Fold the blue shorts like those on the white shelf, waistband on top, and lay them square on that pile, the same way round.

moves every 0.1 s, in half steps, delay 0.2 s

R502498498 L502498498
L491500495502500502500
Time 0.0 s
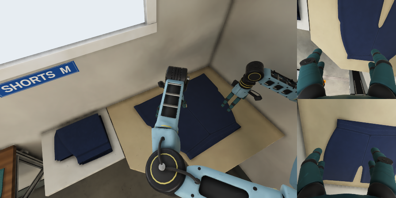C554 R613675367500600500420500441112t519434631i519566631m481566631r481434631e681636336 L524651340500600500580500559112t519566631i519434631m481434631r481566631e513598264

L475502491504500504500
L454506485507498505500
R500500498 L441508480509498505500
L431510478509498507500
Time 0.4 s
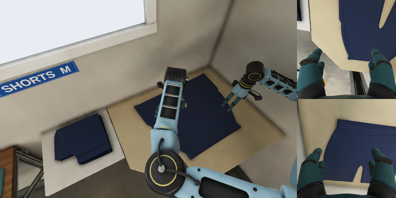C554 R613675368500600500420500441112t519434631i519566631m481566631r481434631e681636336 L521652339498600502580500560112t519566631i519434631m481434631r481566631e512598262

L425510476511498509500
L419512475511498509500
L412512474511498511500
L408514472513498511500
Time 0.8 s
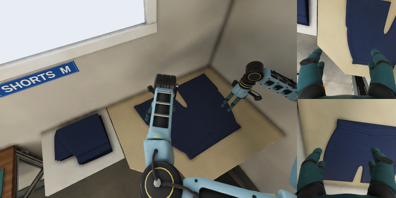C554 R613675367500600500420500441112t519434631i519566631m481566631r481434631e681636336 L510653336495600507580500560112t519566631i519434631m481434631r481566631e510597257

L404514471513498511500
L400514471513498511500
L398514469513496511500
L398514469515496512500
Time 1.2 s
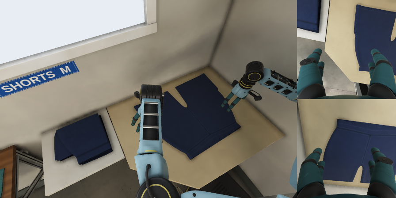C554 R613675367500600500420500441112t519434631i519566631m481566631r481434631e681636336 L494656332489599513579500561112t519566631i519434631m481434631r481566631e508596249

L396514467515496512500
L396514469515498512500
L396514469515498512500
L396514469515498512500
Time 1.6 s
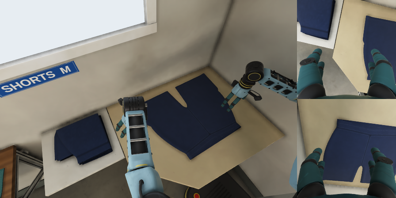C554 R613675367500600500420500441112t519434631i519566631m481566631r481434631e681636336 L476658327483596521578500563112t519566631i519434631m481434631r481566631e507596242

L398514469515496512500
L402514469513496513500
L406514470513496513500
L411512474513498513500
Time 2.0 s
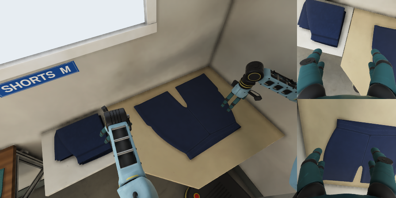C554 R613675367500600500420500441112t519434631i519566631m481566631r481434631e681636336 L458661321476593529577500564112t519566631i519434631m481434631r481566631e507596239

L415510475511498511500
L421510479511498511500
L427510480511498509500
L435508481509498509500
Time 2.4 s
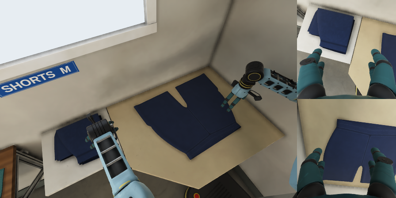C554 R613675367500600500420500441112t519434631i519566631m481566631r481434631e681636336 L443663317470589535576500565112t519566631i519434631m481434631r481566631e507597240

L442508484509498507500
L458504489507498507500
hold
hold
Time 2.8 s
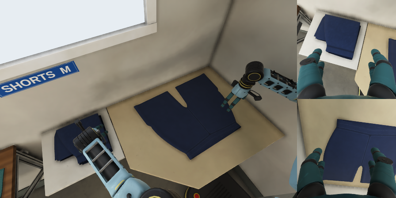C554 R613675367500600500420500441112t519434631i519566631m481566631r481434631e681636336 L430665313466585539575500566112t519566631i519434631m481434631r481566631e508598247

hold
hold
hold
hold
L506496499
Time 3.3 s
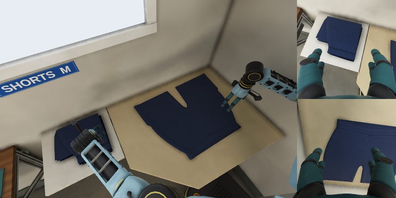C554 R613675367500600500420500441112t519434631i519566631m481566631r481434631e681636336 L429665313465585540575500566112t519566631i519434631m481434631r481566631e509599247

hold
L508496497
L506496497
hold
hold
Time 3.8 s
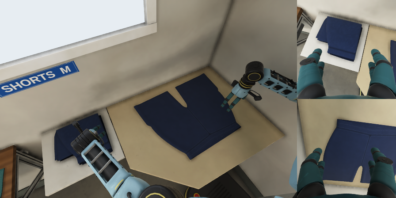C554 R613675367500600500420500441112t519434631i519566631m481566631r481434631e681636336 L429665313465585540575500566112t519566631i519434631m481434631r481566631e508599246

hold
R495494507502500502500t500504500i500496500m500496500r500504500 L522494502498500498500t500495500i500505500m500505500r500495500
R487488513502498502500t500512500i500488500m500488500r500512500 L543492503t500488500i500512500m500512500r500488500
R478482521504498504500 L561490503496498496500t500488500i500512500m500512500r500488500
R474478521504496504500t500511500i500489500m500489500r500511500 L571490502496498496500t500489500i500511500m500511500r500489500
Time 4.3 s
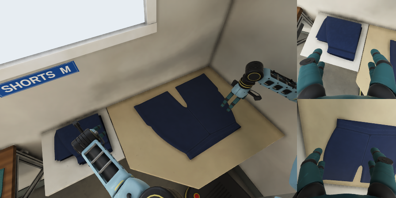C554 R612675368500600500420500441112t519436631i519564631m481564631r481436631e681636336 L431665313465585539575500566111t519563631i519436631m481436631r481564631e508599246

R471476525t500511499i500490499m500490499r500510499 L577488501495498494500t500489500i500511500m500511500r500489500
R467474528505496506500t500511500i500489500m500489500r500511500 L583486503495500494500t500489500i500511500m500511500r500489500
R465474532505496506500t500511500i500489500m500489500r500511500 L587486504495500492500t500489500i500511500m500511500r500489500
R461472533507496507500t500512500i500488500m500488500r500512500 L593486506495500492500t500489500i500511500m500511500r500489500
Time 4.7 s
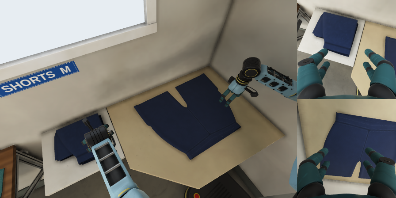C554 R607671372499600502421500439083t519451631i519550631m481550631r481450631e676636339 L442663314466587537574500567082t519549631i519450631m481450631r481550631e507597237

R460470535507496505500t500512500i500489500m500489500r500511500 L597486505495498492500t500489500i500511500m500511500r500489500
R458468537507496505500t500510500i500489500m500489500r500511500 L601486505493498493500t500490500i500511500m500511500r500489500
R456466539507496505500t500505500i500495500m500495500r500505500 L605484506493498493500t500495500i500505500m500505500r500495500
R454466539507496507500t500503500i500495500m500495500r500505500 L610484508493498493500t500496500i500505500m500505500r500495500
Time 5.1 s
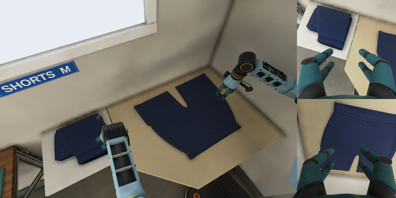C554 R599666378495600506422500437053t519467631i519536631m481536631r481464631e669633344 L459661315469589534574500568054t519534631i519464631m481464631r481536631e507594229

R454464541509496507500t500503499i500497499m500497499r500503499 L614484507493498493500t500497499i500503499m500503499r500497499
R452464542509496507500t500508499i500489498m500489498r500511498 L616482507493498493500t500492498i500511498m500511498r500489498
R452464542509496507500t500503499i500496499m500496499r500504499 L619482507493500493500t500497499i500504499m500504499r500496499
R452464542507496507500t500499500i500499500m500499500r500501500 L621482506491500493500t500501500i500501500m500501500r500499500
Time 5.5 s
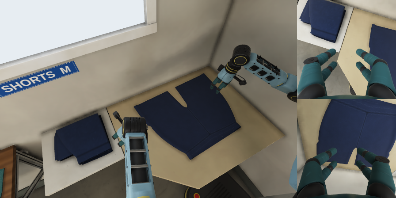C554 R592661384492599509424500435046t519470631i519532631m481532631r481468631e663631348 L475659317472591531573500569045t519530631i519468631m481468631r481532631e507594227

R450462540507494507500t500496501 L624482508491498491500t500504501
R450462542507494507500 L624482508491498491500
R450464542509494507500 L628482510491498491500
R452464542509496507500 L628482508491498491500
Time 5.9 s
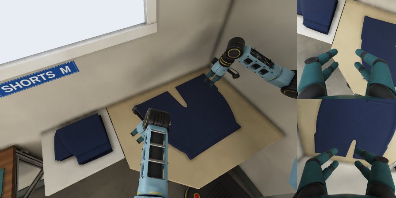C554 R582654392488598513426499433043t519470631i519529631m481529631r481471631e654625353 L497656319476593526572500569042t519530631i519471631m481471631r481529631e507595228

R454464539509496507500 L630482510491498491500
R454464539507496507500 L630480508493498491500
R456464539507496507500 L632480509493498491500
R456466537507496507500 L632480507491498491500
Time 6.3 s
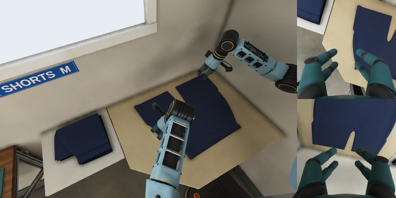C554 R573648399484597516428500431043t519470631i519529631m481529631r481471631e646619356 L518653320480596521571499570043t519530631i519471631m481471631r481529631e508598235

R458466537509496507500 L630482508491498493500
R460468535509496507500 L630482508491498493500e522524584
R461470533507496505500 L628482508491498493500
R463472530507496505500 L626482508493498491500
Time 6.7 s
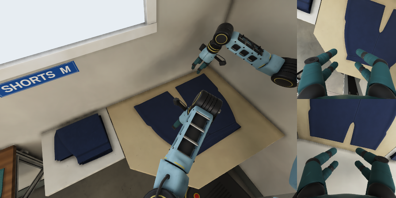C554 R566644405480596519429499429043t519470631i519529631m481529631r481471631e641615358 L537650322483597517570499571043t519530631i519471631m481471631r481529631e510602244

R467474528507496505500 L623482506493498491500
R471476525 L621482506493498491500e538502590
R472476521505498506500 L621482506491500493500e535476599
R478480519504498504500 L618484507493500493500e533456599
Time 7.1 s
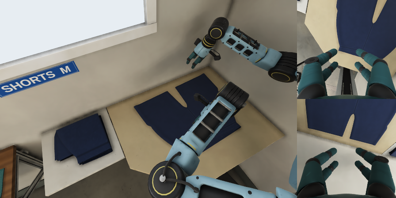C554 R559639410477595522431500428043t519470631i519529631m481529631r481471631e636608360 L558648324488598513569499572043t519530631i519471631m481471631r481529631e515606258

R485486512 L613484505493498493500e539456592
L611484504493498493500e546462585
L607484504493498493500e553468579
L603486504493498493500e554466572
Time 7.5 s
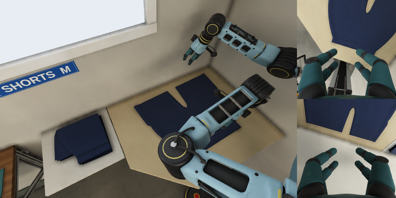C554 R555637414475594523432500427043t519470631i519529631m481529631r481471631e632603360 L578645326491599509569500573043t519530631i519471631m481471631r481529631e520601275

L599486505493498493500e555474562
L595486503495498492500
L589486504495498492500
L585488503495498492500
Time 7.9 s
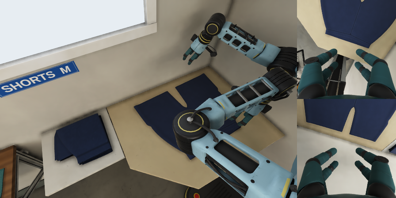C554 R555636414475594523432500427043t519470631i519529631m481529631r481471631e631603360 L595643327494600505568500574043t519530631i519471631m481471631r481529631e530596288

L579488503495500494500
L575490502495500494500e556490532
L567490503e548478529
L559492501498498496500e541478524
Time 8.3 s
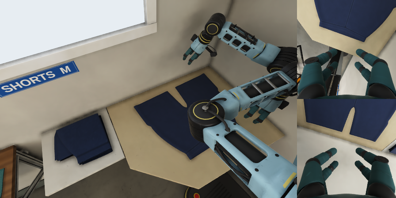C554 R555636414475594523432500427043t519470631i519529631m481529631r481471631e631603360 L609641328498600501567501574043t519530631i519471631m481471631r481529631e540595296

L538494500
L520496498
L506498497500500498500
hold
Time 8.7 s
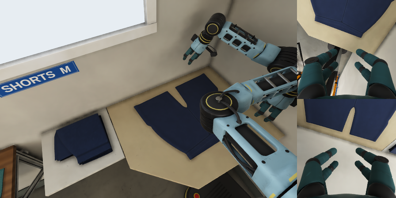C554 R555636414475594523432500427043t519470631i519529631m481529631r481471631e631603360 L618640329499600500567501575043t519530631i519471631m481471631r481529631e548592300

hold
hold
hold
hold
R501496494 L497500494
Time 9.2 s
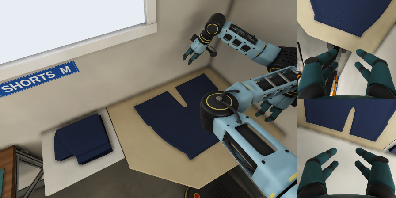C554 R555636414475594523432500427043t519470631i519529631m481529631r481471631e631603360 L619640329500600499567500575043t519530631i519471631m481471631r481529631e549592301

L495500494
hold
hold
hold
hold
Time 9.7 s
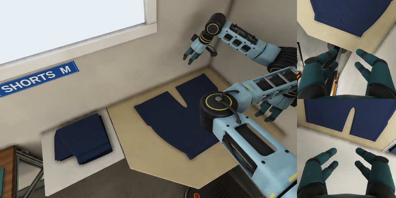C554 R555636414475594523432500427043t519470631i519529631m481529631r481471631e631603360 L618640329500600500567500575043t519530631i519471631m481471631r481529631e548592300

B501500497
B507500487
B516501472
B526501455
B533501441
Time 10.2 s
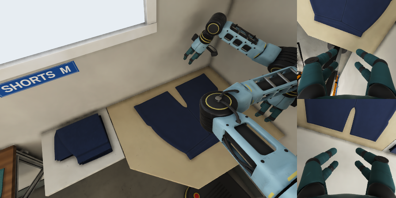C554 R557636415476594524431500428043t519470631i519529631m481529631r481471631e632603361 L619640329500600500568500574043t519530631i519471631m481471631r481529631e548592302

B538500432
B540500428
B539499430
B535500435
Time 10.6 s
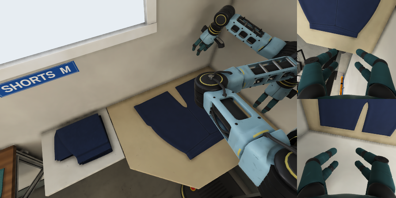C554 R577636438480594528419500442043t519470631i519529631m481529631r481471631e643602372 L622640343500600499580500560043t519530631i519471631m481471631r481529631e549592332

B530500446
B522501460
B513500477
hold
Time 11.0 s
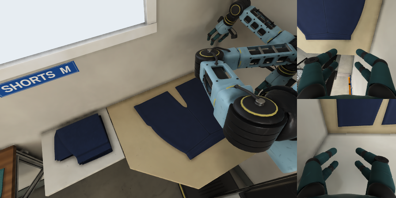C554 R600636455485594530410500455043t519470631i519529631m481529631r481471631e653603378 L629640354500600499589501547043t519530631i519471631m481471631r481529631e553592351

hold
hold
hold
hold
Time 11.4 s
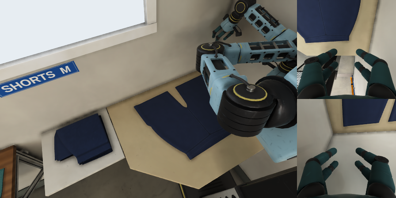C554 R606636458486594531409500459043t519470631i519529631m481529631r481471631e655603379 L631640355500600500590500543043t519530631i519471631m481471631r481529631e555592357

hold
hold
hold
hold
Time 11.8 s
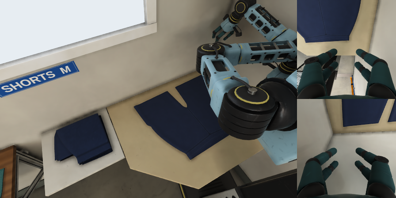C554 R606636458486594531409500459043t519470631i519529631m481529631r481471631e655603379 L631640356500600499590500543043t519530631i519471631m481471631r481529631e555592356

hold
hold
hold
hold
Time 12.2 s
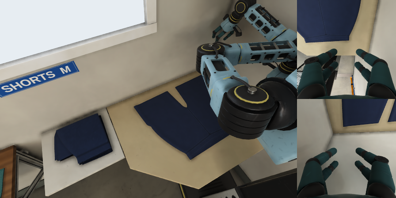C554 R606636458486594531409500459043t519470631i519529631m481529631r481471631e655603379 L631640356500600500590500543043t519530631i519471631m481471631r481529631e555592357

R500502496 L500504498
R500510496e498510500 L500512496e498512500
R500522496e498520500 L500522496e498524500
R500534496e496534502 L498534496e498538500
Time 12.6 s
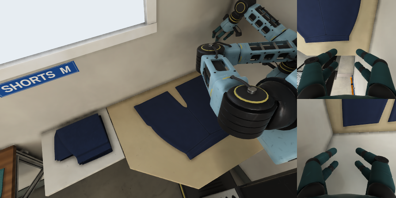C554 R606636458486594531409500459043t519470631i519529631m481529631r481471631e655603379 L631640356500600499590500543043t519530631i519471631m481471631r481529631e555592357

R500544496e496542502 L498544498e498548500
R500556496e498550500 L498556498e498554500
R500562496e498554498 L500564498e498556498
R500560496e498552500 L500560498e498554500
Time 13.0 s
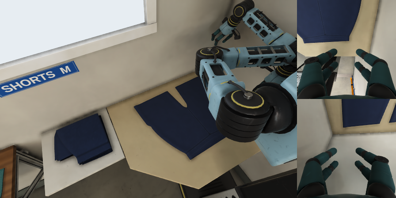C554 R606641458486594531409500459043t519470631i519529631m481529631r481471631e655608379 L631645356500600500590500543043t519530631i519471631m481471631r481529631e555598357

R500558496e496552500 L500558496e498556500
R500554496e496550500 L498554496e498554500
R500550498e496548500 L498550498e498552500
R498546498e496546502 L498548498e498550500
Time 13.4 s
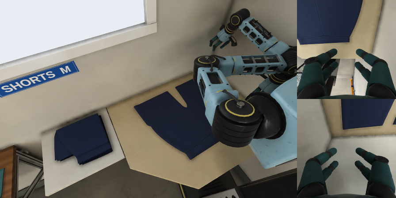C554 R606653458486594531409500459043t519470631i519529631m481529631r481471631e655620379 L631657356500600499590500543043t519530631i519471631m481471631r481529631e555609356

R498548496e496548502 L500550498e498552500
R498550496e498548502 L500550498e500552500
R500552496e498550500 L500552498e500554500
R500550498e498550500 L500550498e498554500
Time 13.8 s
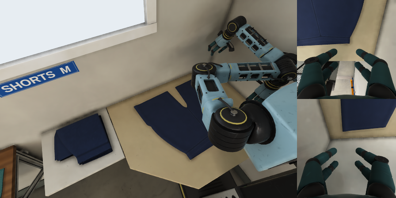C554 R606661458486594531409500459043t519470631i519529631m481529631r481471631e655626379 L631664356500600500590500543043t519530631i519471631m481471631r481529631e555616356

R500552498e496552500 L500552496e498556500
R500554496e496552500 L498554496e498556500
R500552496e498550500 L498552498e498554500
R500552496e498548500 L498552498e498552500
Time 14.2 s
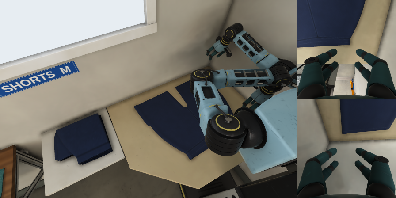C554 R606670458486594531409500459043t519470631i519529631m481529631r481471631e655635379 L631673356500600499590500543043t519530631i519471631m481471631r481529631e555625356

R500548496e498546502 L500550498e498550500
R500548496e498546502 L500550498e498550500
R500548496e498548502 L500550498e498550500
R500550498e496548500 L500550498e498552500
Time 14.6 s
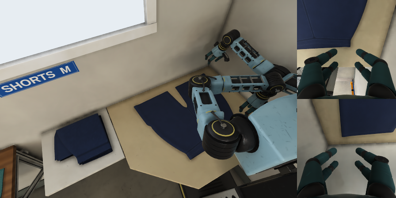C554 R606679458486594531409500459043t519470631i519529631m481529631r481471631e655644379 L631682356500600499590500543043t519530631i519471631m481471631r481529631e555634356

R500548498e496548500 L498548498e498550500
R500548498e496548500 L498548498e498550500
R500548496e498548502 L498550496e498552500
R500548496e498548502 L500550496e500552500
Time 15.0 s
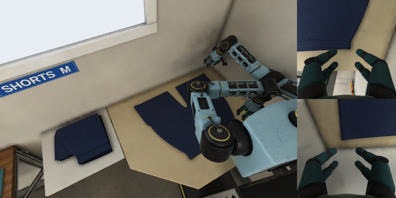C554 R606687458486594531409500459043t519470631i519529631m481529631r481471631e655653379 L631691356500600499590500543043t519530631i519471631m481471631r481529631e555642356

R500544496e498546502 L500546496e500550500
R500534498e496542502 L500536498e500544502
R500522498e496528502 L500524498e500532502
hold
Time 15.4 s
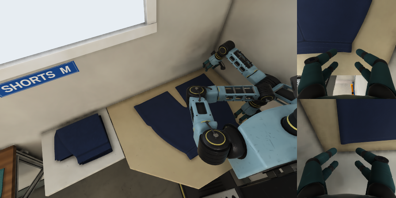C554 R606696458486594531409500459043t519470631i519529631m481529631r481471631e655663379 L631700356500600500590500543043t519530631i519471631m481471631r481529631e555653356

R498502496
hold
hold
hold
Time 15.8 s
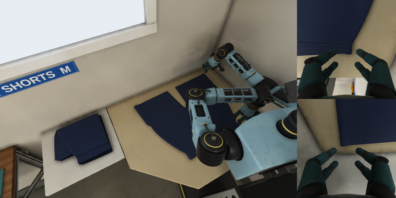C554 R606698458486594531409500459043t519470631i519529631m481529631r481471631e655665379 L631702356500600500590500543043t519530631i519471631m481471631r481529631e555655357

R500512500 L498510498
R498524502 L498520498
R498536504498500498500 L498532498
R496544504 L498538498
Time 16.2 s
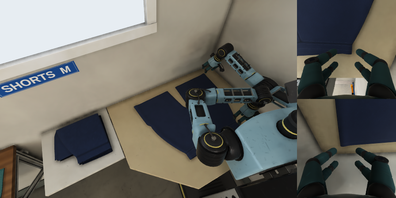C554 R606699458486594531409500459043t519470631i519529631m481529631r481471631e655665379 L631703356500600499590500543043t519530631i519471631m481471631r481529631e555655357

R496548504 L498542496
R496552504498500500500 L498544496
R499552506 L500544496
R499550506498500500500 L500544496
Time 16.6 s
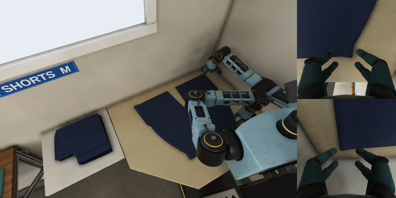C554 R605707459487595530409500459043t519470631i519529631m481529631r481471631e653665379 L631709355500600499590501543043t519530631i519471631m481471631r481529631e555657356

R497544506498500498500 L498538496502500500500
R496536504 L498532496
R498522500 L498520496
hold
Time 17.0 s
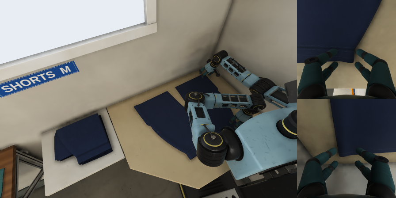C554 R605715461487595528409500459043t519470631i519529631m481529631r481471631e651664379 L631716355500600500590500543043t519530631i519471631m481471631r481529631e555660355

hold
hold
L500500500
R500500498
R500504498 L500502498
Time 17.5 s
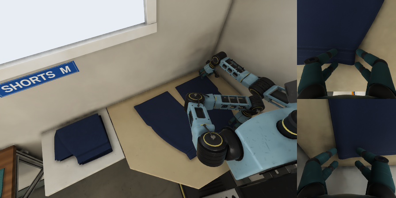C554 R604718461487595528409500459043t519470631i519529631m481529631r481471631e649663379 L631718355500600500590500543043t519530631i519471631m481471631r481529631e555661355

R500506498 L500504498
R500506498
R500506498 L498506498
R498504498
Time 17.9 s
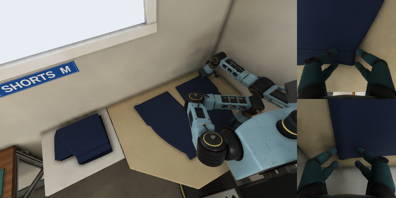C554 R604719462488595528409500459043t519470631i519529631m481529631r481471631e648662379 L631719355500600500590500543043t519530631i519471631m481471631r481529631e555661355

R498506498 L498506498
L500506498
R500504498 L500506498
R500504498 L500506496
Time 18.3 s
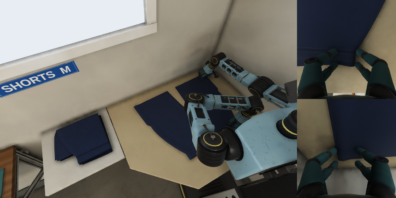C554 R604720462488595528409500459043t519470631i519529631m481529631r481471631e647661379 L630720355500600500590500543043t519530631i519471631m481471631r481529631e555661354

R500506498
R500506498 L500506498
R500508498i500501501
L500506500
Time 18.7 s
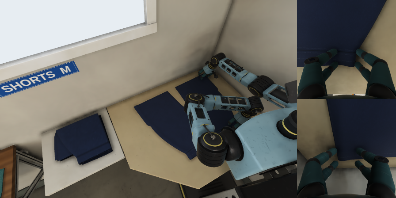C554 R604720462488595528409500459043t519470631i519529631m481529631r481471631e646660379 L631721355500600500590500543043t519530631i519471631m481471631r481529631e555662354

R500506496
hold
hold
hold
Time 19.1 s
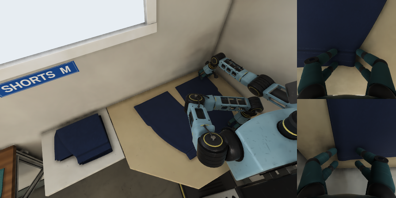C554 R604720462488595528409500459043t519470631i519529631m481529631r481471631e645658379 L631721355500600500590500543043t519530631i519470631m481470631r481529631e555662354

Ri500502501 Li500499500m500499500
Li500499501m500499501
hold
Ri500503500
L498504498
hold
Rt500503500i500496500m500496500r500504500 Lt500497499i500505499m500504499r500496499
R498506496t500507498i500488498m500489498r500511498 L496504498t500493499i500511498m500511498r500490498
Rt500514496i500478494m500479494r500521494 Lt500487497i500520494m500520495r500480495
R495506494t500522493i500468488m500470488r500530488 L496502498t500481494i500530489m500530489r500471490
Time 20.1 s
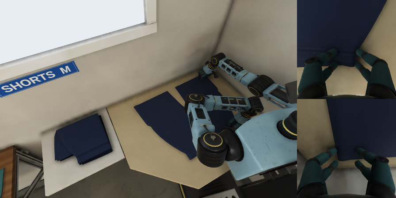C554 R604720462488595528409500459044t519470631i519530631m481529631r481471631e645658379 L631721355499600500590501543042t519530631i519471631m481471631r481529631e555662354

Rt500519494i500471488m500474489r500526489 L498502496t500481493i500528488m500528488r500473489
R497502494t500511498i500485495m500487496r500513496 L498502496t500489497i500514495m500515495r500486495
R497500494t500504500i500496499m500495499r500505499 L495502494t500495500i500506499m500509498r500492498
R495502494t500498502i500504503m500503503r500497503 Lt500501502i500498502m500500501r500500501
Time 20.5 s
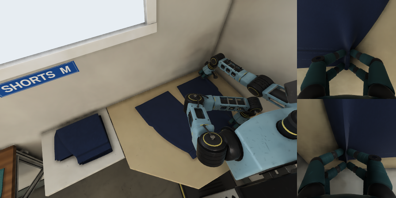C554 R603721462488595528409500459000t518488626i519504623m481506624r481494624e645659379 L630722355500600500590500543004t519513626i519493625m481490626r481509626e554662354

R495504494t500493504i500512506m500511505r500489505 L494504497t500509504i500485506m500487505r500512505
R495504494t500491504i500515506m500514505r500486505 L494504497t500510504i500483506m500485505r500514505
R495504494t500494504i500511505m500510504r500491504 L494504497t500503502i500495503m500496503r500503503
R496508496t500494503i500509504m500505502r500495502 L494506499t500496499i500505499m500505499r500492498
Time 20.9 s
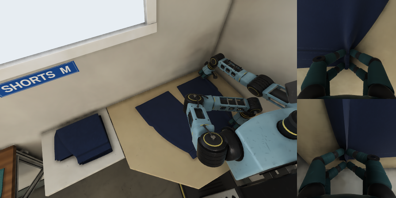C554 R603721462488595528409500459006t518487628i519509627m481511628r481489628e644657379 L629722354500600500590500543013t519517630i519488628m481488628r481514629e553662354

R496508496t500498501i500501501m500497500r500503500 L494508499t500487496i500517494m500516494r500480493
R496508496t500506498i500490497m500486495r500514495 L494506499t500482492i500525488m500525488r500472486
R495508494t500514494i500479490m500475488r500525488 L494502499t500480490i500527484m500527484r500471483
Rt500521490i500471483m500469482r500531482 L494502499t500483492i500523487m500524486r500474485
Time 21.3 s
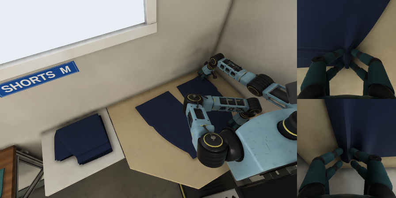C554 R602721461488595528409501459013t518484630i519513629m481517630r481483630e643656379 L628722354500600500590500543005t519514629i519492627m481490628r481510629e552662354

R495504494t500518492i500475485m500474484r500526484 Lt500482492i500525485m500527484r500472483
Rt500517492i500476485m500474484 L496504496t500482491i500525484m500528483r500471481
R495504494 L494504497
R493504495t501517491i500475484m500473483r500527483 L494504497t500481491r500470481
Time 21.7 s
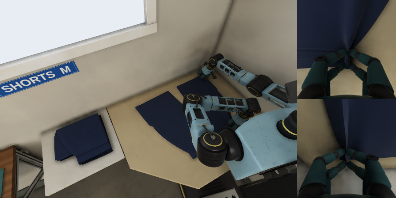C554 R601721461488595528409500459000t518490627i519505627m481508627r481492627e643658379 L628722354500600500590500543001t519512628i519494627m481492628r481510629e552662354

L494504497
hold
Li500526483
R500506496t500518491 Lm500528482
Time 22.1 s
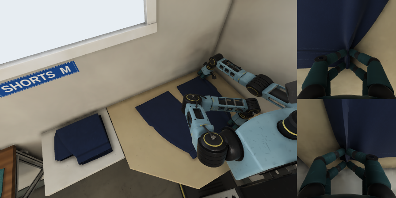C554 R601721461488595528409500459000t518490628i519505627m481508628r481492628e642657378 L627722354500600500590500543001t519512628i519494627m481492628r481510629e551662354

hold
hold
R500504496
hold
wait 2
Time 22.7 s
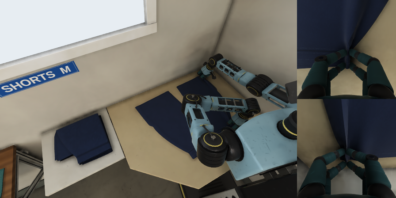C554 R600721461488595528409500459000t518490628i519505627m481508628r481492628e642657378 L627722353500600500590500543001t519512629i519494627m481492628r481511629e551662354

R498490496500500502500 L496496498
R497476494 L496488496
R495458492502500502500 L496480496
R493446489504500502500t500513494i500481489m500479488r500521488 L495472494t499481490
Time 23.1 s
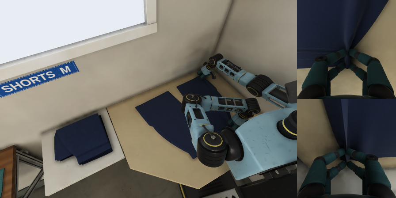C554 R600720461487595528409500459000t518491628i519505627m481508628r481492628e643658378 L627721353500600500590500543001t519512629i519494627m481492628r481510629e551662354

R490436487i500480489m500478488r500522488 L493468493
R486432485502500502500t500516492i500477486m500475485r500525485 L491466493
R482430484502500502500t500518491i500474483m500472482r500528482 L489464493
R478430482502500502500 L487462491
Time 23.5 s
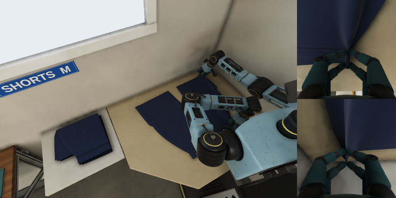C554 R599712460487595530409500459000t518490628i519505627m481508628r481492628e647662378 L626717353500600500590500543001t519511629i519494627m481492628r481510629e550661355

R474428481502500502500 L487462489
R472426481502500502500 L485462490
R471428479504500502500 L485462490
R471430479t500516492i500477485m500475484r500525484 L483464488
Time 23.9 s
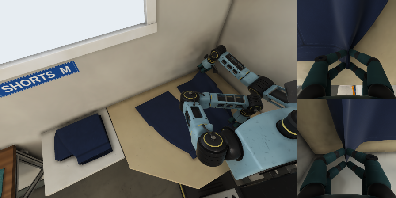C554 R595700457486594531409500459000t518491628i519505627m481508628r481492628e647661379 L624711352500600500590500543001t519511629i519494627m481492628r481510629e548658355

R471434479t500517491i500475484m500473483r500527483 L485466488
R469438479502500502500t500518490i500474482m500472481r500528481 L483468488
R468442480t500514494i500480489m500478488r500522488 L483472490
R469450477502500502500t500508498i500489495m500487494r500513494 L483474490
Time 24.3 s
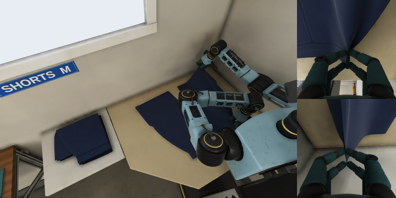C554 R590687454485593533409500459000t518491628i519505627m481508628r481492628e645658379 L621704350500600500590500543001t519511629i519494627m481492628r481510629e545655356

R472456481t500506498i500491496m500489495r500511495 L485478490
R476464483502500500500t500507498 L487480489
R483476488i500489495m500488495r500512495
hold
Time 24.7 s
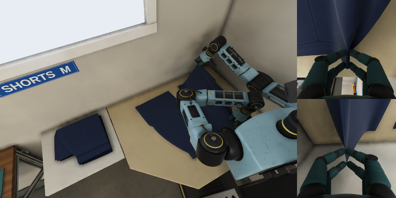C554 R585680451484593534409499459000t518490629i519506628m481508629r481492629e642654379 L618700349500600500590500543001t519511629i519494627m481492628r481510629e543654356

hold
Rt500508497
Ri500488495m500487494r500513494
hold
hold
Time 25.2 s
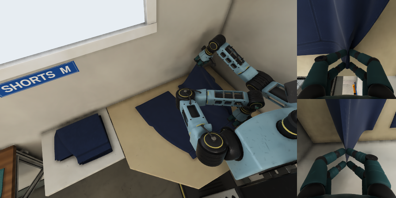C554 R584678450485593534409500459000t518491629i519506629m481508629r481492629e641654379 L618700348500600500590500543001t519511629i519494627m481492628r481510629e543654356

Ri500488494
B500501501
B499504509
B496511523
B493519540
B490526553
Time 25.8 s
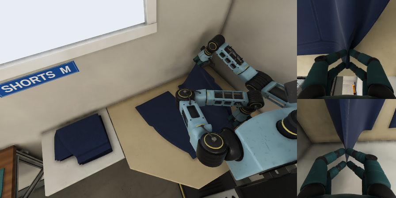C554 R581678450484593534409499458000t518490630i519506629m481508629r481492629e640654379 L617700348499600500590500544001t519511629i519494627m481492628r481510629e542654355

B489531564
B487534571
Lr500470481 B486535575
B486534574
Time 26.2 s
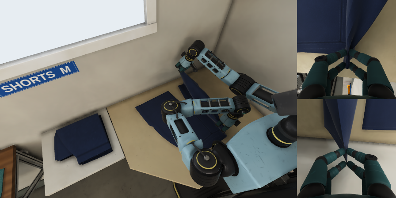C554 R545678435479593531417500444000t518490630i519506629m481508629r481492629e618654375 L597700340500600500581500558001t519511629i519494627m481492628r481510629e524654338

B487532570
B489529561
B491524550
B494517536
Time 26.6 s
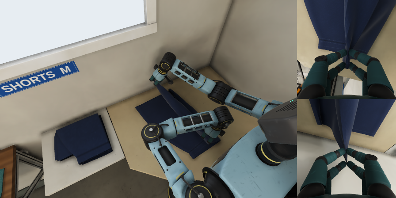C554 R504678408473593526431500428000t518491630i519506629m481508629r481492629e588654365 L574700326500600500568500574001t518511629i519494627m481492628r481510629e504654309

B497509520
hold
hold
hold
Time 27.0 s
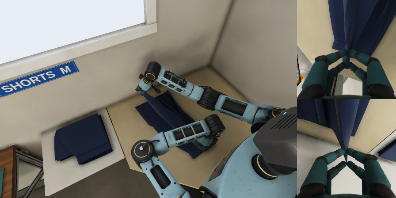C554 R488678393471593524437500422000t518491630i519506629m481508629r481492629e572654357 L565700318500600500561500579001t518511629i519494627m481492628r481510629e496654292

R502498496
hold
L500498496
hold
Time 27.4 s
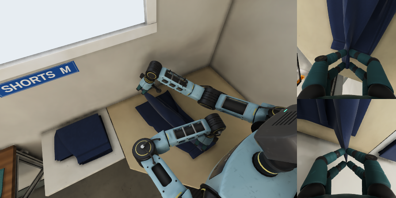C554 R489678394471593523437500422000t518491630i519506629m481508629r481492629e573654357 L566700319500600500561500579001t518511629i519494627m481492628r481510629e496654292

hold
hold
hold
R523468507500502500500 L510480503506502495500
R542440517502504502500 L519462508511504491500
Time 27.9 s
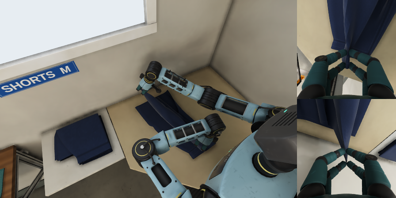C554 R489678394471593523437500422000t518491630i519506629m481508629r481492629e573654357 L566700319500600500561500579001t518511629i519494627m481492628r481510629e496654292

R559418526502506502500 L527450511517506486500
R564418529502506502500t500511495i500484492m500483492r500517492 L529450511517506486500
R564422529502506502500t500513493i500481489m500480489r500520489 L529452511517506486500
R562426529502506500500t500516492i500478487m500476487r500523487 L528456513515506486500
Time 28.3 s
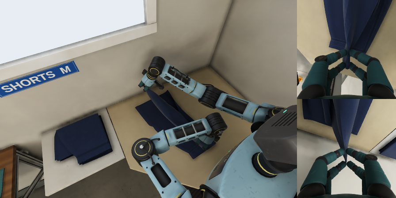C554 R494671397470592524436500423000t518491630i519506629m481508629r481492629e575654360 L568695320504600505562494578001t518511629i519494627m481492628r481510629e495652292

R559432528502508500500t500518491i500475484m500473484r500527484 L528458513515506486500
R557436528500508500500t500520489i500472481m500471480r500529480 L528462513515506488500
R557444528500508502500t500521488i500471480m500469479r500531479 L528466513515508488500
R557448526500508502500 L528470513513508488500
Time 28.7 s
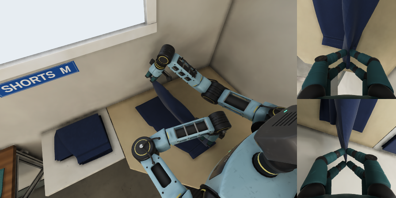C554 R504659402471592526433500426000t518491629i519506629m481508629r481492629e579651365 L573687323512598514564482575001t518511629i519494627m481492628r481510629e496650293

R555454526502508500500 L530474513513508488500
R553460526502508500500 L528478513511508489500
R553464526502508500500t500519490i500474483m500472482r500528482 L528480513511508489500r500469480
R551470526500508500500t500513494i500481490m500480489r500521489e533486522 L527484511511508489500
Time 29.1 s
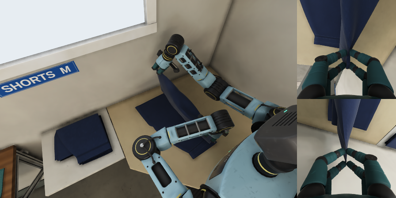C554 R513650407471592528430499429000t518491629i519506629m481508630r481492630e583649368 L578682326519596521566472570001t518512629i519494627m481492628r481510629e497649294

R551476524500510500500t500509496i500488494m500487493r500514493e539482528 L527486511509508489500
R549480525500510500500e544480529 L529490511509510491500
R549486523500510500500e547486527 L528492513507510491500
R549490523500508500500e543490523 L528496513507510491500
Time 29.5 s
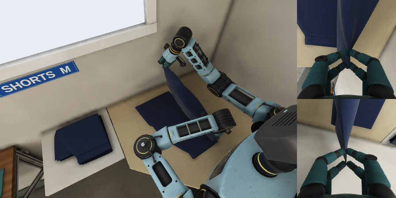C554 R522645412472591530427500432000t518491630i519506629m481508630r481492630e588646372 L582679328526593525567464565001t518512629i519495627m481492628r481510629e498649295

R547496523500508500500e542496519 L528498513507510493500
R545500523500508500500e538500516 L528502513507510493500
R543506521500510500500e540500516 L527506511505510493500
R543512521500510500500e542502515 L527512511505510493500m500528482
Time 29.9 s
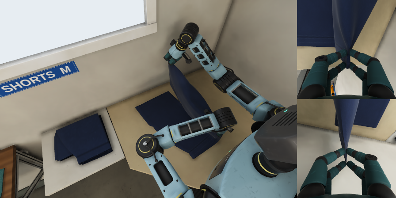C554 R531643418474591531423499437000t518491630i519506629m481508630r481492630e597645378 L588678332532591527569458559001t518512629i519495627m481492628r481510629e501651296

R543520521500510498500e550504514 L527516511505512493500
R541524522500510498500e548500515 L529520511505512493500
R541530522500512500500e550506513 L527524511503512494500
R538534520500512500500e549506511 L527526511504512496500
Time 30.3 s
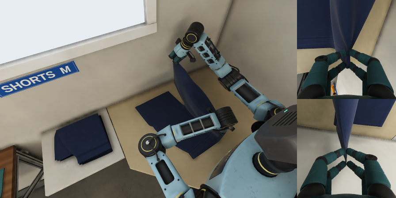C554 R538646422476591533419500441000t518491630i519506629m481508630r481492630e605645380 L593681334537589528571454553001t518512629i519495627m481493628r481510629e503653297

R538542520500512500500e551516506 L528530513504514496500
R534544518500510500500 L527532511504512496500
R523532511500508500500 L519524506502508498500
R512516503
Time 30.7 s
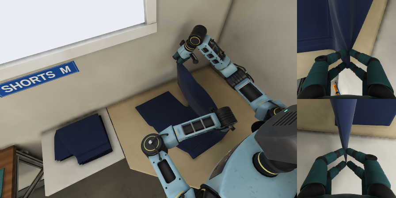C554 R544651426478591534416500446000t518491630i519506629m481508630r481492630e612647382 L597685337541587526573452548001t518512629i519495627m481493628r481511629e505655297

L502502498502502500500
R500498496
hold
hold
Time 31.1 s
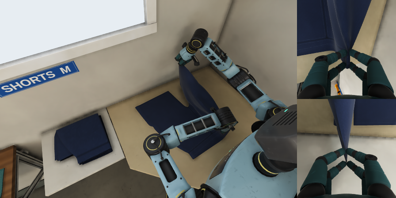C554 R547655428479591535414500449000t518491630i519506629m481508630r481492630e615649382 L599688338543587525575450544001t518512629i519495627m481493628r481511629e506656297

hold
hold
hold
hold
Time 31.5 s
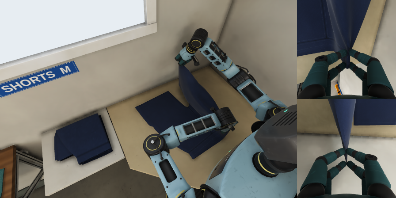C554 R547655428479591535414500449000t518491630i519506629m481508630r481492630e615649382 L599688338543587526575450544001t518512629i519495627m481493628r481511629e506656297

hold
hold
hold
hold
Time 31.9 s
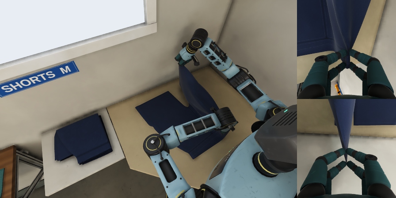C554 R547655428479591535414500449000t518491630i519506629m481508630r481492630e615649382 L599688338543587526575450544001t518512629i519495627m481493628r481511629e506656297

hold
hold
hold
hold
hold
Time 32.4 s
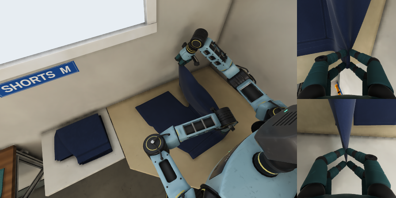C554 R547655428479591535414500449000t518491630i519506629m481508630r481492630e615649382 L599688338543587526575450544001t518512629i519495627m481493628r481511629e506656297

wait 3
R482516486502500500500 L491508491
R465534478 L480516486500500498500
R452550469502498500500 L474524481
R448552470 L472526481
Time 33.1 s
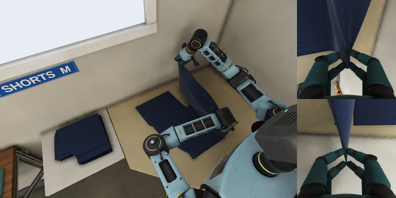C554 R546657427479591535414500449000t518491630i519506629m481508630r481492630e615649382 L599688337543587526575450544001t518512629i519495627m481493628r481511629e506656297

R450554469502498502500 L474526481
R452552471502498502500 L474526483
R454554469502498502500 L476526483500498500500
R452552469 L476526481
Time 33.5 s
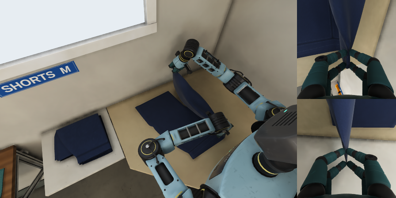C554 R536667422479591536414500448000t518491630i519506629m481508630r481492630e611655380 L594693334543586526574450544001t518512629i519495627m481493628r481511629e500659293

R452552469502498502500 L474524481
R452552469 L474524481
R452552469502498502500 L474524483498498502500
R452552471 L476526483
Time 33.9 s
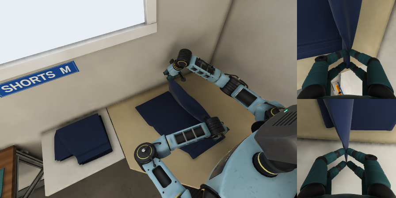C554 R528676417478590537415500448000t518491630i519506629m481508630r481492630e607659378 L589698332543586526574449545001t518512629i519495627m481493628r481511629e496661289

R452550471502498502500 L476524483500498500500
R454552471 L474524483500498500500
R452552469502496502500 L474524483
R452552469 L474526483
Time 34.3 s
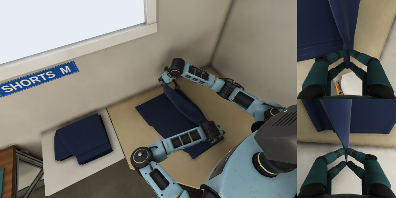C554 R521684413477590537415500447000t518491630i519506629m481508630r481492630e604661376 L586702329543587526573450546001t518512629i519495627m481493628r481511629e493663286

R452554469 L476526483500498500500
R452556469500496500500 L476528483
R452558471502496500500 L476528483
R452556471502496502500t500510496i500486493m500484492r500516492 L476528483500498500500
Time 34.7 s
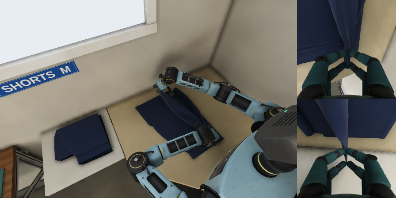C554 R512695408476590537416500445000t518491630i519506629m481508630r481492630e598665372 L581707326542587527573450547001t518512629i519495627m481493628r481511629e489665280

R452554471t500513495i500482491m500481490r500519490 L476528483
R452552471500496502500t500515493i500479488m500478487r500522487 L476526483500498500500
R454548471t500517491i500476485m500474484r500526484 L476524485
R457544473502496502500t500519489i500472481m500471481r500529481 L476522483500498500500
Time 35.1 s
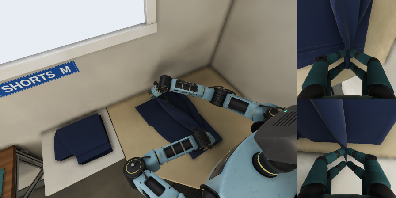C554 R505703404475589537417500444000t518491630i519506629m481508630r481492630e594667368 L577711324542587527572450548001t518512629i519495627m481493628r481511629e486666277

R459538472t500522487i500470478m500469478r500532478 L476520485
R461532474 L476516485
R461526476500498500500t500519489i500473482m500471481r500529481 L478514484500498500500
R463520478t500517491i500476485m500474484r500526484 L478512484
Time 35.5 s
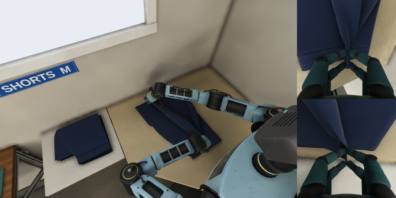C554 R497712399474589537418501442000t518491630i519506629m481508630r481492630e586668363 L573715322542586527571450549001t518512629i519495627m481493628r481511629e483667270

R466518480500496500500t500511495i500484492m500482491r500518491 L478510484
R468514480t500509496i500487494m500486493r500514493 L478510486500498502500
R470512481 L480508486
R470510481 L480508486
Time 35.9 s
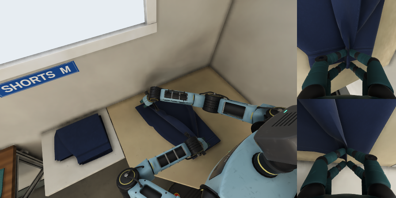C554 R491715395474589537419501441000t518491630i519506629m481508630r481492630e580666358 L569717319542587528571450550001t518512629i519495627m481493628r481511629e480667266

R472508483500498502500 L480506486
R474506483 L481504488500498500500
R483502488 L487502491
hold
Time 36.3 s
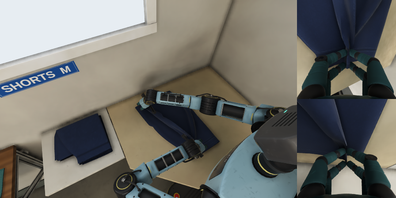C554 R486717393473589537420500440000t518491630i519506629m481508630r481492630e576664355 L566718317541587528571450550001t518512629i519495627m481493628r481511629e478667263

hold
hold
hold
hold
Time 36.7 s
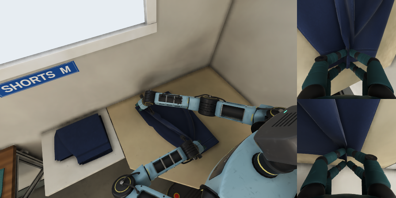C554 R484717392473589536420500440000t518491630i519506629m481508630r481492630e573663353 L564719317541587529570450551001t518512629i519495627m481493628r481511629e477667261

hold
R504498500 L504500500
hold
hold
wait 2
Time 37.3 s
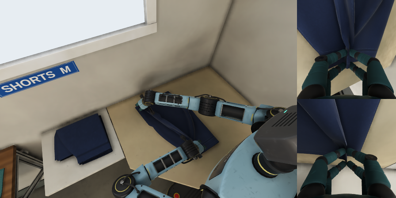C554 R484717392473589536420500440000t518491630i519506629m481508630r481492630e574663353 L564719317541587529570450551001t518512629i519495627m481493628r481511629e478667261

Rt500507497i500489495m500488495r500512495 L500498498t500483492i500523486m500525485r500472483
R502498498500502500500t500499499i500499498m500498498r500502498 L500498496t500493498i500509496m500511495r500486493
R500498498t500490501i500511501m500510501r500490501 L498496496t500506501i500490502m500492501r500504500
R498498496t500488501i500516502m500514501r500486501 L498498496500500502500t500510502i500484504m500486503r500511502
R498498496t500488502i500516503m500515502r500486502 L498498496500500504500t500512502i500482504m500484503r500513502
R498498496t500494501i500510502m500509501r500492501 L498498496498500504500t500508501
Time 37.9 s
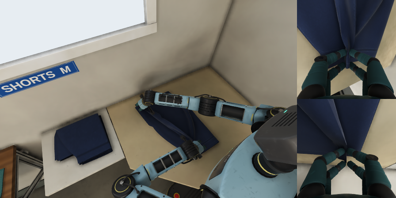C554 R484717392473589537419500441008t518486630i519510629m481511630r481489630e573663353 L564718316541587529570450551006t519514629i519491628m481490629r481512629e477667260

R498498496i500504500m500503500 L498498496496500504500t500503501i500495501m500495501r500505501
R497498494 L496498496497500506500m500499500r500501500
R497500494 L496498496497500506500t500499500
R497500494 L495500494495500509500
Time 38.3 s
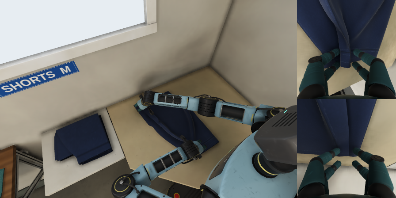C554 R483717391473589537419500441028t518478631i519522631m481522631r481478631e572662351 L563718316538588527572453551030t519523631i519477632m481477631r481523631e477666261

R495500494 L495500494491500511500
R495498494498498502500 L496502496488502517500
R495500494496496504500 L496502496483502526500
R495500494497496506500 L496504496478502535500
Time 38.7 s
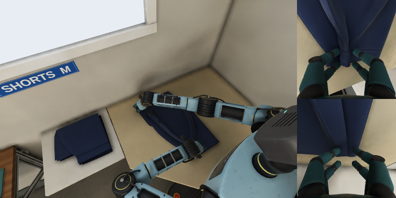C554 R482718390473589536419500441028t518478631i519522631m481522631r481478631e570661350 L562718315533591523574459553029t519522631i519477632m481478631r481523631e478665264

R495500494495496507500 L495504494474502539500
R495498494495496509500 L493506495474502541500
R493498495495494509500 L491504495476502537500
R493498493495494509500 L491504493479502531500
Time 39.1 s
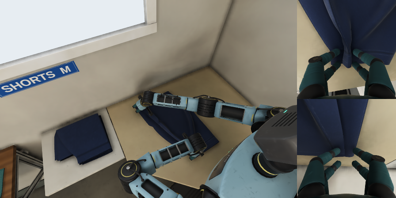C554 R480718390470589534421496439028t518478631i519522631m481522631r481478631e571661350 L560719314517598512580479556029t519522631i519477632m481478631r481522631e482663273

R491498491495496509500 L489502493485500524500
R491498491495496507500 L487500491490500517500
R489498489495496507500 L485500490492500515500
R487498489495496507500 L485500490493502511500r500499500
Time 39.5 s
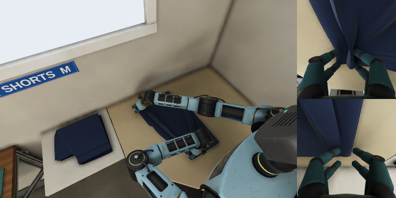C554 R479718389465589530423490437028t518478631i519522631m481522631r481478631e572662351 L558720313500600500583500556029t519522631i519477632m481478631r481523631e488661282

R487500489495496507500 L485500490493502511500
R485498490495496509500 L485500490493502511500
R485498488497496508500 L483500488493502511500t500499500
R485496488497496508500 L483500488495500509500
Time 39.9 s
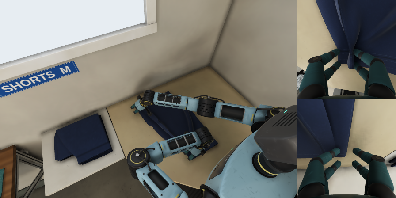C554 R476718387461588526425486436028t518478631i519522631m481522631r481478631e571662350 L555720311493600496583508556029t519523631i519477632m481478631r481523631e489660284

R485498488497494506500 L483500488497500508500
R485498488495496507500 L483500488497500506500
R487498489495496507500 L483500488497502506500
R487498487497496506500 L483500488496502504500
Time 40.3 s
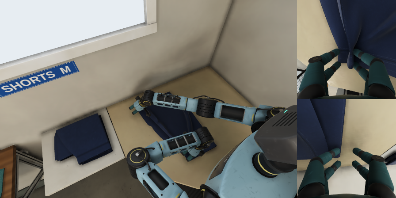C554 R473718385456587523427481434028t518478631i519522631m481522631r481478631e570661349 L553720310489599493582513555029t519522631i519477632m481478631r481522631e489659284

R489498491496496504500 L483500488r500499499
R491496491496496504500 L483500490498500502500
R493490489496498504500 L483494490
R496484486498498504500 L483486492
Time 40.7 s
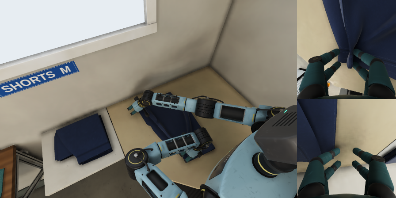C554 R470718384453586520429477433028t518478631i519522631m481522631r481478631e567658347 L549719308486599491583516554029t519522631i519477632m481478631r481521631e488658283

R500472484498498504500 L483476494r500501500
R504462481 L483466496r500501501
R506454479498498502500 L484458498
R508452479498498502500 L486456500
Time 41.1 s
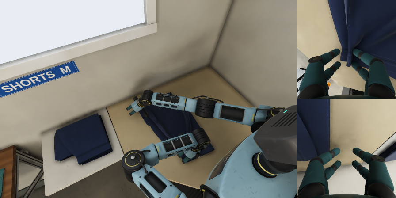C554 R469715382451585518431474432028t518478631i519522631m481522631r481478631e568659347 L546717307486599491582517554028t519522631i519477632m481478631r481521630e485657281

R506464485 L490468499
L496482498
hold
hold
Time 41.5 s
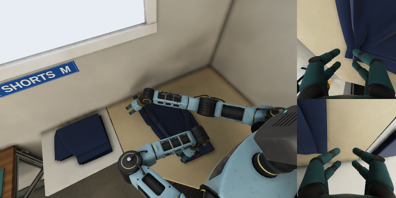C554 R469708379450585517432473432028t518478631i519522631m481522631r481478631e571662351 L544711306486599491582516554028t519522631i519477632m481478631r481522631e483653280

hold
R515498490500502496500t500494500i500506500m500506500r500494500 L502500502t500506500i500495500m500495500r500506500
R530498483497502492500 L504500504502498498500m500494500
R545498475497504488500 L507498505504498496500m500495500
R555498472496504484500m500503500r500497500 L509498505504498496500
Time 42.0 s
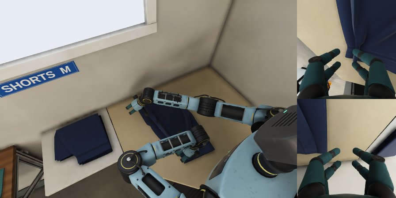C554 R470708378451585517431474432033t518475632i519524631m481524631r481476631e573664352 L544710307486599491582517554032t519524631i519476632m481476631r481524631e483653280

R561498467496506482500e531520521 L509498507503498494500t500501500
R566498464494506479500 L509498507503498494500
R572500462494506479500 L509498509505496493500
R576500459493506477500 L509498509505496493500
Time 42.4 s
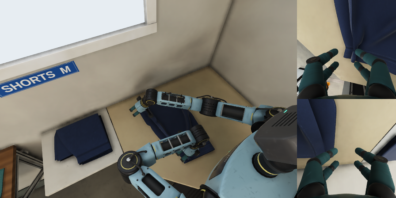C554 R478708375457589516428477434040t518472631i519528631m481528631r481472631e577667354 L545710308488599492582514555039t519528631i519473632m481472631r481528631e482653279

R576500459493506477500 L509500509505496493500
R576500459493508475500 L509500507505498493500
R574500461493508475500 L509498507505498493500
R572500462493506477500 L509498507505498493500
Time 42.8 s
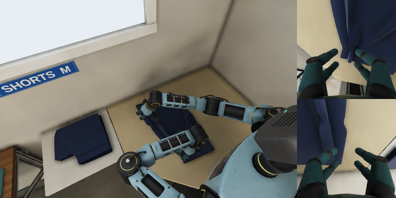C554 R490708368469594515423485438040t518472631i519528631m481528631r481472631e583671357 L546710309493600495581509557039t519528631i519472632m481472631r481528631e482653278

R568498464496506478500 L509498507505496493500
R564500465496506480500 L507498507503496494500
R555498470496506482500 L507498507503498494500
R547500475496504484500 L507498505504498496500
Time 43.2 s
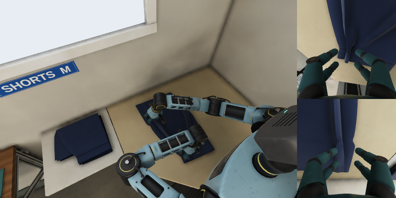C554 R503708362482597513419493441040t518472631i519528631m481528631r481472631e587674358 L547710311497600498581504559039t519528631i519472632m481472631r481528631e482654278

R530500483497502488500
hold
hold
hold
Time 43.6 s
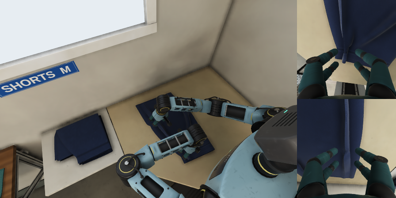C554 R511708358491599512418499443040t518472631i519528631m481528631r481472631e589676358 L548710312499600500580501560039t519528631i519472632m481472631r481528631e481654277

hold
R502504498498500498500t500506500i500495500m500495500r500505500 L502504498t500498500i500505499m500504499r500496499
R504510496 L502508498t500491498i500515496m500514497r500486497
R505518493496500496500r500505500 L502512498t500497499i500506498m500505499r500495499
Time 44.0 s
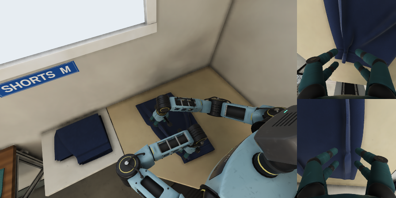C554 R512708358492599511417500444040t518472631i519528631m481528631r481472631e589676358 L548710312499600500580500560039t519528631i519472632m481472631r481528631e481654277

R505522491494500497500t500503499r500504499 L502512496t500490497i500515495m500515496r500485496
R505526491491500495500t500507498i500491498m500491498r500510498 L502514496500502498500t500502501i500495501m500496501r500504501
R505526489491500495500t501500500i500499500m500499500r500501500 L502516496i500494502
R505528489491500495500t500499500 L502518496
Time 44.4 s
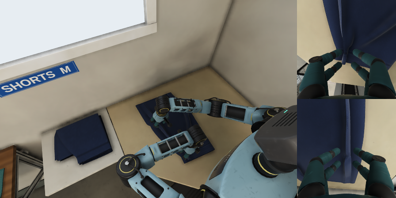C554 R512712357494600508417500444027t518479631i519522631m481522631r481479631e589677357 L548712312500600500580500560018t519520629i519485628m481484629r481516629e481655277

R505528489493500495500t500497501 L502518496
R505526491493500495500 L504516496m500498501
R505526491493500495500 L504516496
R505522491494500497500 L504514496
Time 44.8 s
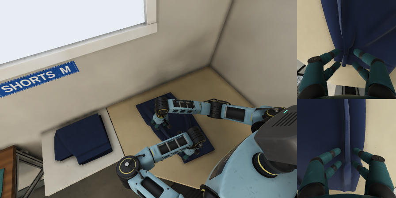C554 R513716355497600504417500444027t518478631i519522631m481522631r481479631e589678356 L548715311500600500581500559031t519524631i519477631m481477630r481523631e481657276

R503518494494500497500 L502512496
R504510496
R502504498
hold
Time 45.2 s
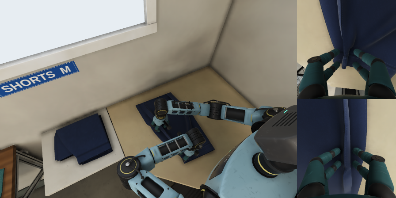C554 R513720354500600500417500444028t518478631i519522631m481522631r481478631e589679355 L549717311500600500581500559031t519524631i519476631m481476631r481524631e481658276

Rt500501500 Lt500499500m500501500
Rt500505498i500494498m500494498r500507498 Lt500495499i500508498m500508498r500493498
Rt500509497i500487496m500487496r500514496 Lt500497500i500502500m500503500r500497500
Rt500512496i500483494m500483494r500518494 Lt500494498i500510497m500511497r500490497
Rt500511496i500483494m500483494r500517493 Lt500498501i500501501m500501501r500499501
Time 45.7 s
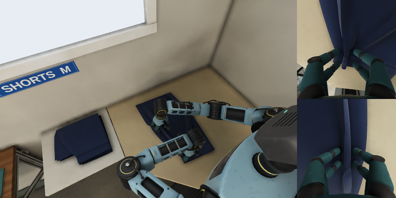C554 R513720354500600499417500444026t518479631i519522631m481521631r481479631e588679355 L549717311500600500581500559029t519523631i519477631m481477631r481523631e481658275

Rt500509497i500486495m500486495r500514494 Lt500496499i500506499m500506498r500495499
Rt500504500i500495499m500493499r500507498 Lt500500502i500498502m500497502r500502502
Rt500501501i500500501m500498500r500503500 Lt500501501i500498501m500498501
Ri500501501m500499500r500502500 Li500498501
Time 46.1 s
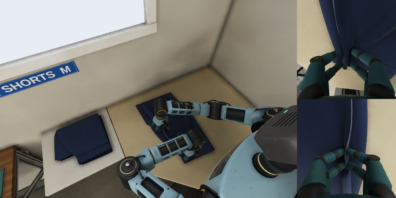C554 R513720354500600500417500444000t518490627i519507626m481508627r481492627e588679355 L549717311500600500581500559019t519518630i519483630m481483630r481517630e481658275

Rt500500501i500501502m500500501r500501501 Lt500497499i500505499m500505499r500495499
Ri500500501m500499501r500502500 Lt500496500i500503500m500503500r500497500
Rt500503499i500496499m500494498r500506498 Lt500494498i500508498m500508498r500492498
Rt500503499m500495498 Lt500498501i500500501m500500501r500499501
Rt500502500i500499500m500497499r500503499 Lt500495498i500508497m500508497r500492497
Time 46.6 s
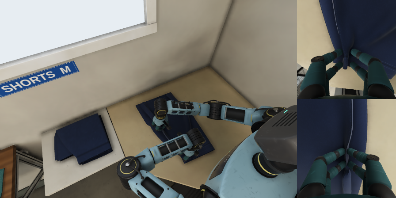C554 R513720354500600500417500444002t518490629i519508628m481509629r481492629e588679355 L549717311500600500581500559014t519516631i519485630m481485631r481515630e481658275

Rt500503499i500497499m500495498r500505498 Lt500497501i500502501m500503501r500497501
Rt500510496i500486494m500485493r500516493 Lt500496501i500503501
Rt500518490i500474484m500473484r500527483 Lt500497501i500501502m500502502r500498502
Rt500520489i500472482m500471481r500529481 Lt500495500i500503501m500504501r500497501
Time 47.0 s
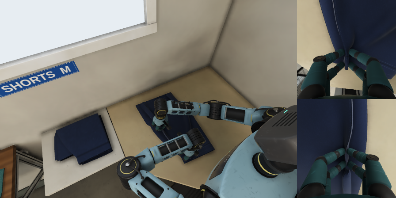C554 R513720354500600500417500444001t518491629i519508628m481509629r481492629e588679355 L549717311500600500581500559006t519512630i519490629m481489630r481511630e481658275

Ri500472481r500529480 Lt500494500i500505500m500505500r500495500
Lt500494500i500506500m500506500r500494500
Lt500493499i500507499m500507499r500493499
Lt500497499i500503499m500508499r500493499
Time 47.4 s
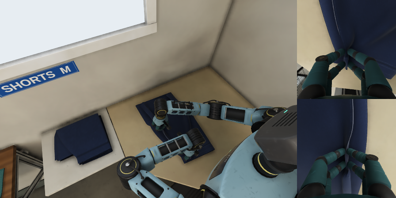C554 R513720354500600500417500444000t518491629i519507628m481508629r481493629e588679355 L549717311500600500581500559003t519509632i519490632m481490632r481509632e481658275

Lt500495498i500506498m500506498r500495498
Lt500486493i500521490m500520490r500481491
Lt500477487i500533480m500532479r500469480
Lt500472482i500541470m500540469r500461470
Lm500540470r500461471
hold
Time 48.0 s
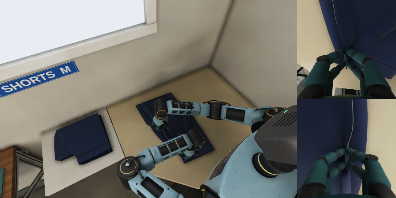C554 R513720354500600500417500444000t518491629i519507628m481508629r481493629e588679355 L549717311500600500581500559000t519506632i519490633m481492633r481508633e481658275

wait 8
R498496496504500498500 L500498498507502493500
R491492495508500495500 L496496496512502485500
R487490491511502493500 L493496495516504478500
R485490490511502491500 L491498493517504476500m500539470
R485490492511504491500 L491498493517504476500
R487492491511504491500 L491500493517504476500
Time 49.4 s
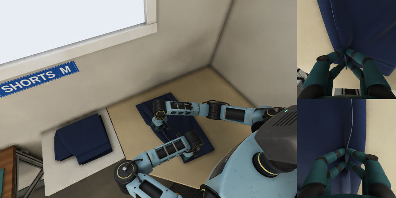C554 R512719354503600504417505444000t518491629i519507628m481508629r481493629e585677354 L548717311509599506581489558000t519506632i519490633m481492633r481508633e477658268

R487494493511504491500 L491500495517504476500i500540471
R487494493509504491500 L491500495517504474500
R487496491509502491500 L491500495515504474500
R487498491509502491500 L491500495515504474500
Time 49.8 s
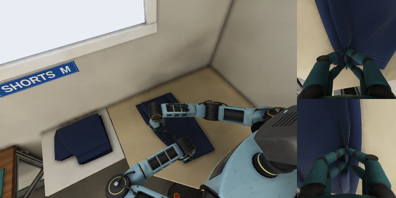C554 R509718352509599510417513446000t518491629i519507628m481508629r481493629e580674351 L547717310523596516580472554000t519506632i519490633m481492633r481508633e472659255

R487500491509504491500 L491502495515504476500
R487502491509504491500 L493504495517504474500
R485502492509504491500m500471481 L493506495515506474500
R487504491511504491500 L493506493515506474500
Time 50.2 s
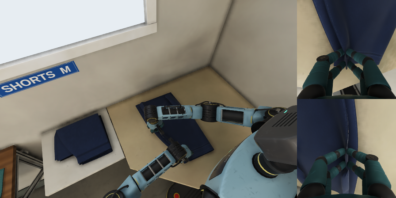C554 R507718351515598515417520449000t518491629i519507628m481508629r481492629e574671347 L545717309537590524576456549000t519506632i519490633m481492633r481508633e470659243

R487506493511504491500 L491506495515504474500
R489506493509504491500 L493508495515504476500
R491504495505502493500 L496506496510502483500
hold
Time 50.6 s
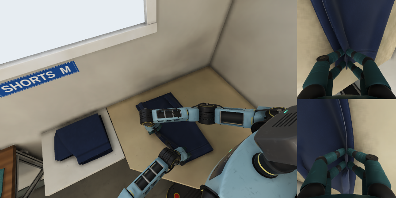C554 R505719350521596520417528452000t518491629i519507628m481508629r481492629e569667342 L544718309551581530569441541000t519506632i519490633m481492633r481508633e470658232

R502498498502500500500 L502500500
R504498500
hold
hold
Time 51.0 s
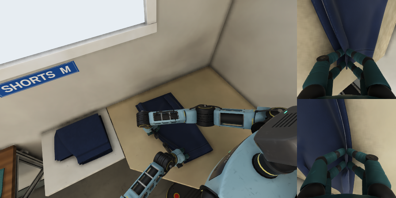C554 R504720349523595522417531453000t518491629i519507628m481508629r481492629e568666340 L544718308555577533566436539000t519506632i519490633m481492633r481508633e470658230

Rt500517490i500476484m500474484r500526483 L502498500t500477486i500536475m500535475r500465475
R502498500t500505497i500491495m500489494r500511494 L502496500t500493493i500518488m500517488r500483488
Rt500490501i500510502m500509501r500491501 Lt500511499i500495497m500493497r500507497
Rt500485502i500517503m500516502r500484502 L502496500t500518500i500486499m500484499r500515499
R500496500t500484502i500520503m500518502r500481502 L502494500500500502500t500519501i500482500m500482500r500518500
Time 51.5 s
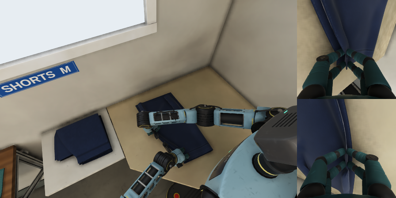C554 R504720349523595522417531453000t518491629i519507628m481508629r481492629e568666340 L543718308555577533566436539000t519507631i519491632m481492632r481509632e470658230

Rt500491501i500513502m500513502r500486502 L502494498t500512501i500486501r500514501
R502494498498500502500i500506501m500505501r500494501 L500492498498500502500t500504500i500494500m500494500r500506500
R502494498i500501500r500499500 L500492498498500502500i500499500m500499500r500501500
Rt500501500r500501500e501494508 L500492498498500504500t500499500i500501500r500499500
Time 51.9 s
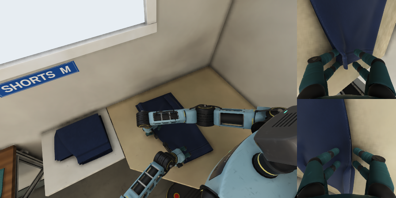C554 R503719350523595522417531453032t518475631i519524631m481524631r481475631e567665340 L543717308555577533567436539033t519525631i519475631m481475631r481525631e470658230

R502494500498500502500 L502492500498500504500
R502490502498500504500 L500490500497500506500
R502486502499500506500 L500486500495500509500
R502482504497500510500 L500482500493500511500
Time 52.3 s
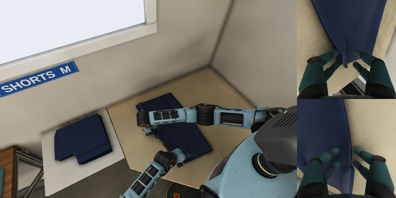C554 R503718349522595521417529453032t518476631i519524631m481524631r481476631e568665342 L543716308553579532568438540032t519524631i519476631m481475631r481524631e470657230

R502476504497498512500 L500478500492500515500
R501470508496498519500 L498474502488500519500
R499466510496498521500 L496470502487500526500
R499460510497498525500e531506539 L496466504485500528500
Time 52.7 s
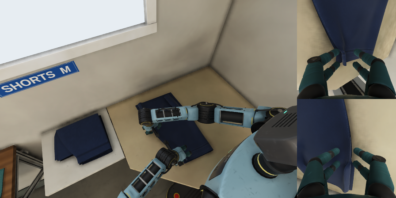C554 R503715350515597519415523452032t518476631i519524631m481524631r481476631e571666346 L542713308547584528572446543032t519524631i519476631m481476631r481524631e469656234

R499458512497498527500 L494464505483500530500
R499454512495496529500 L494462505481500532500e501468580
R497456512495496527500 L494462505481500532500
R499466508496496519500 L496472504487500524500
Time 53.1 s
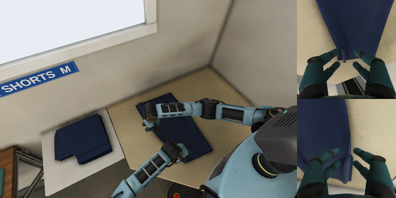C554 R502708352500599517414508450032t518476631i519524631m481524631r481476631e576668353 L540707308532593519580463547032t519524631i519476631m481476631r481524631e468652245

hold
hold
R500498498500500502500 L502498498
hold
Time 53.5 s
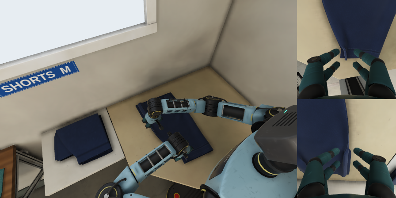C554 R501704353492598515414501449032t518476631i519524631m481524631r481476631e579669355 L540704309522596514583474549032t519524631i519476631m481476631r481524631e469649252

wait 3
L504500500
hold
hold
L502500500
hold
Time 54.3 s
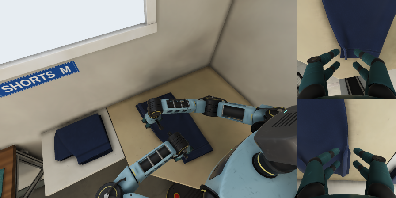C554 R501704353491598515414500449032t518476631i519524631m481524631r481476631e579669355 L540704309523596513583474549032t519524631i519476631m481476631r481524631e469649253

L502500500
hold
R506498501500496500500t500487500i500512500m500512500r500488500 L502500500500496500500t500512500i500488500m500488500r500512500
R512500503500490498500t500481500i500519500m500519500r500481500 L502500500498490502500t500519500i500481500m500481500r500519500
R523500507498482498500 L502500500496482502500
R534502514498476496500 L504498500496478502500
R547502521498474496500 L504498502496474502500
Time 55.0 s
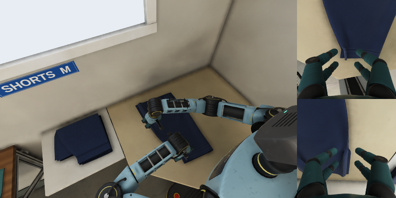C554 R501704353491598515415500447049t518467631i519532631m481532631r481468631e580669356 L540704309522597514582474551049t519533631i519468631m481468632r481532631e469649253

R559502528500472496500 L502498502494472503500
R570502530500470496500 L499500508494470503500
R578502535500468496500 L494500515494468503500
R585504537497466494500e580494551 L489500523494466503500
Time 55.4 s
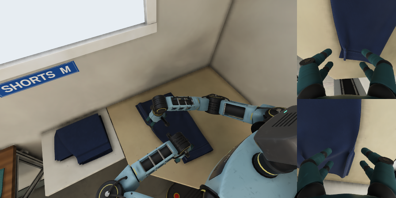C554 R508704356491599513424501436069t518458631i519542631m481543631r481457631e586671360 L540704309519597514574476563069t519543631i519458631m481457631r481542631e469649254

R589504538497466494500e586488553 L485500532494466503500
R591504540497464494500 L480500538492464503500
R591504540497464494500 L477502547492464503500
R589504540497462494500 L474502551494462503500
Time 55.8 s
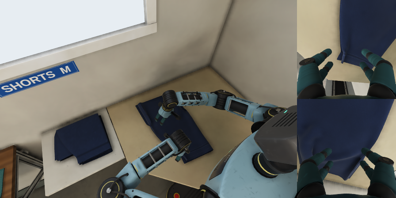C554 R523705364491599510439502421069t518457631i519543631m481543631r481457631e603671371 L537704313515598514559480578069t519543631i519457631m481457631r481543631e471650258

R587502539497462494500 L470502556494462503500
R583502537499462494500 L467502560494462503500
R574502532499462494500 L465502564494462503500
R564502529499462494500 L463502569494460503500
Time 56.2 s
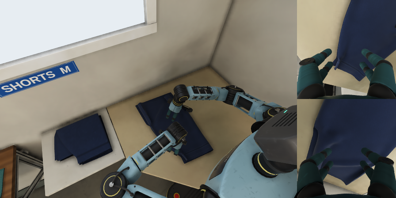C554 R537706371491599507458503409069t518457631i519543631m481543631r481457631e617670375 L532705322511599512541485590069t519543631i519457631m481457631r481543631e472650263

R555502524497460492500 L461502569494460503500
R542502517497460494500 L461502569492460503500
R527502511497462494500 L461502569494462503500
R515500504499464494500 L461502567494462505500
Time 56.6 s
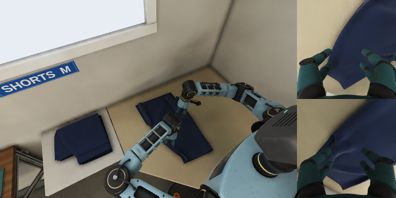C554 R548706376493600504480503402069t518457631i519543631m481543631r481457631e627667377 L525705334507599510519489598069t519543631i519457631m481457631r481543631e475650269

R506498501499464494500 L463502565494464505500
R502498500499464494500 L465502562494464505500
R500498498498464496500 L467500560496466502500
R500498498500466496500 L470500556496466502500
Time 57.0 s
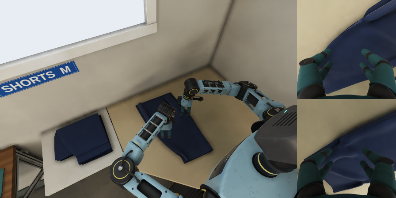C554 R551706377496600502502502400069t518457631i519543631m481543631r481457631e628666377 L519706345504600506498494600069t519543631i519457631m481457631r481543631e479649276

R500498498500468496500 L471500550496468502500
R500500498500470496500 L477500543496470502500
R500500498498472496500 L480500534496472502500
R500500498498474496500 L485500526496474502500
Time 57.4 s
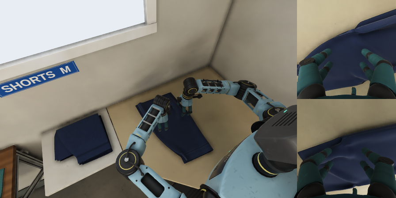C554 R550706377497600501520502402069t518457631i519543631m481543631r481457631e627665378 L514706354502600503480497598069t519543631i519457631m481457631r481543631e483649281

R500498498500476498500 L488500517496476504500
R500498496500480498500 L493500511498480502500
hold
hold
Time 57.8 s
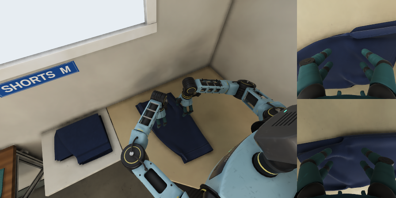C554 R550707377500600500535500406069t518457631i519543631m481543631r481457631e626665378 L511706359501600501465500594069t519543631i519457631m481457631r481543631e487648285

hold
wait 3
L497498494
hold
hold
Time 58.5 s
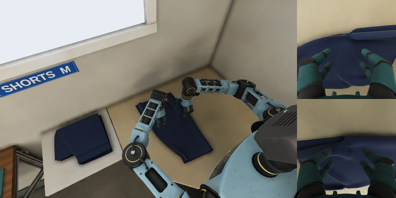C554 R550707377500600500540500408069t518457631i519543631m481543631r481457631e626664378 L510706360500600500460500592069t519543631i519457631m481457631r481543631e487648286

hold
L500498498
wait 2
R500508496 L500508496
R500518496 L499518494
R499528494 L499530494
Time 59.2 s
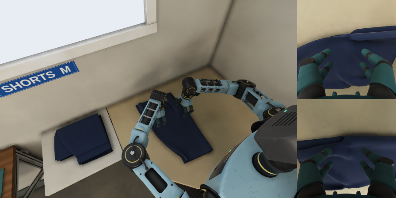C554 R550707377500600500540500408069t518457631i519543631m481543631r481457631e626664378 L510706359500600500460500592069t519543631i519457631m481457631r481543631e487648286

R499534494 L499536494
R501538494502500500500 L499540494498498500500
R501538494 L501540492
R501536494 L501536492
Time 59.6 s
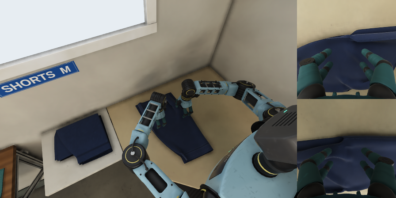C554 R550711377500600500540499408069t518457631i519543631m481543631r481457631e626666377 L510710359500600500460500592069t519543631i519457631m481457631r481543631e487650286

R501530494 L499530492
L500520496
L500510496
hold
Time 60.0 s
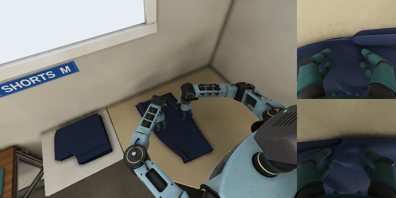C554 R550717376501600500540500408069t518457631i519543631m481543631r481457631e626668376 L510717358500600499460501591069t519543631i519457631m481457631r481543631e488653285

R500500498
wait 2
R502500498
R502502498 L500502498
R502504498 L500504498
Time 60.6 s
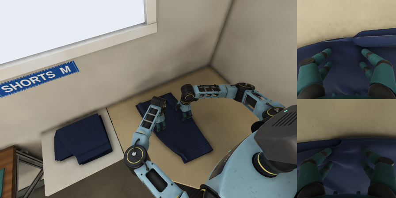C554 R550718376500600500540500408069t518457631i519543631m481543631r481457631e627668376 L510718358500600499460501591069t519543631i519457631m481457631r481543631e488653285

R500506498 L502506498
R500506498 L502506498
R500506498 L500508498
R500506498 L500508498
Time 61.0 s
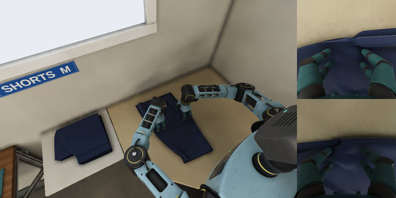C554 R551719376500600500540500408069t518457631i519543631m481543631r481457631e627668376 L510719358500600499460501591069t519543631i519457631m481457631r481543631e488654285

R500506498 L500506498
R500508498 L500506498
L500506496
R502508498 L500508496
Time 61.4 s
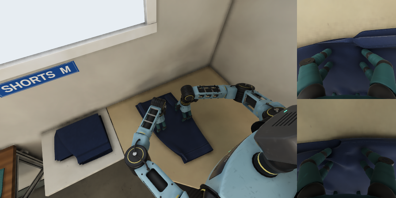C554 R550720376500600500540500408069t518457631i519543631m481543631r481457631e627669376 L510720358500600499460501591069t519543631i519457631m481457631r481543631e488654285

hold
R500506498
L500504498
R500504498
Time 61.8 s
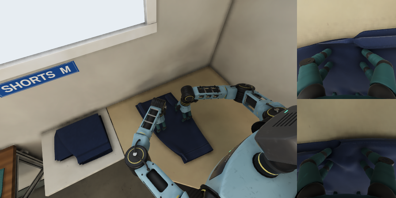C554 R551721376500600500540500408069t518457631i519543631m481543631r481457631e627669376 L510721358500600500460500591070t519543631i519457631m481457631r481543631e488655285

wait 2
Rt500499501
Ri500501501
L500506498t500499500i500499500
Rr500501501
R500506498t500502500i500495500m500495500r500506500 Lt500497500i500505500m500505500r500495500
Rt500509499i500485499m500484499r500516499 L500504498t500491499i500514499m500514499r500486499
Rt500516498i500474496m500474497r500526497 Lt500486499i500522498m500522498r500479498
R500504498t500518497i500472495m500473495r500527495 Lt500487499m500519498
Rt500515498 L500506498t500489499i500514498m500514498r500486498
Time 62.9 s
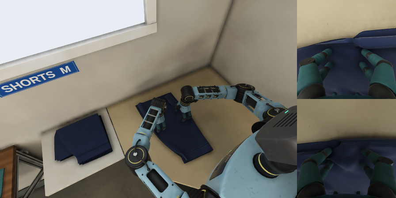C554 R550721376500600500540500408060t518461631i519538631m481537631r481463631e627669376 L510721358500600500460500591060t519539631i519463631m481462631r481538631e489655285

Rt500510499i500489498m500489498r500511498 Lt500493500i500507499m500507499r500492499
R502502498t500504500i500497500m500497500r500503500 Lt500496500i500503500m500503500r500496500
Rt500495501i500508503m500507503r500493503 Lt500502501i500495501m500496501r500504501
Rt500488502i500517504m500517504r500483504 Lt500508501i500488502m500489502r500511502
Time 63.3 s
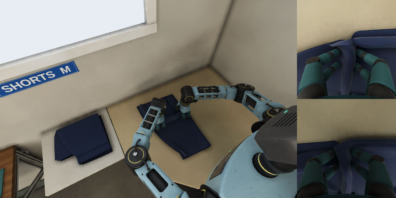C554 R550722376500600500540500408021t518478629i519515627m481516627r481484627e627669376 L510721358500600500460500591033t519527630i519478629m481477629r481523629e489655285

Rt500486502i500520503m500520503r500481503 Lt500509501i500486501m500487501r500513501
Rt500488501i500519502m500519502r500481502 Lt500510501i500487501m500487501r500513501
Rt500491501i500516501m500516501r500484501 Lt500507501i500489501m500489501r500511501
Rt500494500i500513500m500512500r500487500 Lt500506501i500492501m500491501
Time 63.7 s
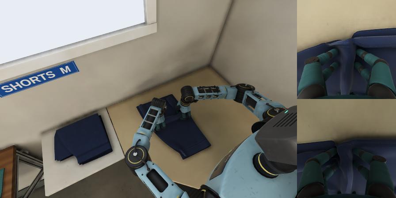C554 R550721376500600500540500408041t518469631i519526630m481526630r481474630e627669376 L510721358500600500460500591045t519532631i519471630m481471630r481530631e489655285

Ri500510500m500509500r500490500 Lt500504500i500494500r500506500
Rt500503500i500495500m500495500r500505500 Lt500497500i500505500m500505500r500495500
Rt500514498i500477497m500477497r500523497 Lt500487498i500519497m500520497r500481497
R502506498t500524495i500463490m500463490r500538490 Lt500477496i500534492m500534492r500467492
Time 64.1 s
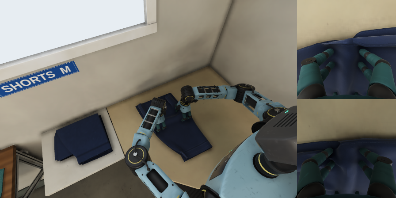C554 R550721376500600500540500408064t518460631i519540631m481540631r481460631e627669376 L510721358500600500460500591061t519539631i519461631m481461631r481538631e489655285

Rt500527492i500459485m500460485r500541485 L500504496t500474493i500538487m500538487r500463487
Rt500521494i500472489m500472489r500529489 Lt500481495i500526491m500527491r500474491
Rt500509499i500490498m500490498r500510498 L502504496t500491499i500510498m500510498r500489498
R502502498t500502502i500500503m500496502r500505501 L500504496t500498502i500500503m500503502r500496502
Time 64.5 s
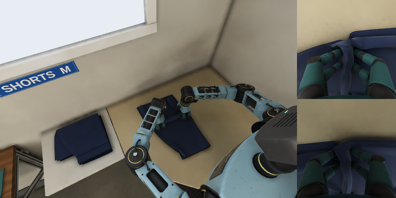C554 R550722376500600500540500408008t518484626i519507623m481510624r481490625e627669376 L510721358500600500460500591008t519516627i519491624m481490625r481511625e489655285

R502504498t500500502i500503503m500499502r500501502 Lt500500502i500498503m500500502r500499502
Rt500500502i500503503m500500502r500500502 Li500497503m500499502r500500502
R500508500t500499502i500504503m500501502r500499502 Lt500500501i500497502m500498502r500500501
Rt500498501i500504503m500503502r500498502 Lt500502501i500496502m500497502r500502501
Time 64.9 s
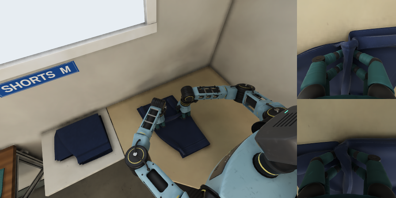C554 R550721376500600500540500408009t518484628i519509626m481511627r481489627e627669376 L510721358500600500460500591008t519515629i519491627m481489627r481512628e489655285

R502506500t500494501i500510502m500508502r500492502 Lt500507502i500491502m500492502r500507501
Rt500489501i500516502m500515502r500485502 Lt500513502i500485503m500485502r500514502
Rt500488501i500517502m500516502r500483502 L500506498t500513502i500484502m500484502r500515502
Rt500489501i500516502m500516502r500483502 Lt500512501i500485501m500484501r500515501
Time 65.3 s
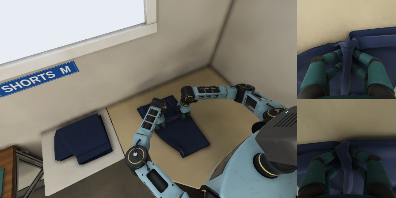C554 R550721376500600500540500408017t518481630i519514629m481515629r481486629e627669376 L510721358500600500460500591016t519518630i519485629m481486629r481516629e489655285

R502506498t500492501i500514502m500513502r500485502 Lt500510501i500487501m500487501r500512501
Ri500512501m500511501r500487501 Li500490501m500489501r500510501
R500506500i500510501m500509501r500490501 L500506498t500505501i500492501m500491501
R500506500t500503500i500496500m500496500r500504500 Lt500497500i500504500m500503500r500496500
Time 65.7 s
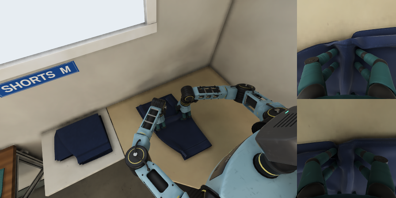C554 R550721376500600500540500408044t518469631i519528631m481529631r481472631e627669376 L510721358500600500460500591043t519530631i519470631m481471630r481530631e489655285

Rt500513497i500480496m500481496r500519496 Lt500487497i500519496m500519496r500481496
Rt500522493i500466489m500467489r500533489 L500506498t500478494i500533489m500533489r500468489
R502504498t500525491i500463484m500463484r500537484 Lt500475492i500536485m500537485r500464485
R502502498t500517494i500475489m500475489r500525489 Li500525490m500525490r500476490
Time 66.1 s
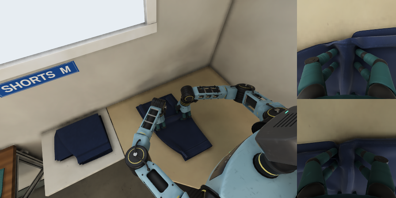C554 R550721376500600500540500408033t518475630i519523630m481524630r481477630e627669376 L510721358500600500460500591033t519525630i519476630m481476630r481523630e489655285

R502502498t500506499i500492498m500489497r500511497 Lt500493499i500509498m500511497r500488497
R502504498t500502501i500498501m500494500r500506500 L500502496t500498501i500503501m500506500r500494500
Rt500500502i500501502m500497501r500502501 L500504496t500500502i500500502m500502501r500497501
Rt500499502i500503503m500500502r500500502 Lt500500502i500498502m500500501r500498501
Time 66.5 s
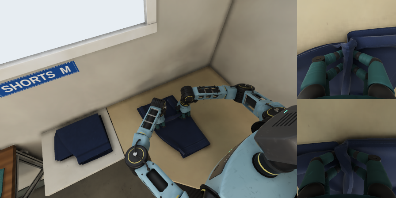C554 R550722376500600500540500408006t518486627i519508626m481511626r481490626e627669376 L510721358500600500460500591005t519513627i519492626m481490627r481511627e489655285

Rt500499502i500503503m500501502r500499502 L500506498t500501502i500497502m500499502r500500501
Ri500503503m500501502r500498502 Li500497502m500498502r500500501
R502508500t500499501i500503502m500502501 Lr500501501
Rt500498501i500504502m500502501r500497502 Lt500502501i500497502m500498501r500501501
R502506500t500496501i500507502m500505502r500494502 Lt500505501i500494501m500495501r500505501
Rt500494501i500511502m500508502r500490502 Lt500508502i500491502m500491502r500509502
Rt500494501i500511502m500509502r500489502 Lt500509502i500490502m500490502r500510502
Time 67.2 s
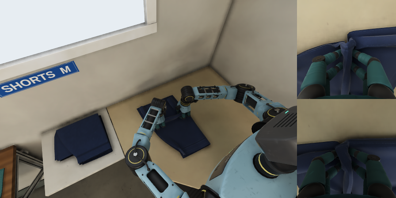C554 R550721376500600500540500408011t518484630i519511629m481513629r481488629e627669376 L510721358500600500460500591010t519514630i519488629m481488629r481513630e489655286

Rt501495501i500511502m500509502r500490502 Lt500508501i500490501m500490501r500510501
R500506498t501496500i500509501m500509501r500491501 Lt500507501i500491501m500491501r500509501
Rt501497500i500509501m500508501r500492501 L498506498t500506501m500492501
Rt500498500i500508501m500508501r500492501 Lt500505501i500494501m500493501r500506501
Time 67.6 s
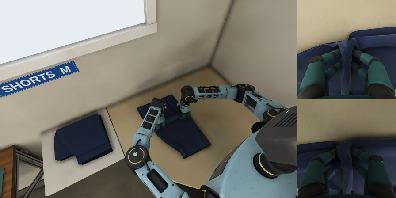C554 R551721376500600500540500408024t518478631i519518630m481518630r481481630e627669376 L510721358500600500460500591023t519520631i519481630m481481630r481519631e489655286

Rt500503500i500497500m500496500r500503500 Lt500498500i500502500m500502500r500497500
Rt500511497i500485496m500484496r500515496 L500506496t500490497i500514496m500514496r500486496
R502504498t500519494i500473490m500472490r500526490 Lt500483494i500525491m500525491r500475491
Rt500520491i500470486m500470485r500530486 Lt500481493i500528488m500528488r500472488
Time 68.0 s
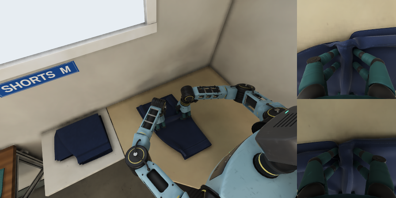C554 R550721376500600500540500408032t519476631i519523630m481523631r481477630e627669376 L510721358500600500460500591031t519523631i519476631m481476631r481523631e489655286

R502502500t500515495i500478490m500477489r500522490 Lt500484494i500523489m500523489r500477489
R502504498t500508497i500488495m500485493r500514494 Lt500491498i500514495m500515494r500484494
Rt500505499i500493498m500490496r500510497 L500502496t500495499i500509498m500510497r500489497
Rt500503500i500496499m500493498r500506499 L500504498t500498500i500505499m500506499r500493498
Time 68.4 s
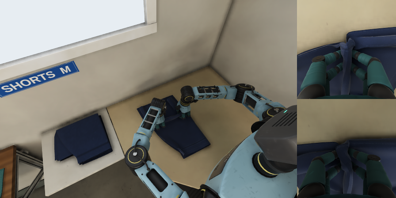C554 R550721376500600500540500408005t519487628i519508626m481510628r481490627e627669376 L510722358500600500460500591004t519511627i519491626m481490627r481510627e489655285

Rt500501501i500499501m500496500r500503500 L500506498t500499500i500502500m500504500r500496499
Rt500500501i500501501m500498500r500501501 Lt500500501i500500501m500501500r500498500
R502506500t500499501i500502502m500499501r500500501 Lt500501501i500498501m500500501r500500501
Rm500500501r500499501 Lt500501501i500498501m500499501r500501501
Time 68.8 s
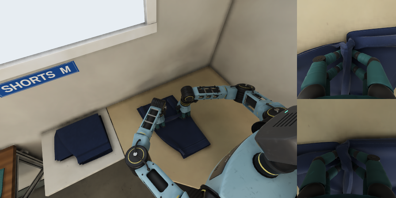C554 R550721376500600500540500408007t519486629i519510628m481511629r481489629e627669376 L510721358500600500460500591006t519512629i519490628m481490629r481511629e489655285

Li500498501m500499501
R500506500 Lt500502501i500497501m500497501r500502501
Rt500506498i500493497m500491496r500508497 Lt500499502i500500502m500501502r500499502
Rt500514494i500481490m500479489r500520490 L500506498
Rt500522489i500471481m500468480r500530481 Lt500498502
Rt500521489i500471481r500530481 Lt500496501i500503501m500503501r500496501
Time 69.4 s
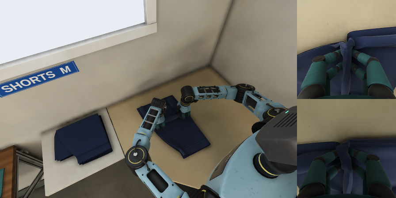C554 R550721376500600500540500408007t519487630i519509629m481511629r481489629e627669376 L510721358500600500460500591007t519512630i519488630m481489630r481511630e489655286

Rm500469480 L500506496t500495500i500504501m500504500r500495500
Lt500499499m500505500r500495500
Lt500499499i500506499m500501499
Lt500493497i500508497m500508497r500491496
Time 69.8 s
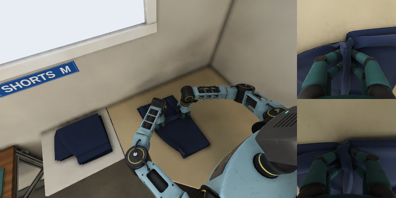C554 R550721376500600500540500408004t519488629i519508628m481510629r481491628e627669376 L510721358500600500460500592006t519511632i519489632m481489632r481511632e489655285

R502504500 L498506498t500483493i500521489m500522489r500477488
Lt500475486i500532478m500533478r500466477
Lt500473484i500536475m500536475r500463474
R502506498 Li500535475
Lr500464474
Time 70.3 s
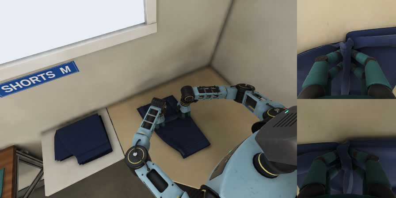C554 R550721376500600500540500408004t519488629i519508628m481510629r481491628e627669376 L510721358500600500460500591003t519509631i519490631m481490631r481509631e489655285

hold
hold
R502504500
hold
R502506500
hold
L500506496
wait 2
R502496498 L498498498
R502486498 L498488498
R502474500 L500476498
R500464498 L500466496
R500456498 L500458496
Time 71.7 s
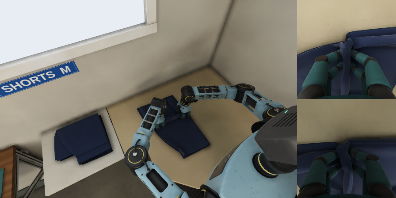C554 R550720376500600500540500408004t519488629i519508628m481510629r481491628e627669376 L510720358500600499460501591003t519509631i519490631m481490631r481509631e488654285

R502452498 L500454496
R502452498 L500452498500502502500
R502452498 L500452498
R500450498 L500452498
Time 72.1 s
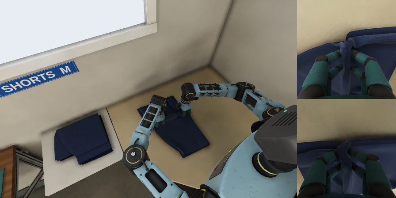C554 R550714376500600500540500408004t519488629i519508628m481510629r481491628e626667377 L510714358500600500460500591002t519509631i519490631m481490631r481509631e487652285

R500450498 L500452498
R500454498 L500454496
R500456498e493478509 L502458496
R502462498e495472511 L500464496
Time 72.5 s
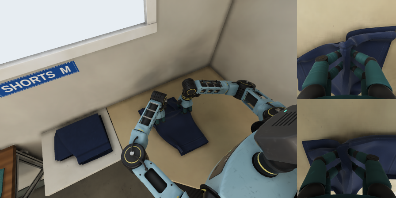C554 R550706376500600500540500408004t519488629i519508628m481510629r481491628e626665378 L510706358499600500460500592002t519509631i519490631m481490631r481509631e486648285

R502468498e497472510 L502470496
R502480498e495482507 L500480498
Re496488504
hold
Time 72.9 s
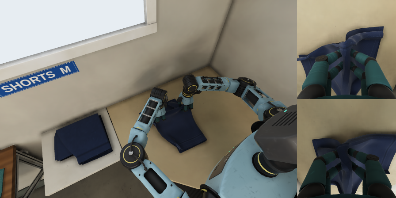C554 R551699376500600500540500408004t519488629i519508628m481510629r481491628e625660380 L510699358499600500460500592002t519509631i519490631m481490631r481509631e486645285

hold
hold
R502488498 L500488496
R502476496e496486504 L500478496
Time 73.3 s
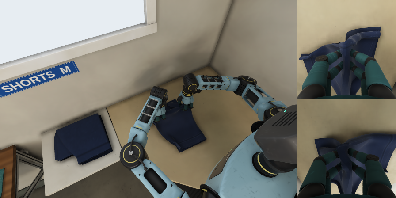C554 R550699376500600500540500408004t519488629i519508628m481510629r481491628e625659380 L510699358499600500460500592002t519509631i519490631m481490631r481509631e486645286

R500464496e495472509 L500464496
R500456496e497460512 L501458494
R502450496e497452512 L501450494
R501444494500498500500e499450512 L501444492
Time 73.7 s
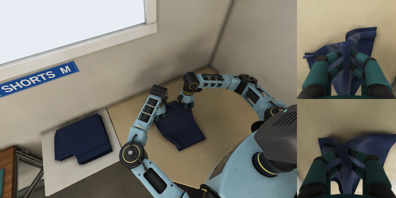C554 R550695376500600500540500408004t519488629i519508628m481510629r481491628e625657381 L510695358499600500460500592002t519509631i519490631m481490631r481509631e486643285

R501440492e495448511 L501440490500498500500
R501436490e493448509 L503438488
R503434490e493446507 L502434486
R503432488500498500500e492446505 L502432482500498500500
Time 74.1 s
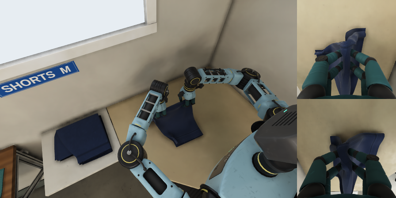C554 R551686375500600500541500409004t519488629i519508628m481510629r481491628e625649383 L510686357499600500460500592002t519509631i519490631m481490631r481509631e485640285

R504432483500496500500e496442504 L503432477500496500500
R504430479e494444503 L505430475e495462492
R503430477500496500500e496444500 L507432471500496500500e492450485
R503432475500496500500e494444499 L508432467500496500500e492440481
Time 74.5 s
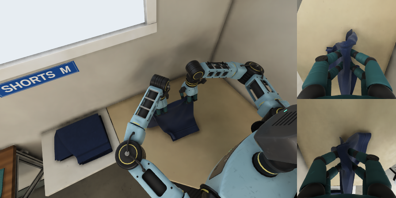C554 R551675373500600501542500409004t519488629i519508628m481510629r481491628e624640384 L511675355499600500458500591002t519509631i519490631m481490631r481509631e484635284

R505436471500494500500e496444496 L508436463500494500500e492444479
R506438467500494500500e495446494 L509438459500494500500e491452477
R506442463500492500500e495448492 L511442454500492500500e489456473
R506444461500492500500e493456493 L513446450500492500500e491454471
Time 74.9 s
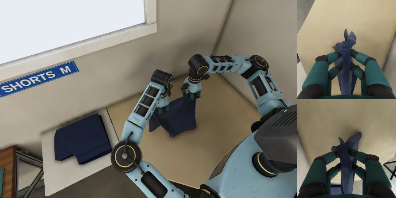C554 R552664369500600501544501410004t519488629i519508628m481510629r481491628e624630384 L512664350499600500456499590002t519509631i519490631m481490631r481509631e483626281

R505448459498492500500e493458491 L514450446500492498500e488458467
R507452457498492498500e495458491 L514454444498492498500e490458465
R509458453500490498500e495462491 L515458440498490498500e490460461
R509462451500490500500 L515462438498490500500e490464461
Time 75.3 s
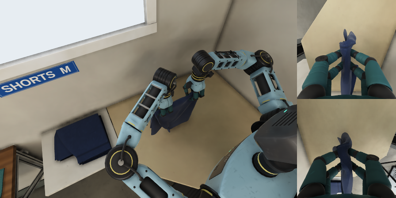C554 R553654362500600500549500413004t519488629i519508628m481510629r481491628e623620382 L515654341500600501452499587002t519509631i519490631m481490631r481509631e480617274

R508466449500490500500 L517468436500488500500
R508470449500490500500 L517470434500490500500
R508476449500488500500 L517476434500488498500
R508480449500488500500 L515480434498490498500
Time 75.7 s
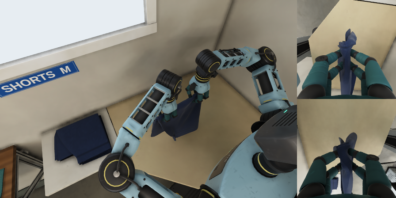C554 R554648354500600501554500416004t519488629i519508628m481510629r481491628e622616381 L518648330499600501446499584003t519509631i519490631m481490631r481509631e478611267

R508482449498488500500 L517484436498490498500
R509486451498490500500 L517486436498490500500
R509490453498490500500 L515490438500490500500
R509492455500492500500 L516492442500490500500
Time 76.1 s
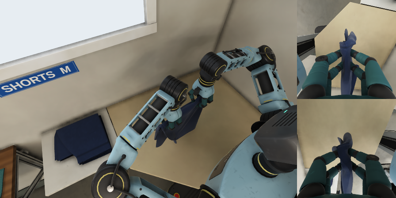C554 R556645346500600500559500419004t519488629i519508628m481510629r481491628e620614380 L520645320500600501441499581003t518509631i519490631m481490631r481509631e476610261

R509494457500492498500 L514494446500490500500
R508494463500492498500 L513496452498492500500
R506496467500492500500 L511496458498492500500
R505498473500494500500 L510498465
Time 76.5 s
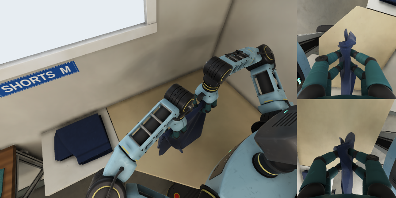C554 R557644340500600500562500422004t519488629i519508628m481510629r481491628e618612379 L523644312500600501437499578003t518509631i519490631m481490631r481509631e475610256

R504498481e498492496
hold
hold
L502498498500498500500
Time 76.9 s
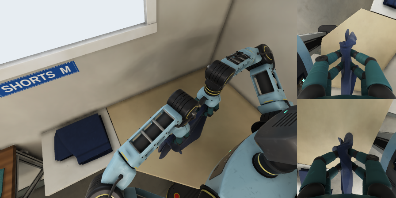C554 R557644335500600501565500424004t519488629i519508628m481510629r481491628e616611378 L524644307500600501435499576003t518509631i519490631m481490631r481509631e474609253

hold
hold
L502498496500500500500
hold
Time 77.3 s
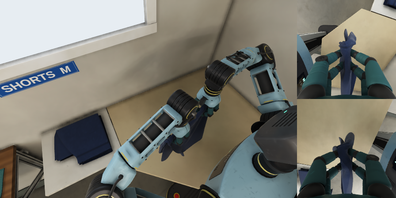C554 R557644336500600500565500424004t519488629i519508628m481510629r481491628e616611378 L524644307500600501435499576003t518509631i519490631m481490631r481509631e474609253

hold
hold
hold
hold
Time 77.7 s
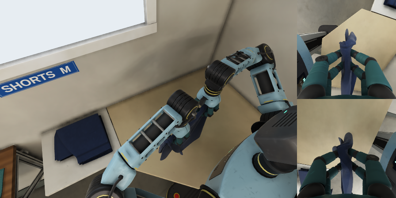C554 R557644336500600500565500424004t519488629i519508628m481510629r481491628e616611378 L524644306500600501435500576003t518509631i519490631m481490631r481509631e474609253

hold
hold
hold
hold
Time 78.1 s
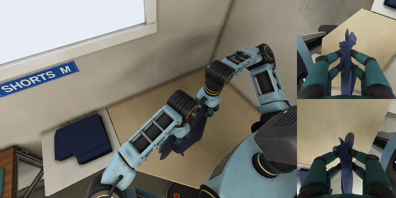C554 R557644335500600500565500424004t519488629i519508628m481510629r481491628e616611378 L524644306500600501435500576003t518509631i519490631m481490631r481509631e474609253

hold
hold
hold
hold
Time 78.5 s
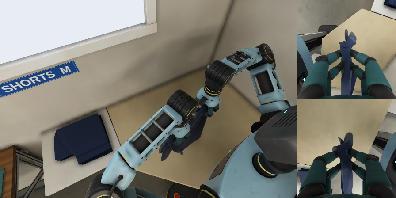C554 R557644336500600500565500424004t519488629i519508628m481510629r481491628e616611378 L524644306500600501435500576003t518509631i519490631m481490631r481509631e474609253

hold
hold
hold
hold
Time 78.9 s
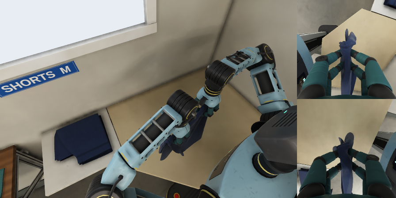C554 R557644336500600500565500424004t519488629i519508628m481510629r481491628e616611378 L524644306500600501435500576003t518509631i519490631m481490631r481509631e474609253

hold
hold
hold
hold
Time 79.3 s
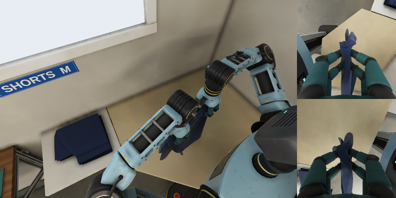C554 R557644336500600500565500424004t519488629i519508628m481510629r481491628e616611378 L524644306500600501435500576003t518509631i519490631m481490631r481509631e474609253

B501503499
B503508498
R500500498500498500500 B506515496
L496500496 B509523494
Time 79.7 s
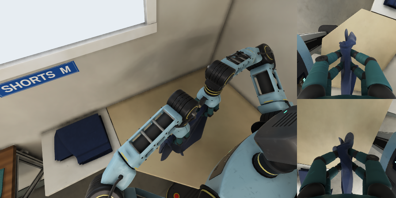C554 R557644335500600500565500424004t519488629i519508628m481510629r481491628e616611378 L524644306500600500435500576003t518509631i519490631m481490631r481509631e473609253

B512531492
B514537490
B517543488
B519548487
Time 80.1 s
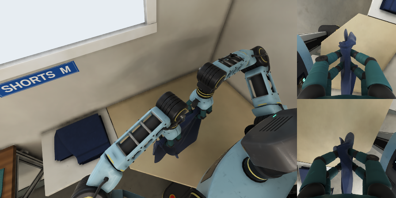C554 R548644333500600500564500423004t519488629i519508628m481510629r481491628e609611375 L514644304500600500436500577003t518509631i519490631m481490631r481509631e464610251

B521553486
B523558484
B525562483
B526565482
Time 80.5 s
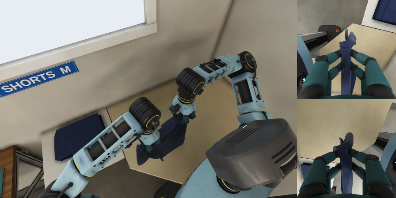C554 R527644326500600500560500420004t519488629i519508628m481510629r481491628e589611365 L492644300500600500440500580003t518509631i519490631m481490631r481509631e438609249

B526567482
B527569481
B528570481
B528570481
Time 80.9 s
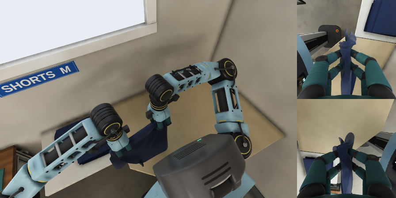C554 R505644321500600500556500417004t519488629i519508628m481510629r481491628e572611358 L469644296500600500444500583003t518509631i519490631m481490631r481509631e417609248

B528570481
B527568482
B526566482
B525563483
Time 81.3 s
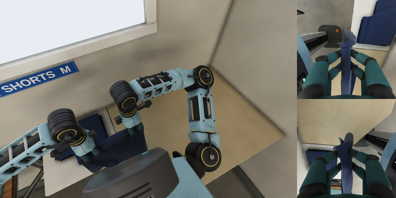C554 R479644315500600500552500415004t519488629i519508628m481510629r481491628e547611349 L441644292500600501448500586003t518509631i519490631m481490631r481509631e387609248

B524559484
B522555485
B520550486
R506498499 B517544488
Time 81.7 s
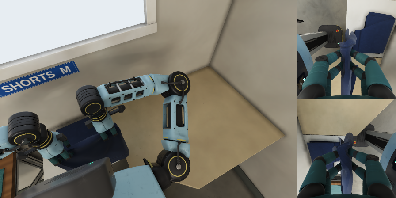C554 R455644312500600500548500412004t519488629i519508628m481510629r481491628e525611342 L416644291500600501452500588003t518509631i519490631m481490631r481509631e359609249

B515538490
B512532491
B510526493
B507518495
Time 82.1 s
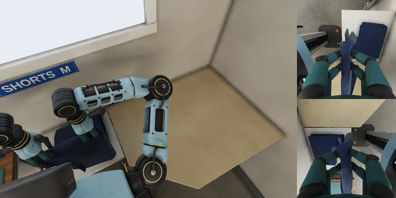C554 R437644310500600500545500410004t519488629i519508628m481510629r481491628e506611337 L398644290500600501456500590003t519509631i519490631m481490631r481509631e336609251

B504511497
hold
hold
L504498498
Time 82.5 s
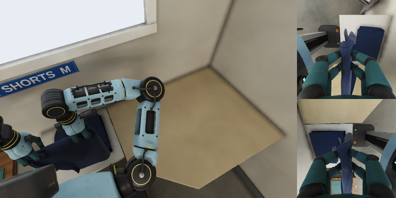C554 R432644310500600500544500410004t519488629i519508628m481510629r481491628e501611336 L393644290500600501457500590003t519509631i519490631m481490631r481509631e331609252

hold
hold
hold
hold
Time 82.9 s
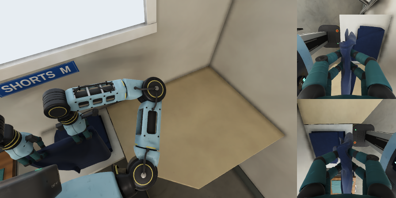C554 R433644310500600500544500410004t519488629i519508628m481510629r481491628e501611336 L394644290500600501457500590003t519509631i519490631m481490631r481509631e331609251

hold
hold
hold
hold
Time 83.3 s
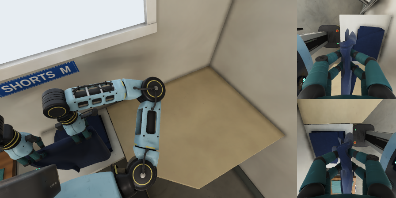C554 R433644310500600500544500410004t519488629i519508628m481510629r481491628e501611336 L393644290500600501456500590003t519509631i519490631m481490631r481509631e331609251

hold
hold
hold
hold
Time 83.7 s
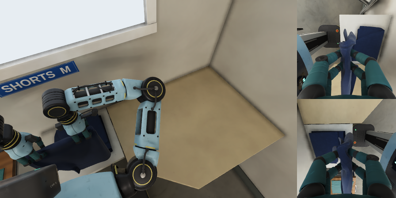C554 R433644310500600500544500410004t519488629i519508628m481510629r481491628e501611336 L393644290500600501456500590003t519509631i519490631m481490631r481509631e331609251

hold
hold
hold
hold
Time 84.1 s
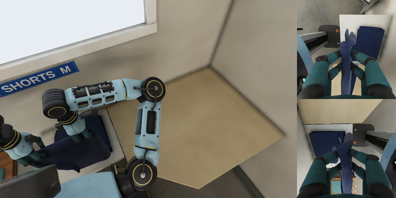C554 R433644310500600500544500410004t519488629i519508628m481510629r481491628e501611336 L393644290500600501456500590003t519509631i519490631m481490631r481509631e331609251

hold
hold
hold
hold
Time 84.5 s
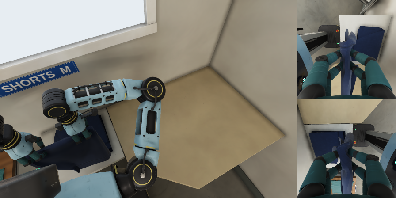C554 R433644310500600500544500410004t519488629i519508628m481510629r481491628e501611336 L393644290500600501456500590003t519509631i519490631m481490631r481509631e331609251

hold
hold
hold
hold
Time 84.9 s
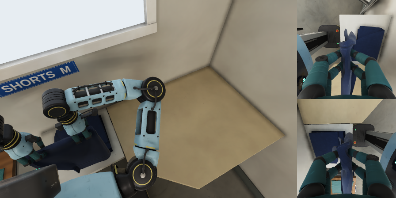C554 R433644310500600500544500410004t519488629i519508628m481510629r481491628e501611336 L393644290500600501456500590003t519509631i519490631m481490631r481509631e331609251

hold
hold
hold
hold
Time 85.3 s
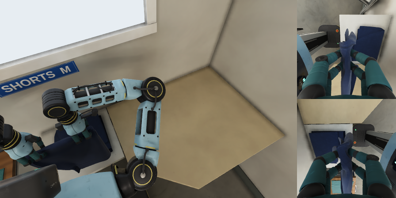C554 R433644310500600500544500410004t519488629i519508628m481510629r481491628e501611336 L393644290500600501456500590003t519509631i519490631m481490631r481509631e331609251

hold
hold
hold
hold
hold
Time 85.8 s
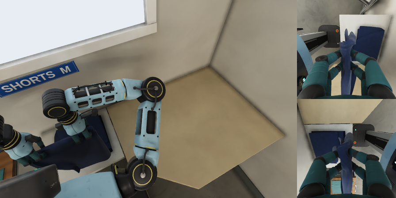C554 R433644310500600500544500410004t519488629i519508628m481510629r481491628e501611336 L393644290500600501456500590003t519509631i519490631m481490631r481509631e331609251

R500510498500498500500 L500510498500498500500
R500522498500496500500 L500522498498496500500
R498534498 L498532496
R498536498 L498536496
R498536500 L498536496
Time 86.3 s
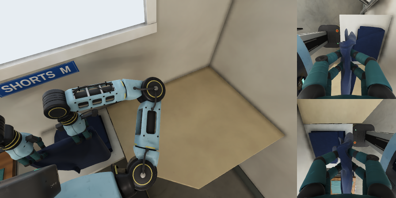C554 R433646310500600500544500410004t519488629i519508628m481510629r481491628e501612336 L393646290500600500456500590003t519509631i519490631m481490631r481509631e330610251

R498534500 L500534498
R498534500 L500534498
R498534502 L500534500
R497534506 L496532502
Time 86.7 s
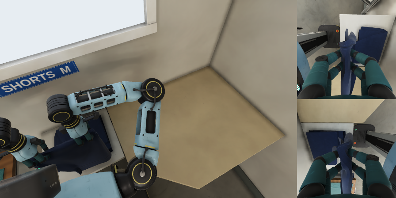C554 R432653310500600500545500411004t519488629i519508628m481510629r481491628e501615337 L393653290500600500455501589003t519509631i519490631m481490631r481509631e329613251

R495534511 L495532507
R492532517 L494534515
R490532521e500514504 L490534521
R487532530e500514504 L487532528
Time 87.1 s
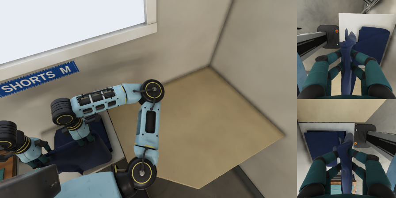C554 R432658311500600500545500411004t519488629i519508628m481510629r481491628e501618338 L392658291500600499455501589003t519509631i519490631m481490631r481509631e328615252

R486532534e498514504 L484532534
R482532538e492516505 L480532538
R480532540 L478532541
R480532540 L479532543502500502500
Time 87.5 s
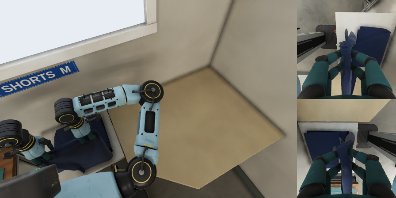C554 R429664317500600500545500411004t519488629i519508628m481510629r481491628e501621339 L390664296500600499455501589003t519509631i519490631m481490631r481509631e328619253

R480532540 L479532543
R480532540 L480532540
R482532540 L482532538
R482532536 L482532536
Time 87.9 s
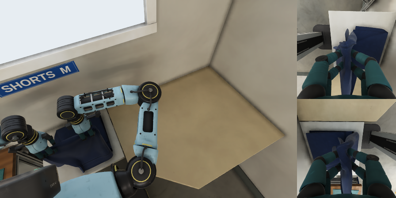C554 R426669323501600500545499411004t519488629i519508628m481510629r481491628e499623340 L386669303500600499455501589003t519509631i519490631m481490631r481509631e328622254

R484532534 L482532534
R484532534 L483532532
R485532532 L483532532
R485534532 L483532532
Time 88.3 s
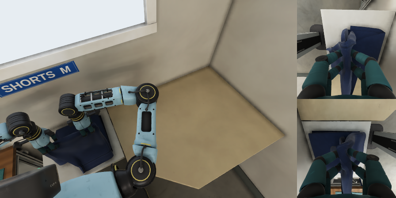C554 R422675330501600500545499411004t519488629i519508628m481510629r481491628e497626341 L383675310500600499455500589003t519509631i519490631m481490631r481509631e328625256

R485532532 L483532532
R486532534 L485534532
R485532532e486510502 L483534532
R486532534e488510501 L483532532
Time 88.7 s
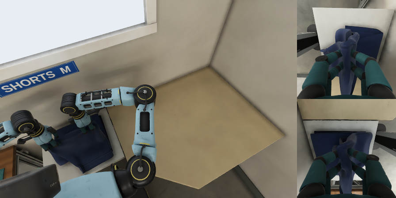C554 R419681335501600500545499411004t519488629i519508628m481510629r481491628e495629341 L380681315500600500455500589002t519509631i519490631m481490631r481509631e329627258

R485530530e486512502 L485530530
R490522521e490512501 L490522521
Re496506500
R500502502
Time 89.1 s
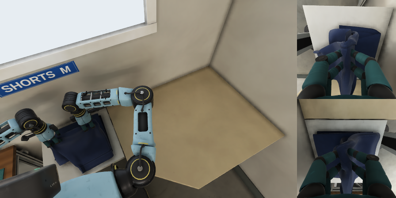C554 R416687341500600500545500411004t519488629i519508628m481510629r481491628e493631341 L377687321500600500455500589002t519509631i519490631m481490631r481509631e330630261

hold
hold
hold
R495512511500498502500 L493512511
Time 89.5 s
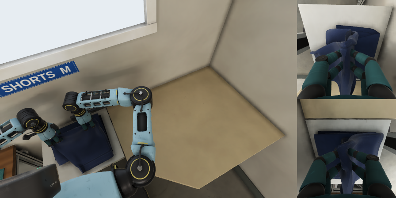C554 R416688343500600500545500411004t519488629i519508628m481510629r481491628e492632341 L376688323500600500455500589002t519509631i519490631m481490631r481509631e331631261

R489524523 L489524523502498500500
R483534532502500502500 L483534532
R482536534504500502500 L484536534
R484536534 L481534532504500502500
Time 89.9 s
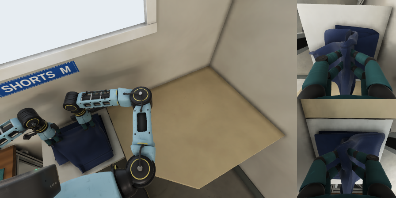C554 R415690344500600500546500411004t519488629i519508628m481510629r481491628e491633341 L375690324500600500455500589002t519509631i519490631m481490631r481509631e331631262

R485534532504500504500 L483534532
R485532530 L485532530504500504500
R487532530504500504500 L485530530504500504500
R485530530 L485530530506500503500
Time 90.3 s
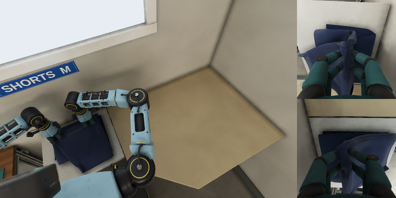C554 R411696350499600501546502411004t519488629i519508628m481510629r481491628e488636341 L372696330500600501454499589002t519509631i519491631m481490631r481509631e332634264

R487530530506500501500 L487530528
R487530528506500503500 L485530528506500503500
R487530528508500503500 L487530528506500503500e511508511
R487528526506500503500 L487530526506500503500
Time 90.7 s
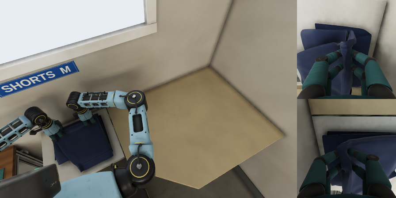C554 R408702356498600503546504411004t519488629i519508628m481510629r481491629e484639341 L369702336498600504454496589002t519509631i519491631m481490631r481509631e335637267

R489526525506500503500r500530481 L489526525508500503500
R491522523506500503500 L488522521
R490518519506500503500 L490518519506500503500
R492514517506500503500 L492512517506500503500
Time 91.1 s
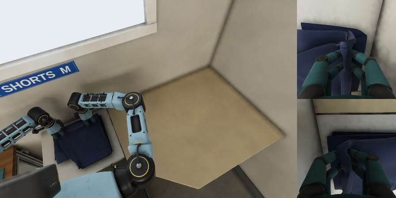C554 R406707360496600506546507411004t519488629i519508628m481510629r481490629e482641341 L367707340497600507454493589002t519509631i519491631m481490631r481509631e336638268

R494510517 L492510517
R494508515504500504500 L494508515504500502500
R494506515504500502500e490500497 L493508513504500502500
R493506513504500502500e488498497 L493506513
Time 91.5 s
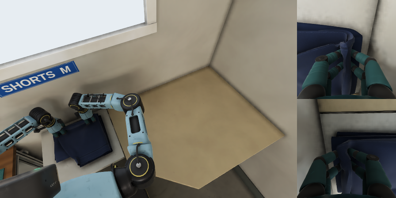C554 R405709364495599509546511412004t519488629i519508628m481510629r481491629e481642340 L365709344495599510454489588003t519509631i519491631m481491631r481510632e337640270

R495506513504500502500 L495506511504500502500
R495506511i500472482 L495506509
R497504508 L495504509
L497502506502500502500
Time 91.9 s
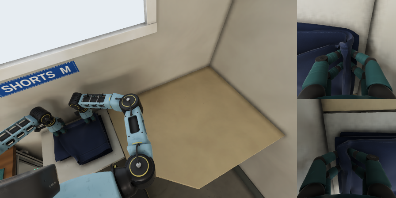C554 R403711366494599511546513412003t519488629i519508628m481510629r481490629e479642340 L364710346494599512455487588003t519510631i519491631m481491631r481510632e338640271

R498502502502500500500
L498502500
hold
hold
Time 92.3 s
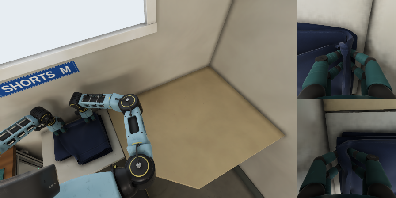C554 R403711367493599512546513412004t519488629i519508628m481510629r481490629e479642340 L364711347494599512455486588003t519510631i519491631m481491631r481510632e339640271

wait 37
R500500504502502500500 L498500502
R501498508504502502500 L497498506502502502500
R499496510 L495498507
R499496508504500502500m500470481 L495498507504502502500t500475485i500534476m500534476
R500496504504500502500t500512494i500482490m500479489r500520489 L496496502504500502500t500484491i500524485m500524485r500475484
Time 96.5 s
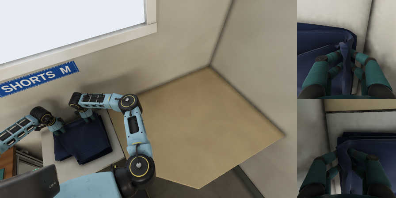C554 R403711368493599513545514412004t519488629i519508628m481510629r481490629e479642340 L363710347494599513455486588003t519509631i519491631m481491631r481510632e339640271

R500496500506500501500t500496500i500503500m500500499r500499499 L498496500504500502500t500503498i500501497m500501497r500498496
R502496500t500485502i500518503m500516502r500484502 L500496498504500504500t500517500i500484500m500483500r500516499
R502496498506500501500t500483502i500522503m500520502r500481502 L500496498504500504500t500519501i500480501m500480501r500519500
R502496498t500484502i500522503m500521502r500480502 L502496498506500503500t500519500i500478501m500479501r500520500
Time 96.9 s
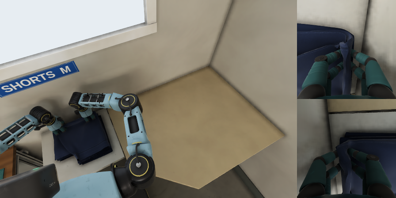C554 R402710369492599515545517412007t519486629i519509628m481510629r481489629e479642340 L363710349493599515455484588006t519512630i519490630m481490630r481511631e338640271

R502496496506500503500t500494501i500510501m500513501r500490501 L502494498t500508500i500489501m500489501r500510500
R502496496t500499500i500503500m500509500r500497500 L502496496506500501500t500501500r500503500
R502496498506500503500t500502500i500499500r500501500 L502496498506500503500r500499500
R502496498t500503499i500495499m500497500r500505499 L502496498t500498500i500501500
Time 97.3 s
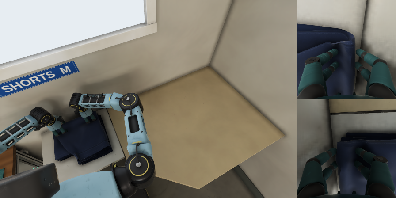C554 R402710369491598518545520413043t519470631i519529631m481528631r481471631e480641340 L362710349491598517456481587043t519531631i519471631m481471631r481529631e338639270

R502496498506500503500t500506499i500490498m500489499r500510498 L502496498504500504500
Rt500507499i500490498m500488499r500510498 L502496498504500502500m500501500
R502496498504500504500t500505499i500494499m500492499r500507499 L502496498504500502500i500501500
R502496498504500502500i500497500 L502496498504500502500
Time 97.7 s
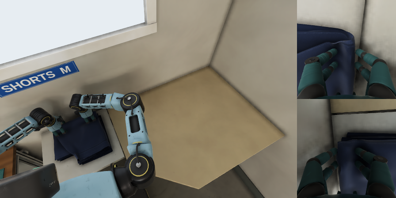C554 R402709369490597521544524413033t519474631i519524630m481525630r481476630e482641340 L363709349489597520456477587041t519528631i519471631m481470631r481529631e337639269

R502494498t500502500 L502494498504500502500m500501500
R502494498t500501501i500500501m500500501r500500501 L502494498
R500492498502500502500t500500501i500501501r500499501 L500492498
R500490496 L500490498
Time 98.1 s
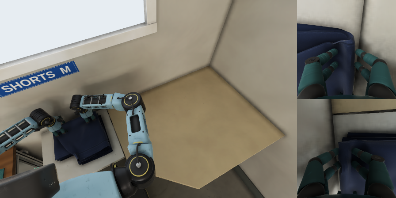C554 R402708369489597523544526414025t519478630i519519630m481520630r481481630e483641341 L363708349489597523456475586040t519528631i519472631m481471631r481529631e336638269

R502488496t500501500 L502488496
R502484496t500501500 L502482496
R504478496 L504478496
R504474496 L504474496
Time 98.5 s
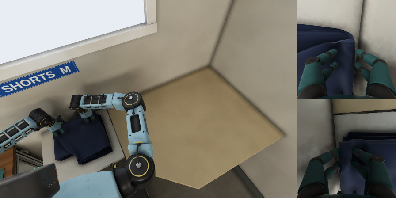C554 R402707369488596524544527414026t519478631i519520631m481520631r481480631e483640341 L363707349488597523456474586040t519528631i519472631m481472631r481529631e336638268

R504470496 L503472494
R503470494 L503470494
R503468492t500493500i500508500m500508500r500492500 L503468492
R505468489500500498500 L505468491
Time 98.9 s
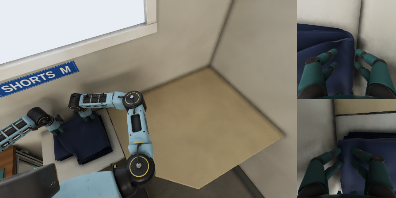C554 R402703368488596524544527414025t519479631i519520631m481520631r481480631e484639341 L363703348488597523456474586040t519528631i519472631m481472631r481529631e335636268

R507466487498500498500 L505466487
R508464483496500498500e504480500 L508464483496500498500e498490496
R512462479494500499500 L511462477e498484496
R513460472494500497500 L513458472494500497500
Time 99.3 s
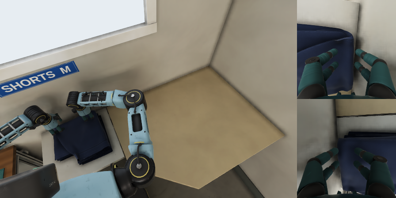C554 R403698367488596524544526414038t519473631i519527631m481527631r481473631e485636341 L363698347488597523456474586040t519528631i519472631m481472631r481529631e335634267

R517456468493500495500 L515456468492500497500
R516454464491500495500 L516454464489500495500
R516456464491500495500 L518456464489500495500
R513468472 L513468474
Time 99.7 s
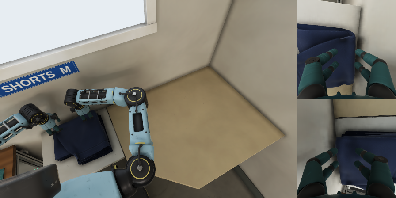C554 R406691362490597520544522413040t519472631i519528631m481528631r481472631e487632341 L366691342490598519456478587040t519528631i519472631m481472631r481529631e333630265

hold
hold
R502498500498500500500
hold
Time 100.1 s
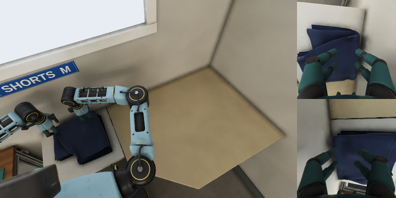C554 R407686358492598517545519412040t519472631i519528631m481528631r481472631e488630341 L368686338492598516455482588040t519528631i519472631m481472631r481529631e333629264

R502500498
hold
hold
R502500498 L502498498
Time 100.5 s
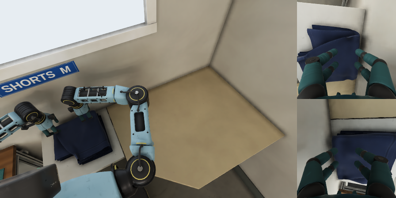C554 R407686358492598516545518412040t519472631i519528631m481528631r481472631e488630341 L368686338492598516455482588040t519528631i519472631m481472631r481529631e333629264

L504498498
hold
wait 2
R523494485498500498500t500493500i500506500m500506500r500494500 L524502481498500498500t500494500i500506500m500506500r500494500
R545488473494500497500t500482500i500518500m500518500r500482500 L546506465494500497500t500488500i500512500m500512500r500488500
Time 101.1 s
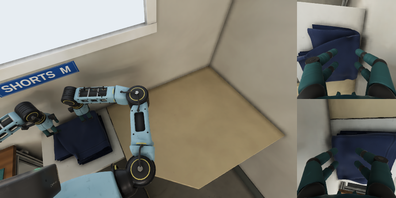C554 R408686358492598516545518412040t519472631i519528631m481528631r481472631e488630341 L368686338492598516455482588040t519528631i519472631m481472631r481529631e333628264

R562484463491500495500t500472500i500529500m500530500r500471500 L565510452492500497500i500512500m500512500
R566482460491500495500t500470500i500530501m500530501r500470501 L571510450492500497500t500498499i500504499m500505499r500496499
R564484463491500495500i500522500m500523500r500478500 L569514452492502497500t500490496i500516494m500517494r500484494
R560484463491500495500t500488499i500514499m500514499r500486499 L563516453491502495500t500497499i500505498m500506498r500495498
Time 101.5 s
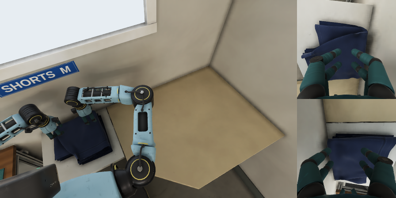C554 R415684354493599513545515412079t519451632i519547632m481547632r481453632e493630341 L375687333493599513455486588020t519518631i519482631m481482631r481519631e333629264

R558486465491500495500i500507499 L557518455491500495500t500488497i500517494m500517494r500484495
R556486463e547492491 L556518458t500485493i500522488m500522488r500478489
R554484466494500497500 L554518460494500497500t500501501i500499501m500500501r500501501
R554484466494500497500 L552520462494500497500t500507503i500489505m500490504r500508504
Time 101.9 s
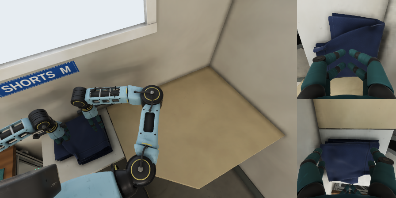C554 R425682349496600509545510411112t519435631i519565631m481565631r481435631e503629340 L386690326496600508455491589001t519510628i519493627m481493627r481508627e335630266

R551486468494500497500 L548522462494500497500t500507504m500489504r500509504
R547486471494500497500 L544522465494500497500m500492503
R545486473494500497500 L539522467
R543486473 L535524472496500496500r500501501
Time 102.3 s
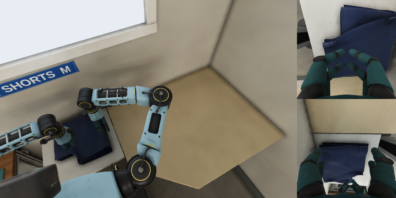C554 R435679343497600506545506411112t519434631i519566631m481565631r481435631e513628338 L396694319497600505455495589012t519515631i519486630m481486630r481514630e337631270

R541488473496500496500 L533524472
R539488473 L529526475496500498500
R538488476 L528528477496500498500
R536488476498500498500 L526532477
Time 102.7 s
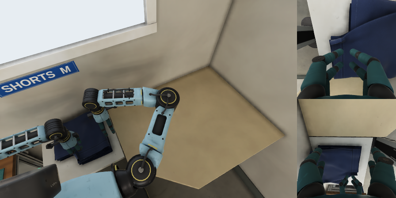C554 R441677339498600503545504411112t519434631i519566631m481565631r481435631e518628336 L401697315499600503455497589014t519515631i519485631m481485631r481515631e339633271

R534488478496500498500 L524536479498500498500
R534490478 L522540479
R532490478 L516536484
R530490481498500498500 L511528489
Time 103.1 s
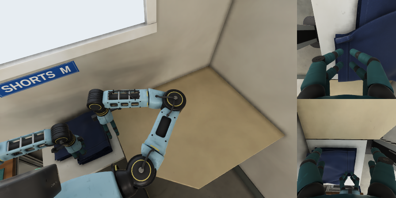C554 R448676336499600502545502411112t519434631i519566631m481565631r481435631e523629334 L406703312499600501455499589014t519515631i519485631m481485631r481515631e341636273

R528488481 L501516492500500498500
R526490481498500498500 L493508491
R524490483 L485504490
R520492484 L478502486
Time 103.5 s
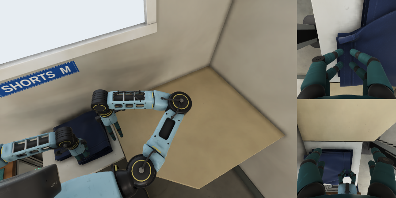C554 R453674333499600501545501411112t519434631i519566631m481565631r481435631e528629331 L408708310500600500455500589014t519515631i519485631m481485631r481515631e342638274

R513492488 L476502487e482490486
Re502492496 L476500487e486492483
L479502488
L483504490
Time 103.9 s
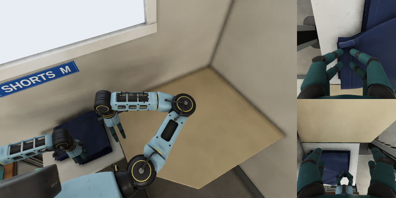C554 R456673331500600500545500411112t519434631i519566631m481565631r481435631e531629329 L404708309500600501455500589014t519515631i519485631m481485631r481515631e339638272

L485508492
L487512491
L487514491
L489514493
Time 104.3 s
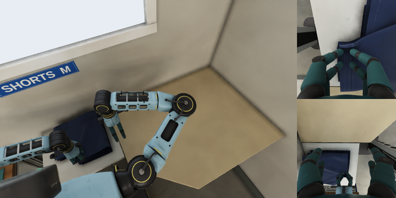C554 R456673331500600500545500411112t519434631i519566631m481565631r481435631e532628329 L401709307500600500455500589014t519515631i519485631m481485631r481515631e337638269

L493510495
hold
hold
hold
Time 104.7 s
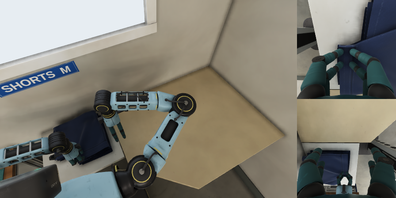C554 R456673331500600500545500411112t519434631i519566631m481565631r481435631e532628329 L400711306500600500455500589014t519515631i519485631m481485631r481515631e336639268

hold
hold
L498500498
R498498498
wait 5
L498502498
hold
L500504498
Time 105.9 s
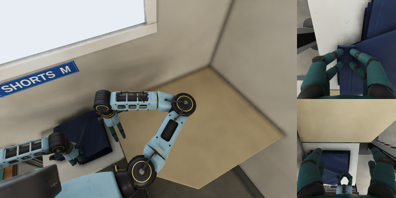C554 R456672331500600500545500411112t519434631i519566631m481565631r481435631e531628329 L400712306500600500455500589014t519515631i519485631m481485631r481515631e336639268

hold
hold
hold
hold
L498502496
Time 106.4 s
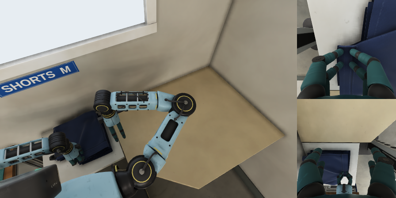C554 R456672331500600500545500411112t519434631i519566631m481565631r481435631e531628329 L400712306500600500455500589014t519515631i519485631m481485631r481515631e336639268

hold
hold
L500502498
hold
L500504498
Lr500501499
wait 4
L500494498r500500501
L500486498498500502500
L500480498
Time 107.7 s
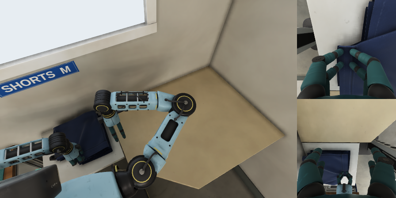C554 R456672331500600500545500411112t519434631i519566631m481565631r481435631e531628329 L400712306500600500455500589014t519515631i519485631m481485631r481515630e336639268

L500476498
L500472498
L500468498t500506500i500493500m500494500r500506500
L500466498t500518500i500482500m500482500r500518500
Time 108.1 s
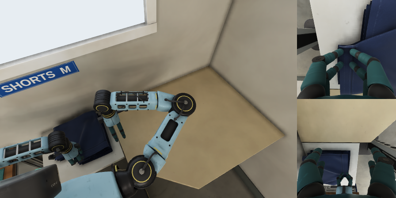C554 R456672331500600500545500411112t519434631i519566631m481565631r481435631e531628329 L400709306499600500455500589014t519515631i519485631m481485631r481515631e336638268

L498464498t500529500i500471500m500471500r500529500
L495460494t500536500i500463500m500463500r500537500
L489456491t500536500i500467501m500467501r500533501
L480452484t500524499i500475500m500475499r500525499
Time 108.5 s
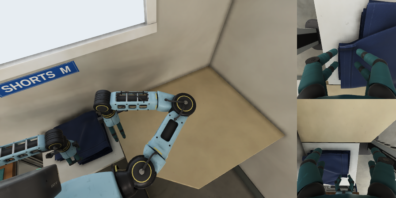C554 R456672331500600500545500411112t519434631i519566631m481565631r481435631e531628329 L400704306500600500455500589053t519536632i519466631m481466632r481534632e335636268

L471446479i500484499m500484499r500516499
L463444476
L457442475r500504499
L457446473
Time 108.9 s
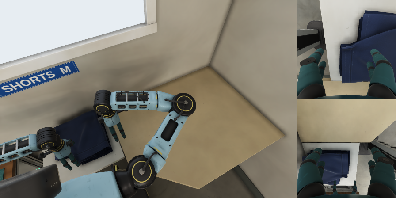C554 R456672331500600500545500411112t519434631i519566631m481565631r481435631e531628329 L396695304500600500455500589112t519565631i519436632m481437632r481564632e333632264

L457450475
L459456476
L462460480
L464462480
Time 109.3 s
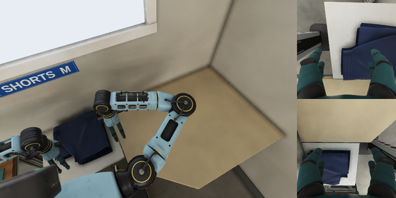C554 R456672331500600500545500411112t519434631i519566631m481565631r481435631e531628329 L389686300500600500455500589112t519566631i519434631m481434631r481566631e328629256

L466464482
L466464480
L466466480
L466468482500500500500
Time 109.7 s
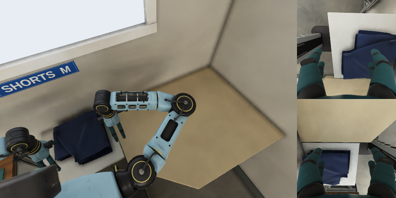C554 R456672331500600500545500411112t519434631i519566631m481565631r481435631e531628329 L383680297500600500455500589112t519566631i519434631m481434631r481566631e324627249

L464470482
L464472482
L464474480
L466476480
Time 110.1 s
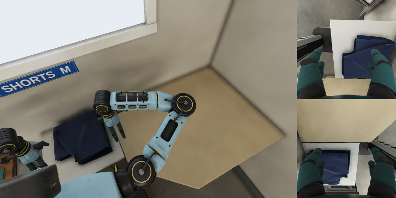C554 R456672331500600500545500411112t519434631i519566631m481565631r481435631e531628329 L376674293500600500455500589112t519566631i519434631m481434631r481566631e321626241

L468480481
L476486487e495494474
hold
hold
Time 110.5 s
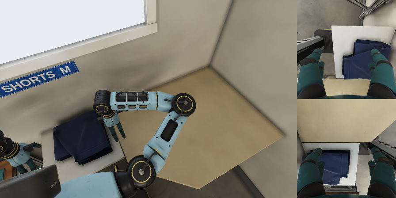C554 R456672331500600500545500411112t519434631i519566631m481565631r481435631e531628329 L371671291500600500455500589112t519566631i519434631m481434631r481566631e320626236

hold
hold
hold
hold
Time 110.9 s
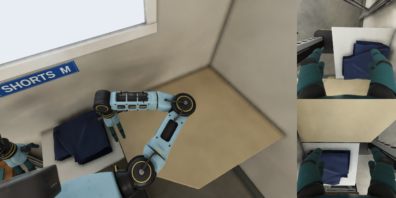C554 R456672331500600500545500411112t519434631i519566631m481565631r481435631e531628329 L370670290500600500455500589112t519566631i519434631m481434631r481566631e320625234

hold
hold
hold
hold
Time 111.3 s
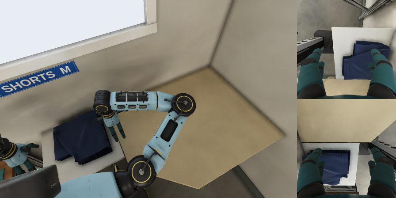C554 R456672331500600500545500411112t519434631i519566631m481565631r481435631e531628329 L370670290500600500455500589112t519566631i519434631m481434631r481566631e320625234

hold
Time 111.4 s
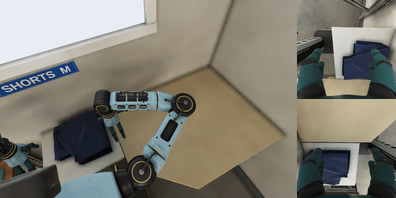C554 R456672331500600500545500411112t519434631i519566631m481565631r481435631e531628329 L370670290500600500455500589112t519566631i519434631m481434631r481566631e320625234

hold
hold
hold
hold
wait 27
done
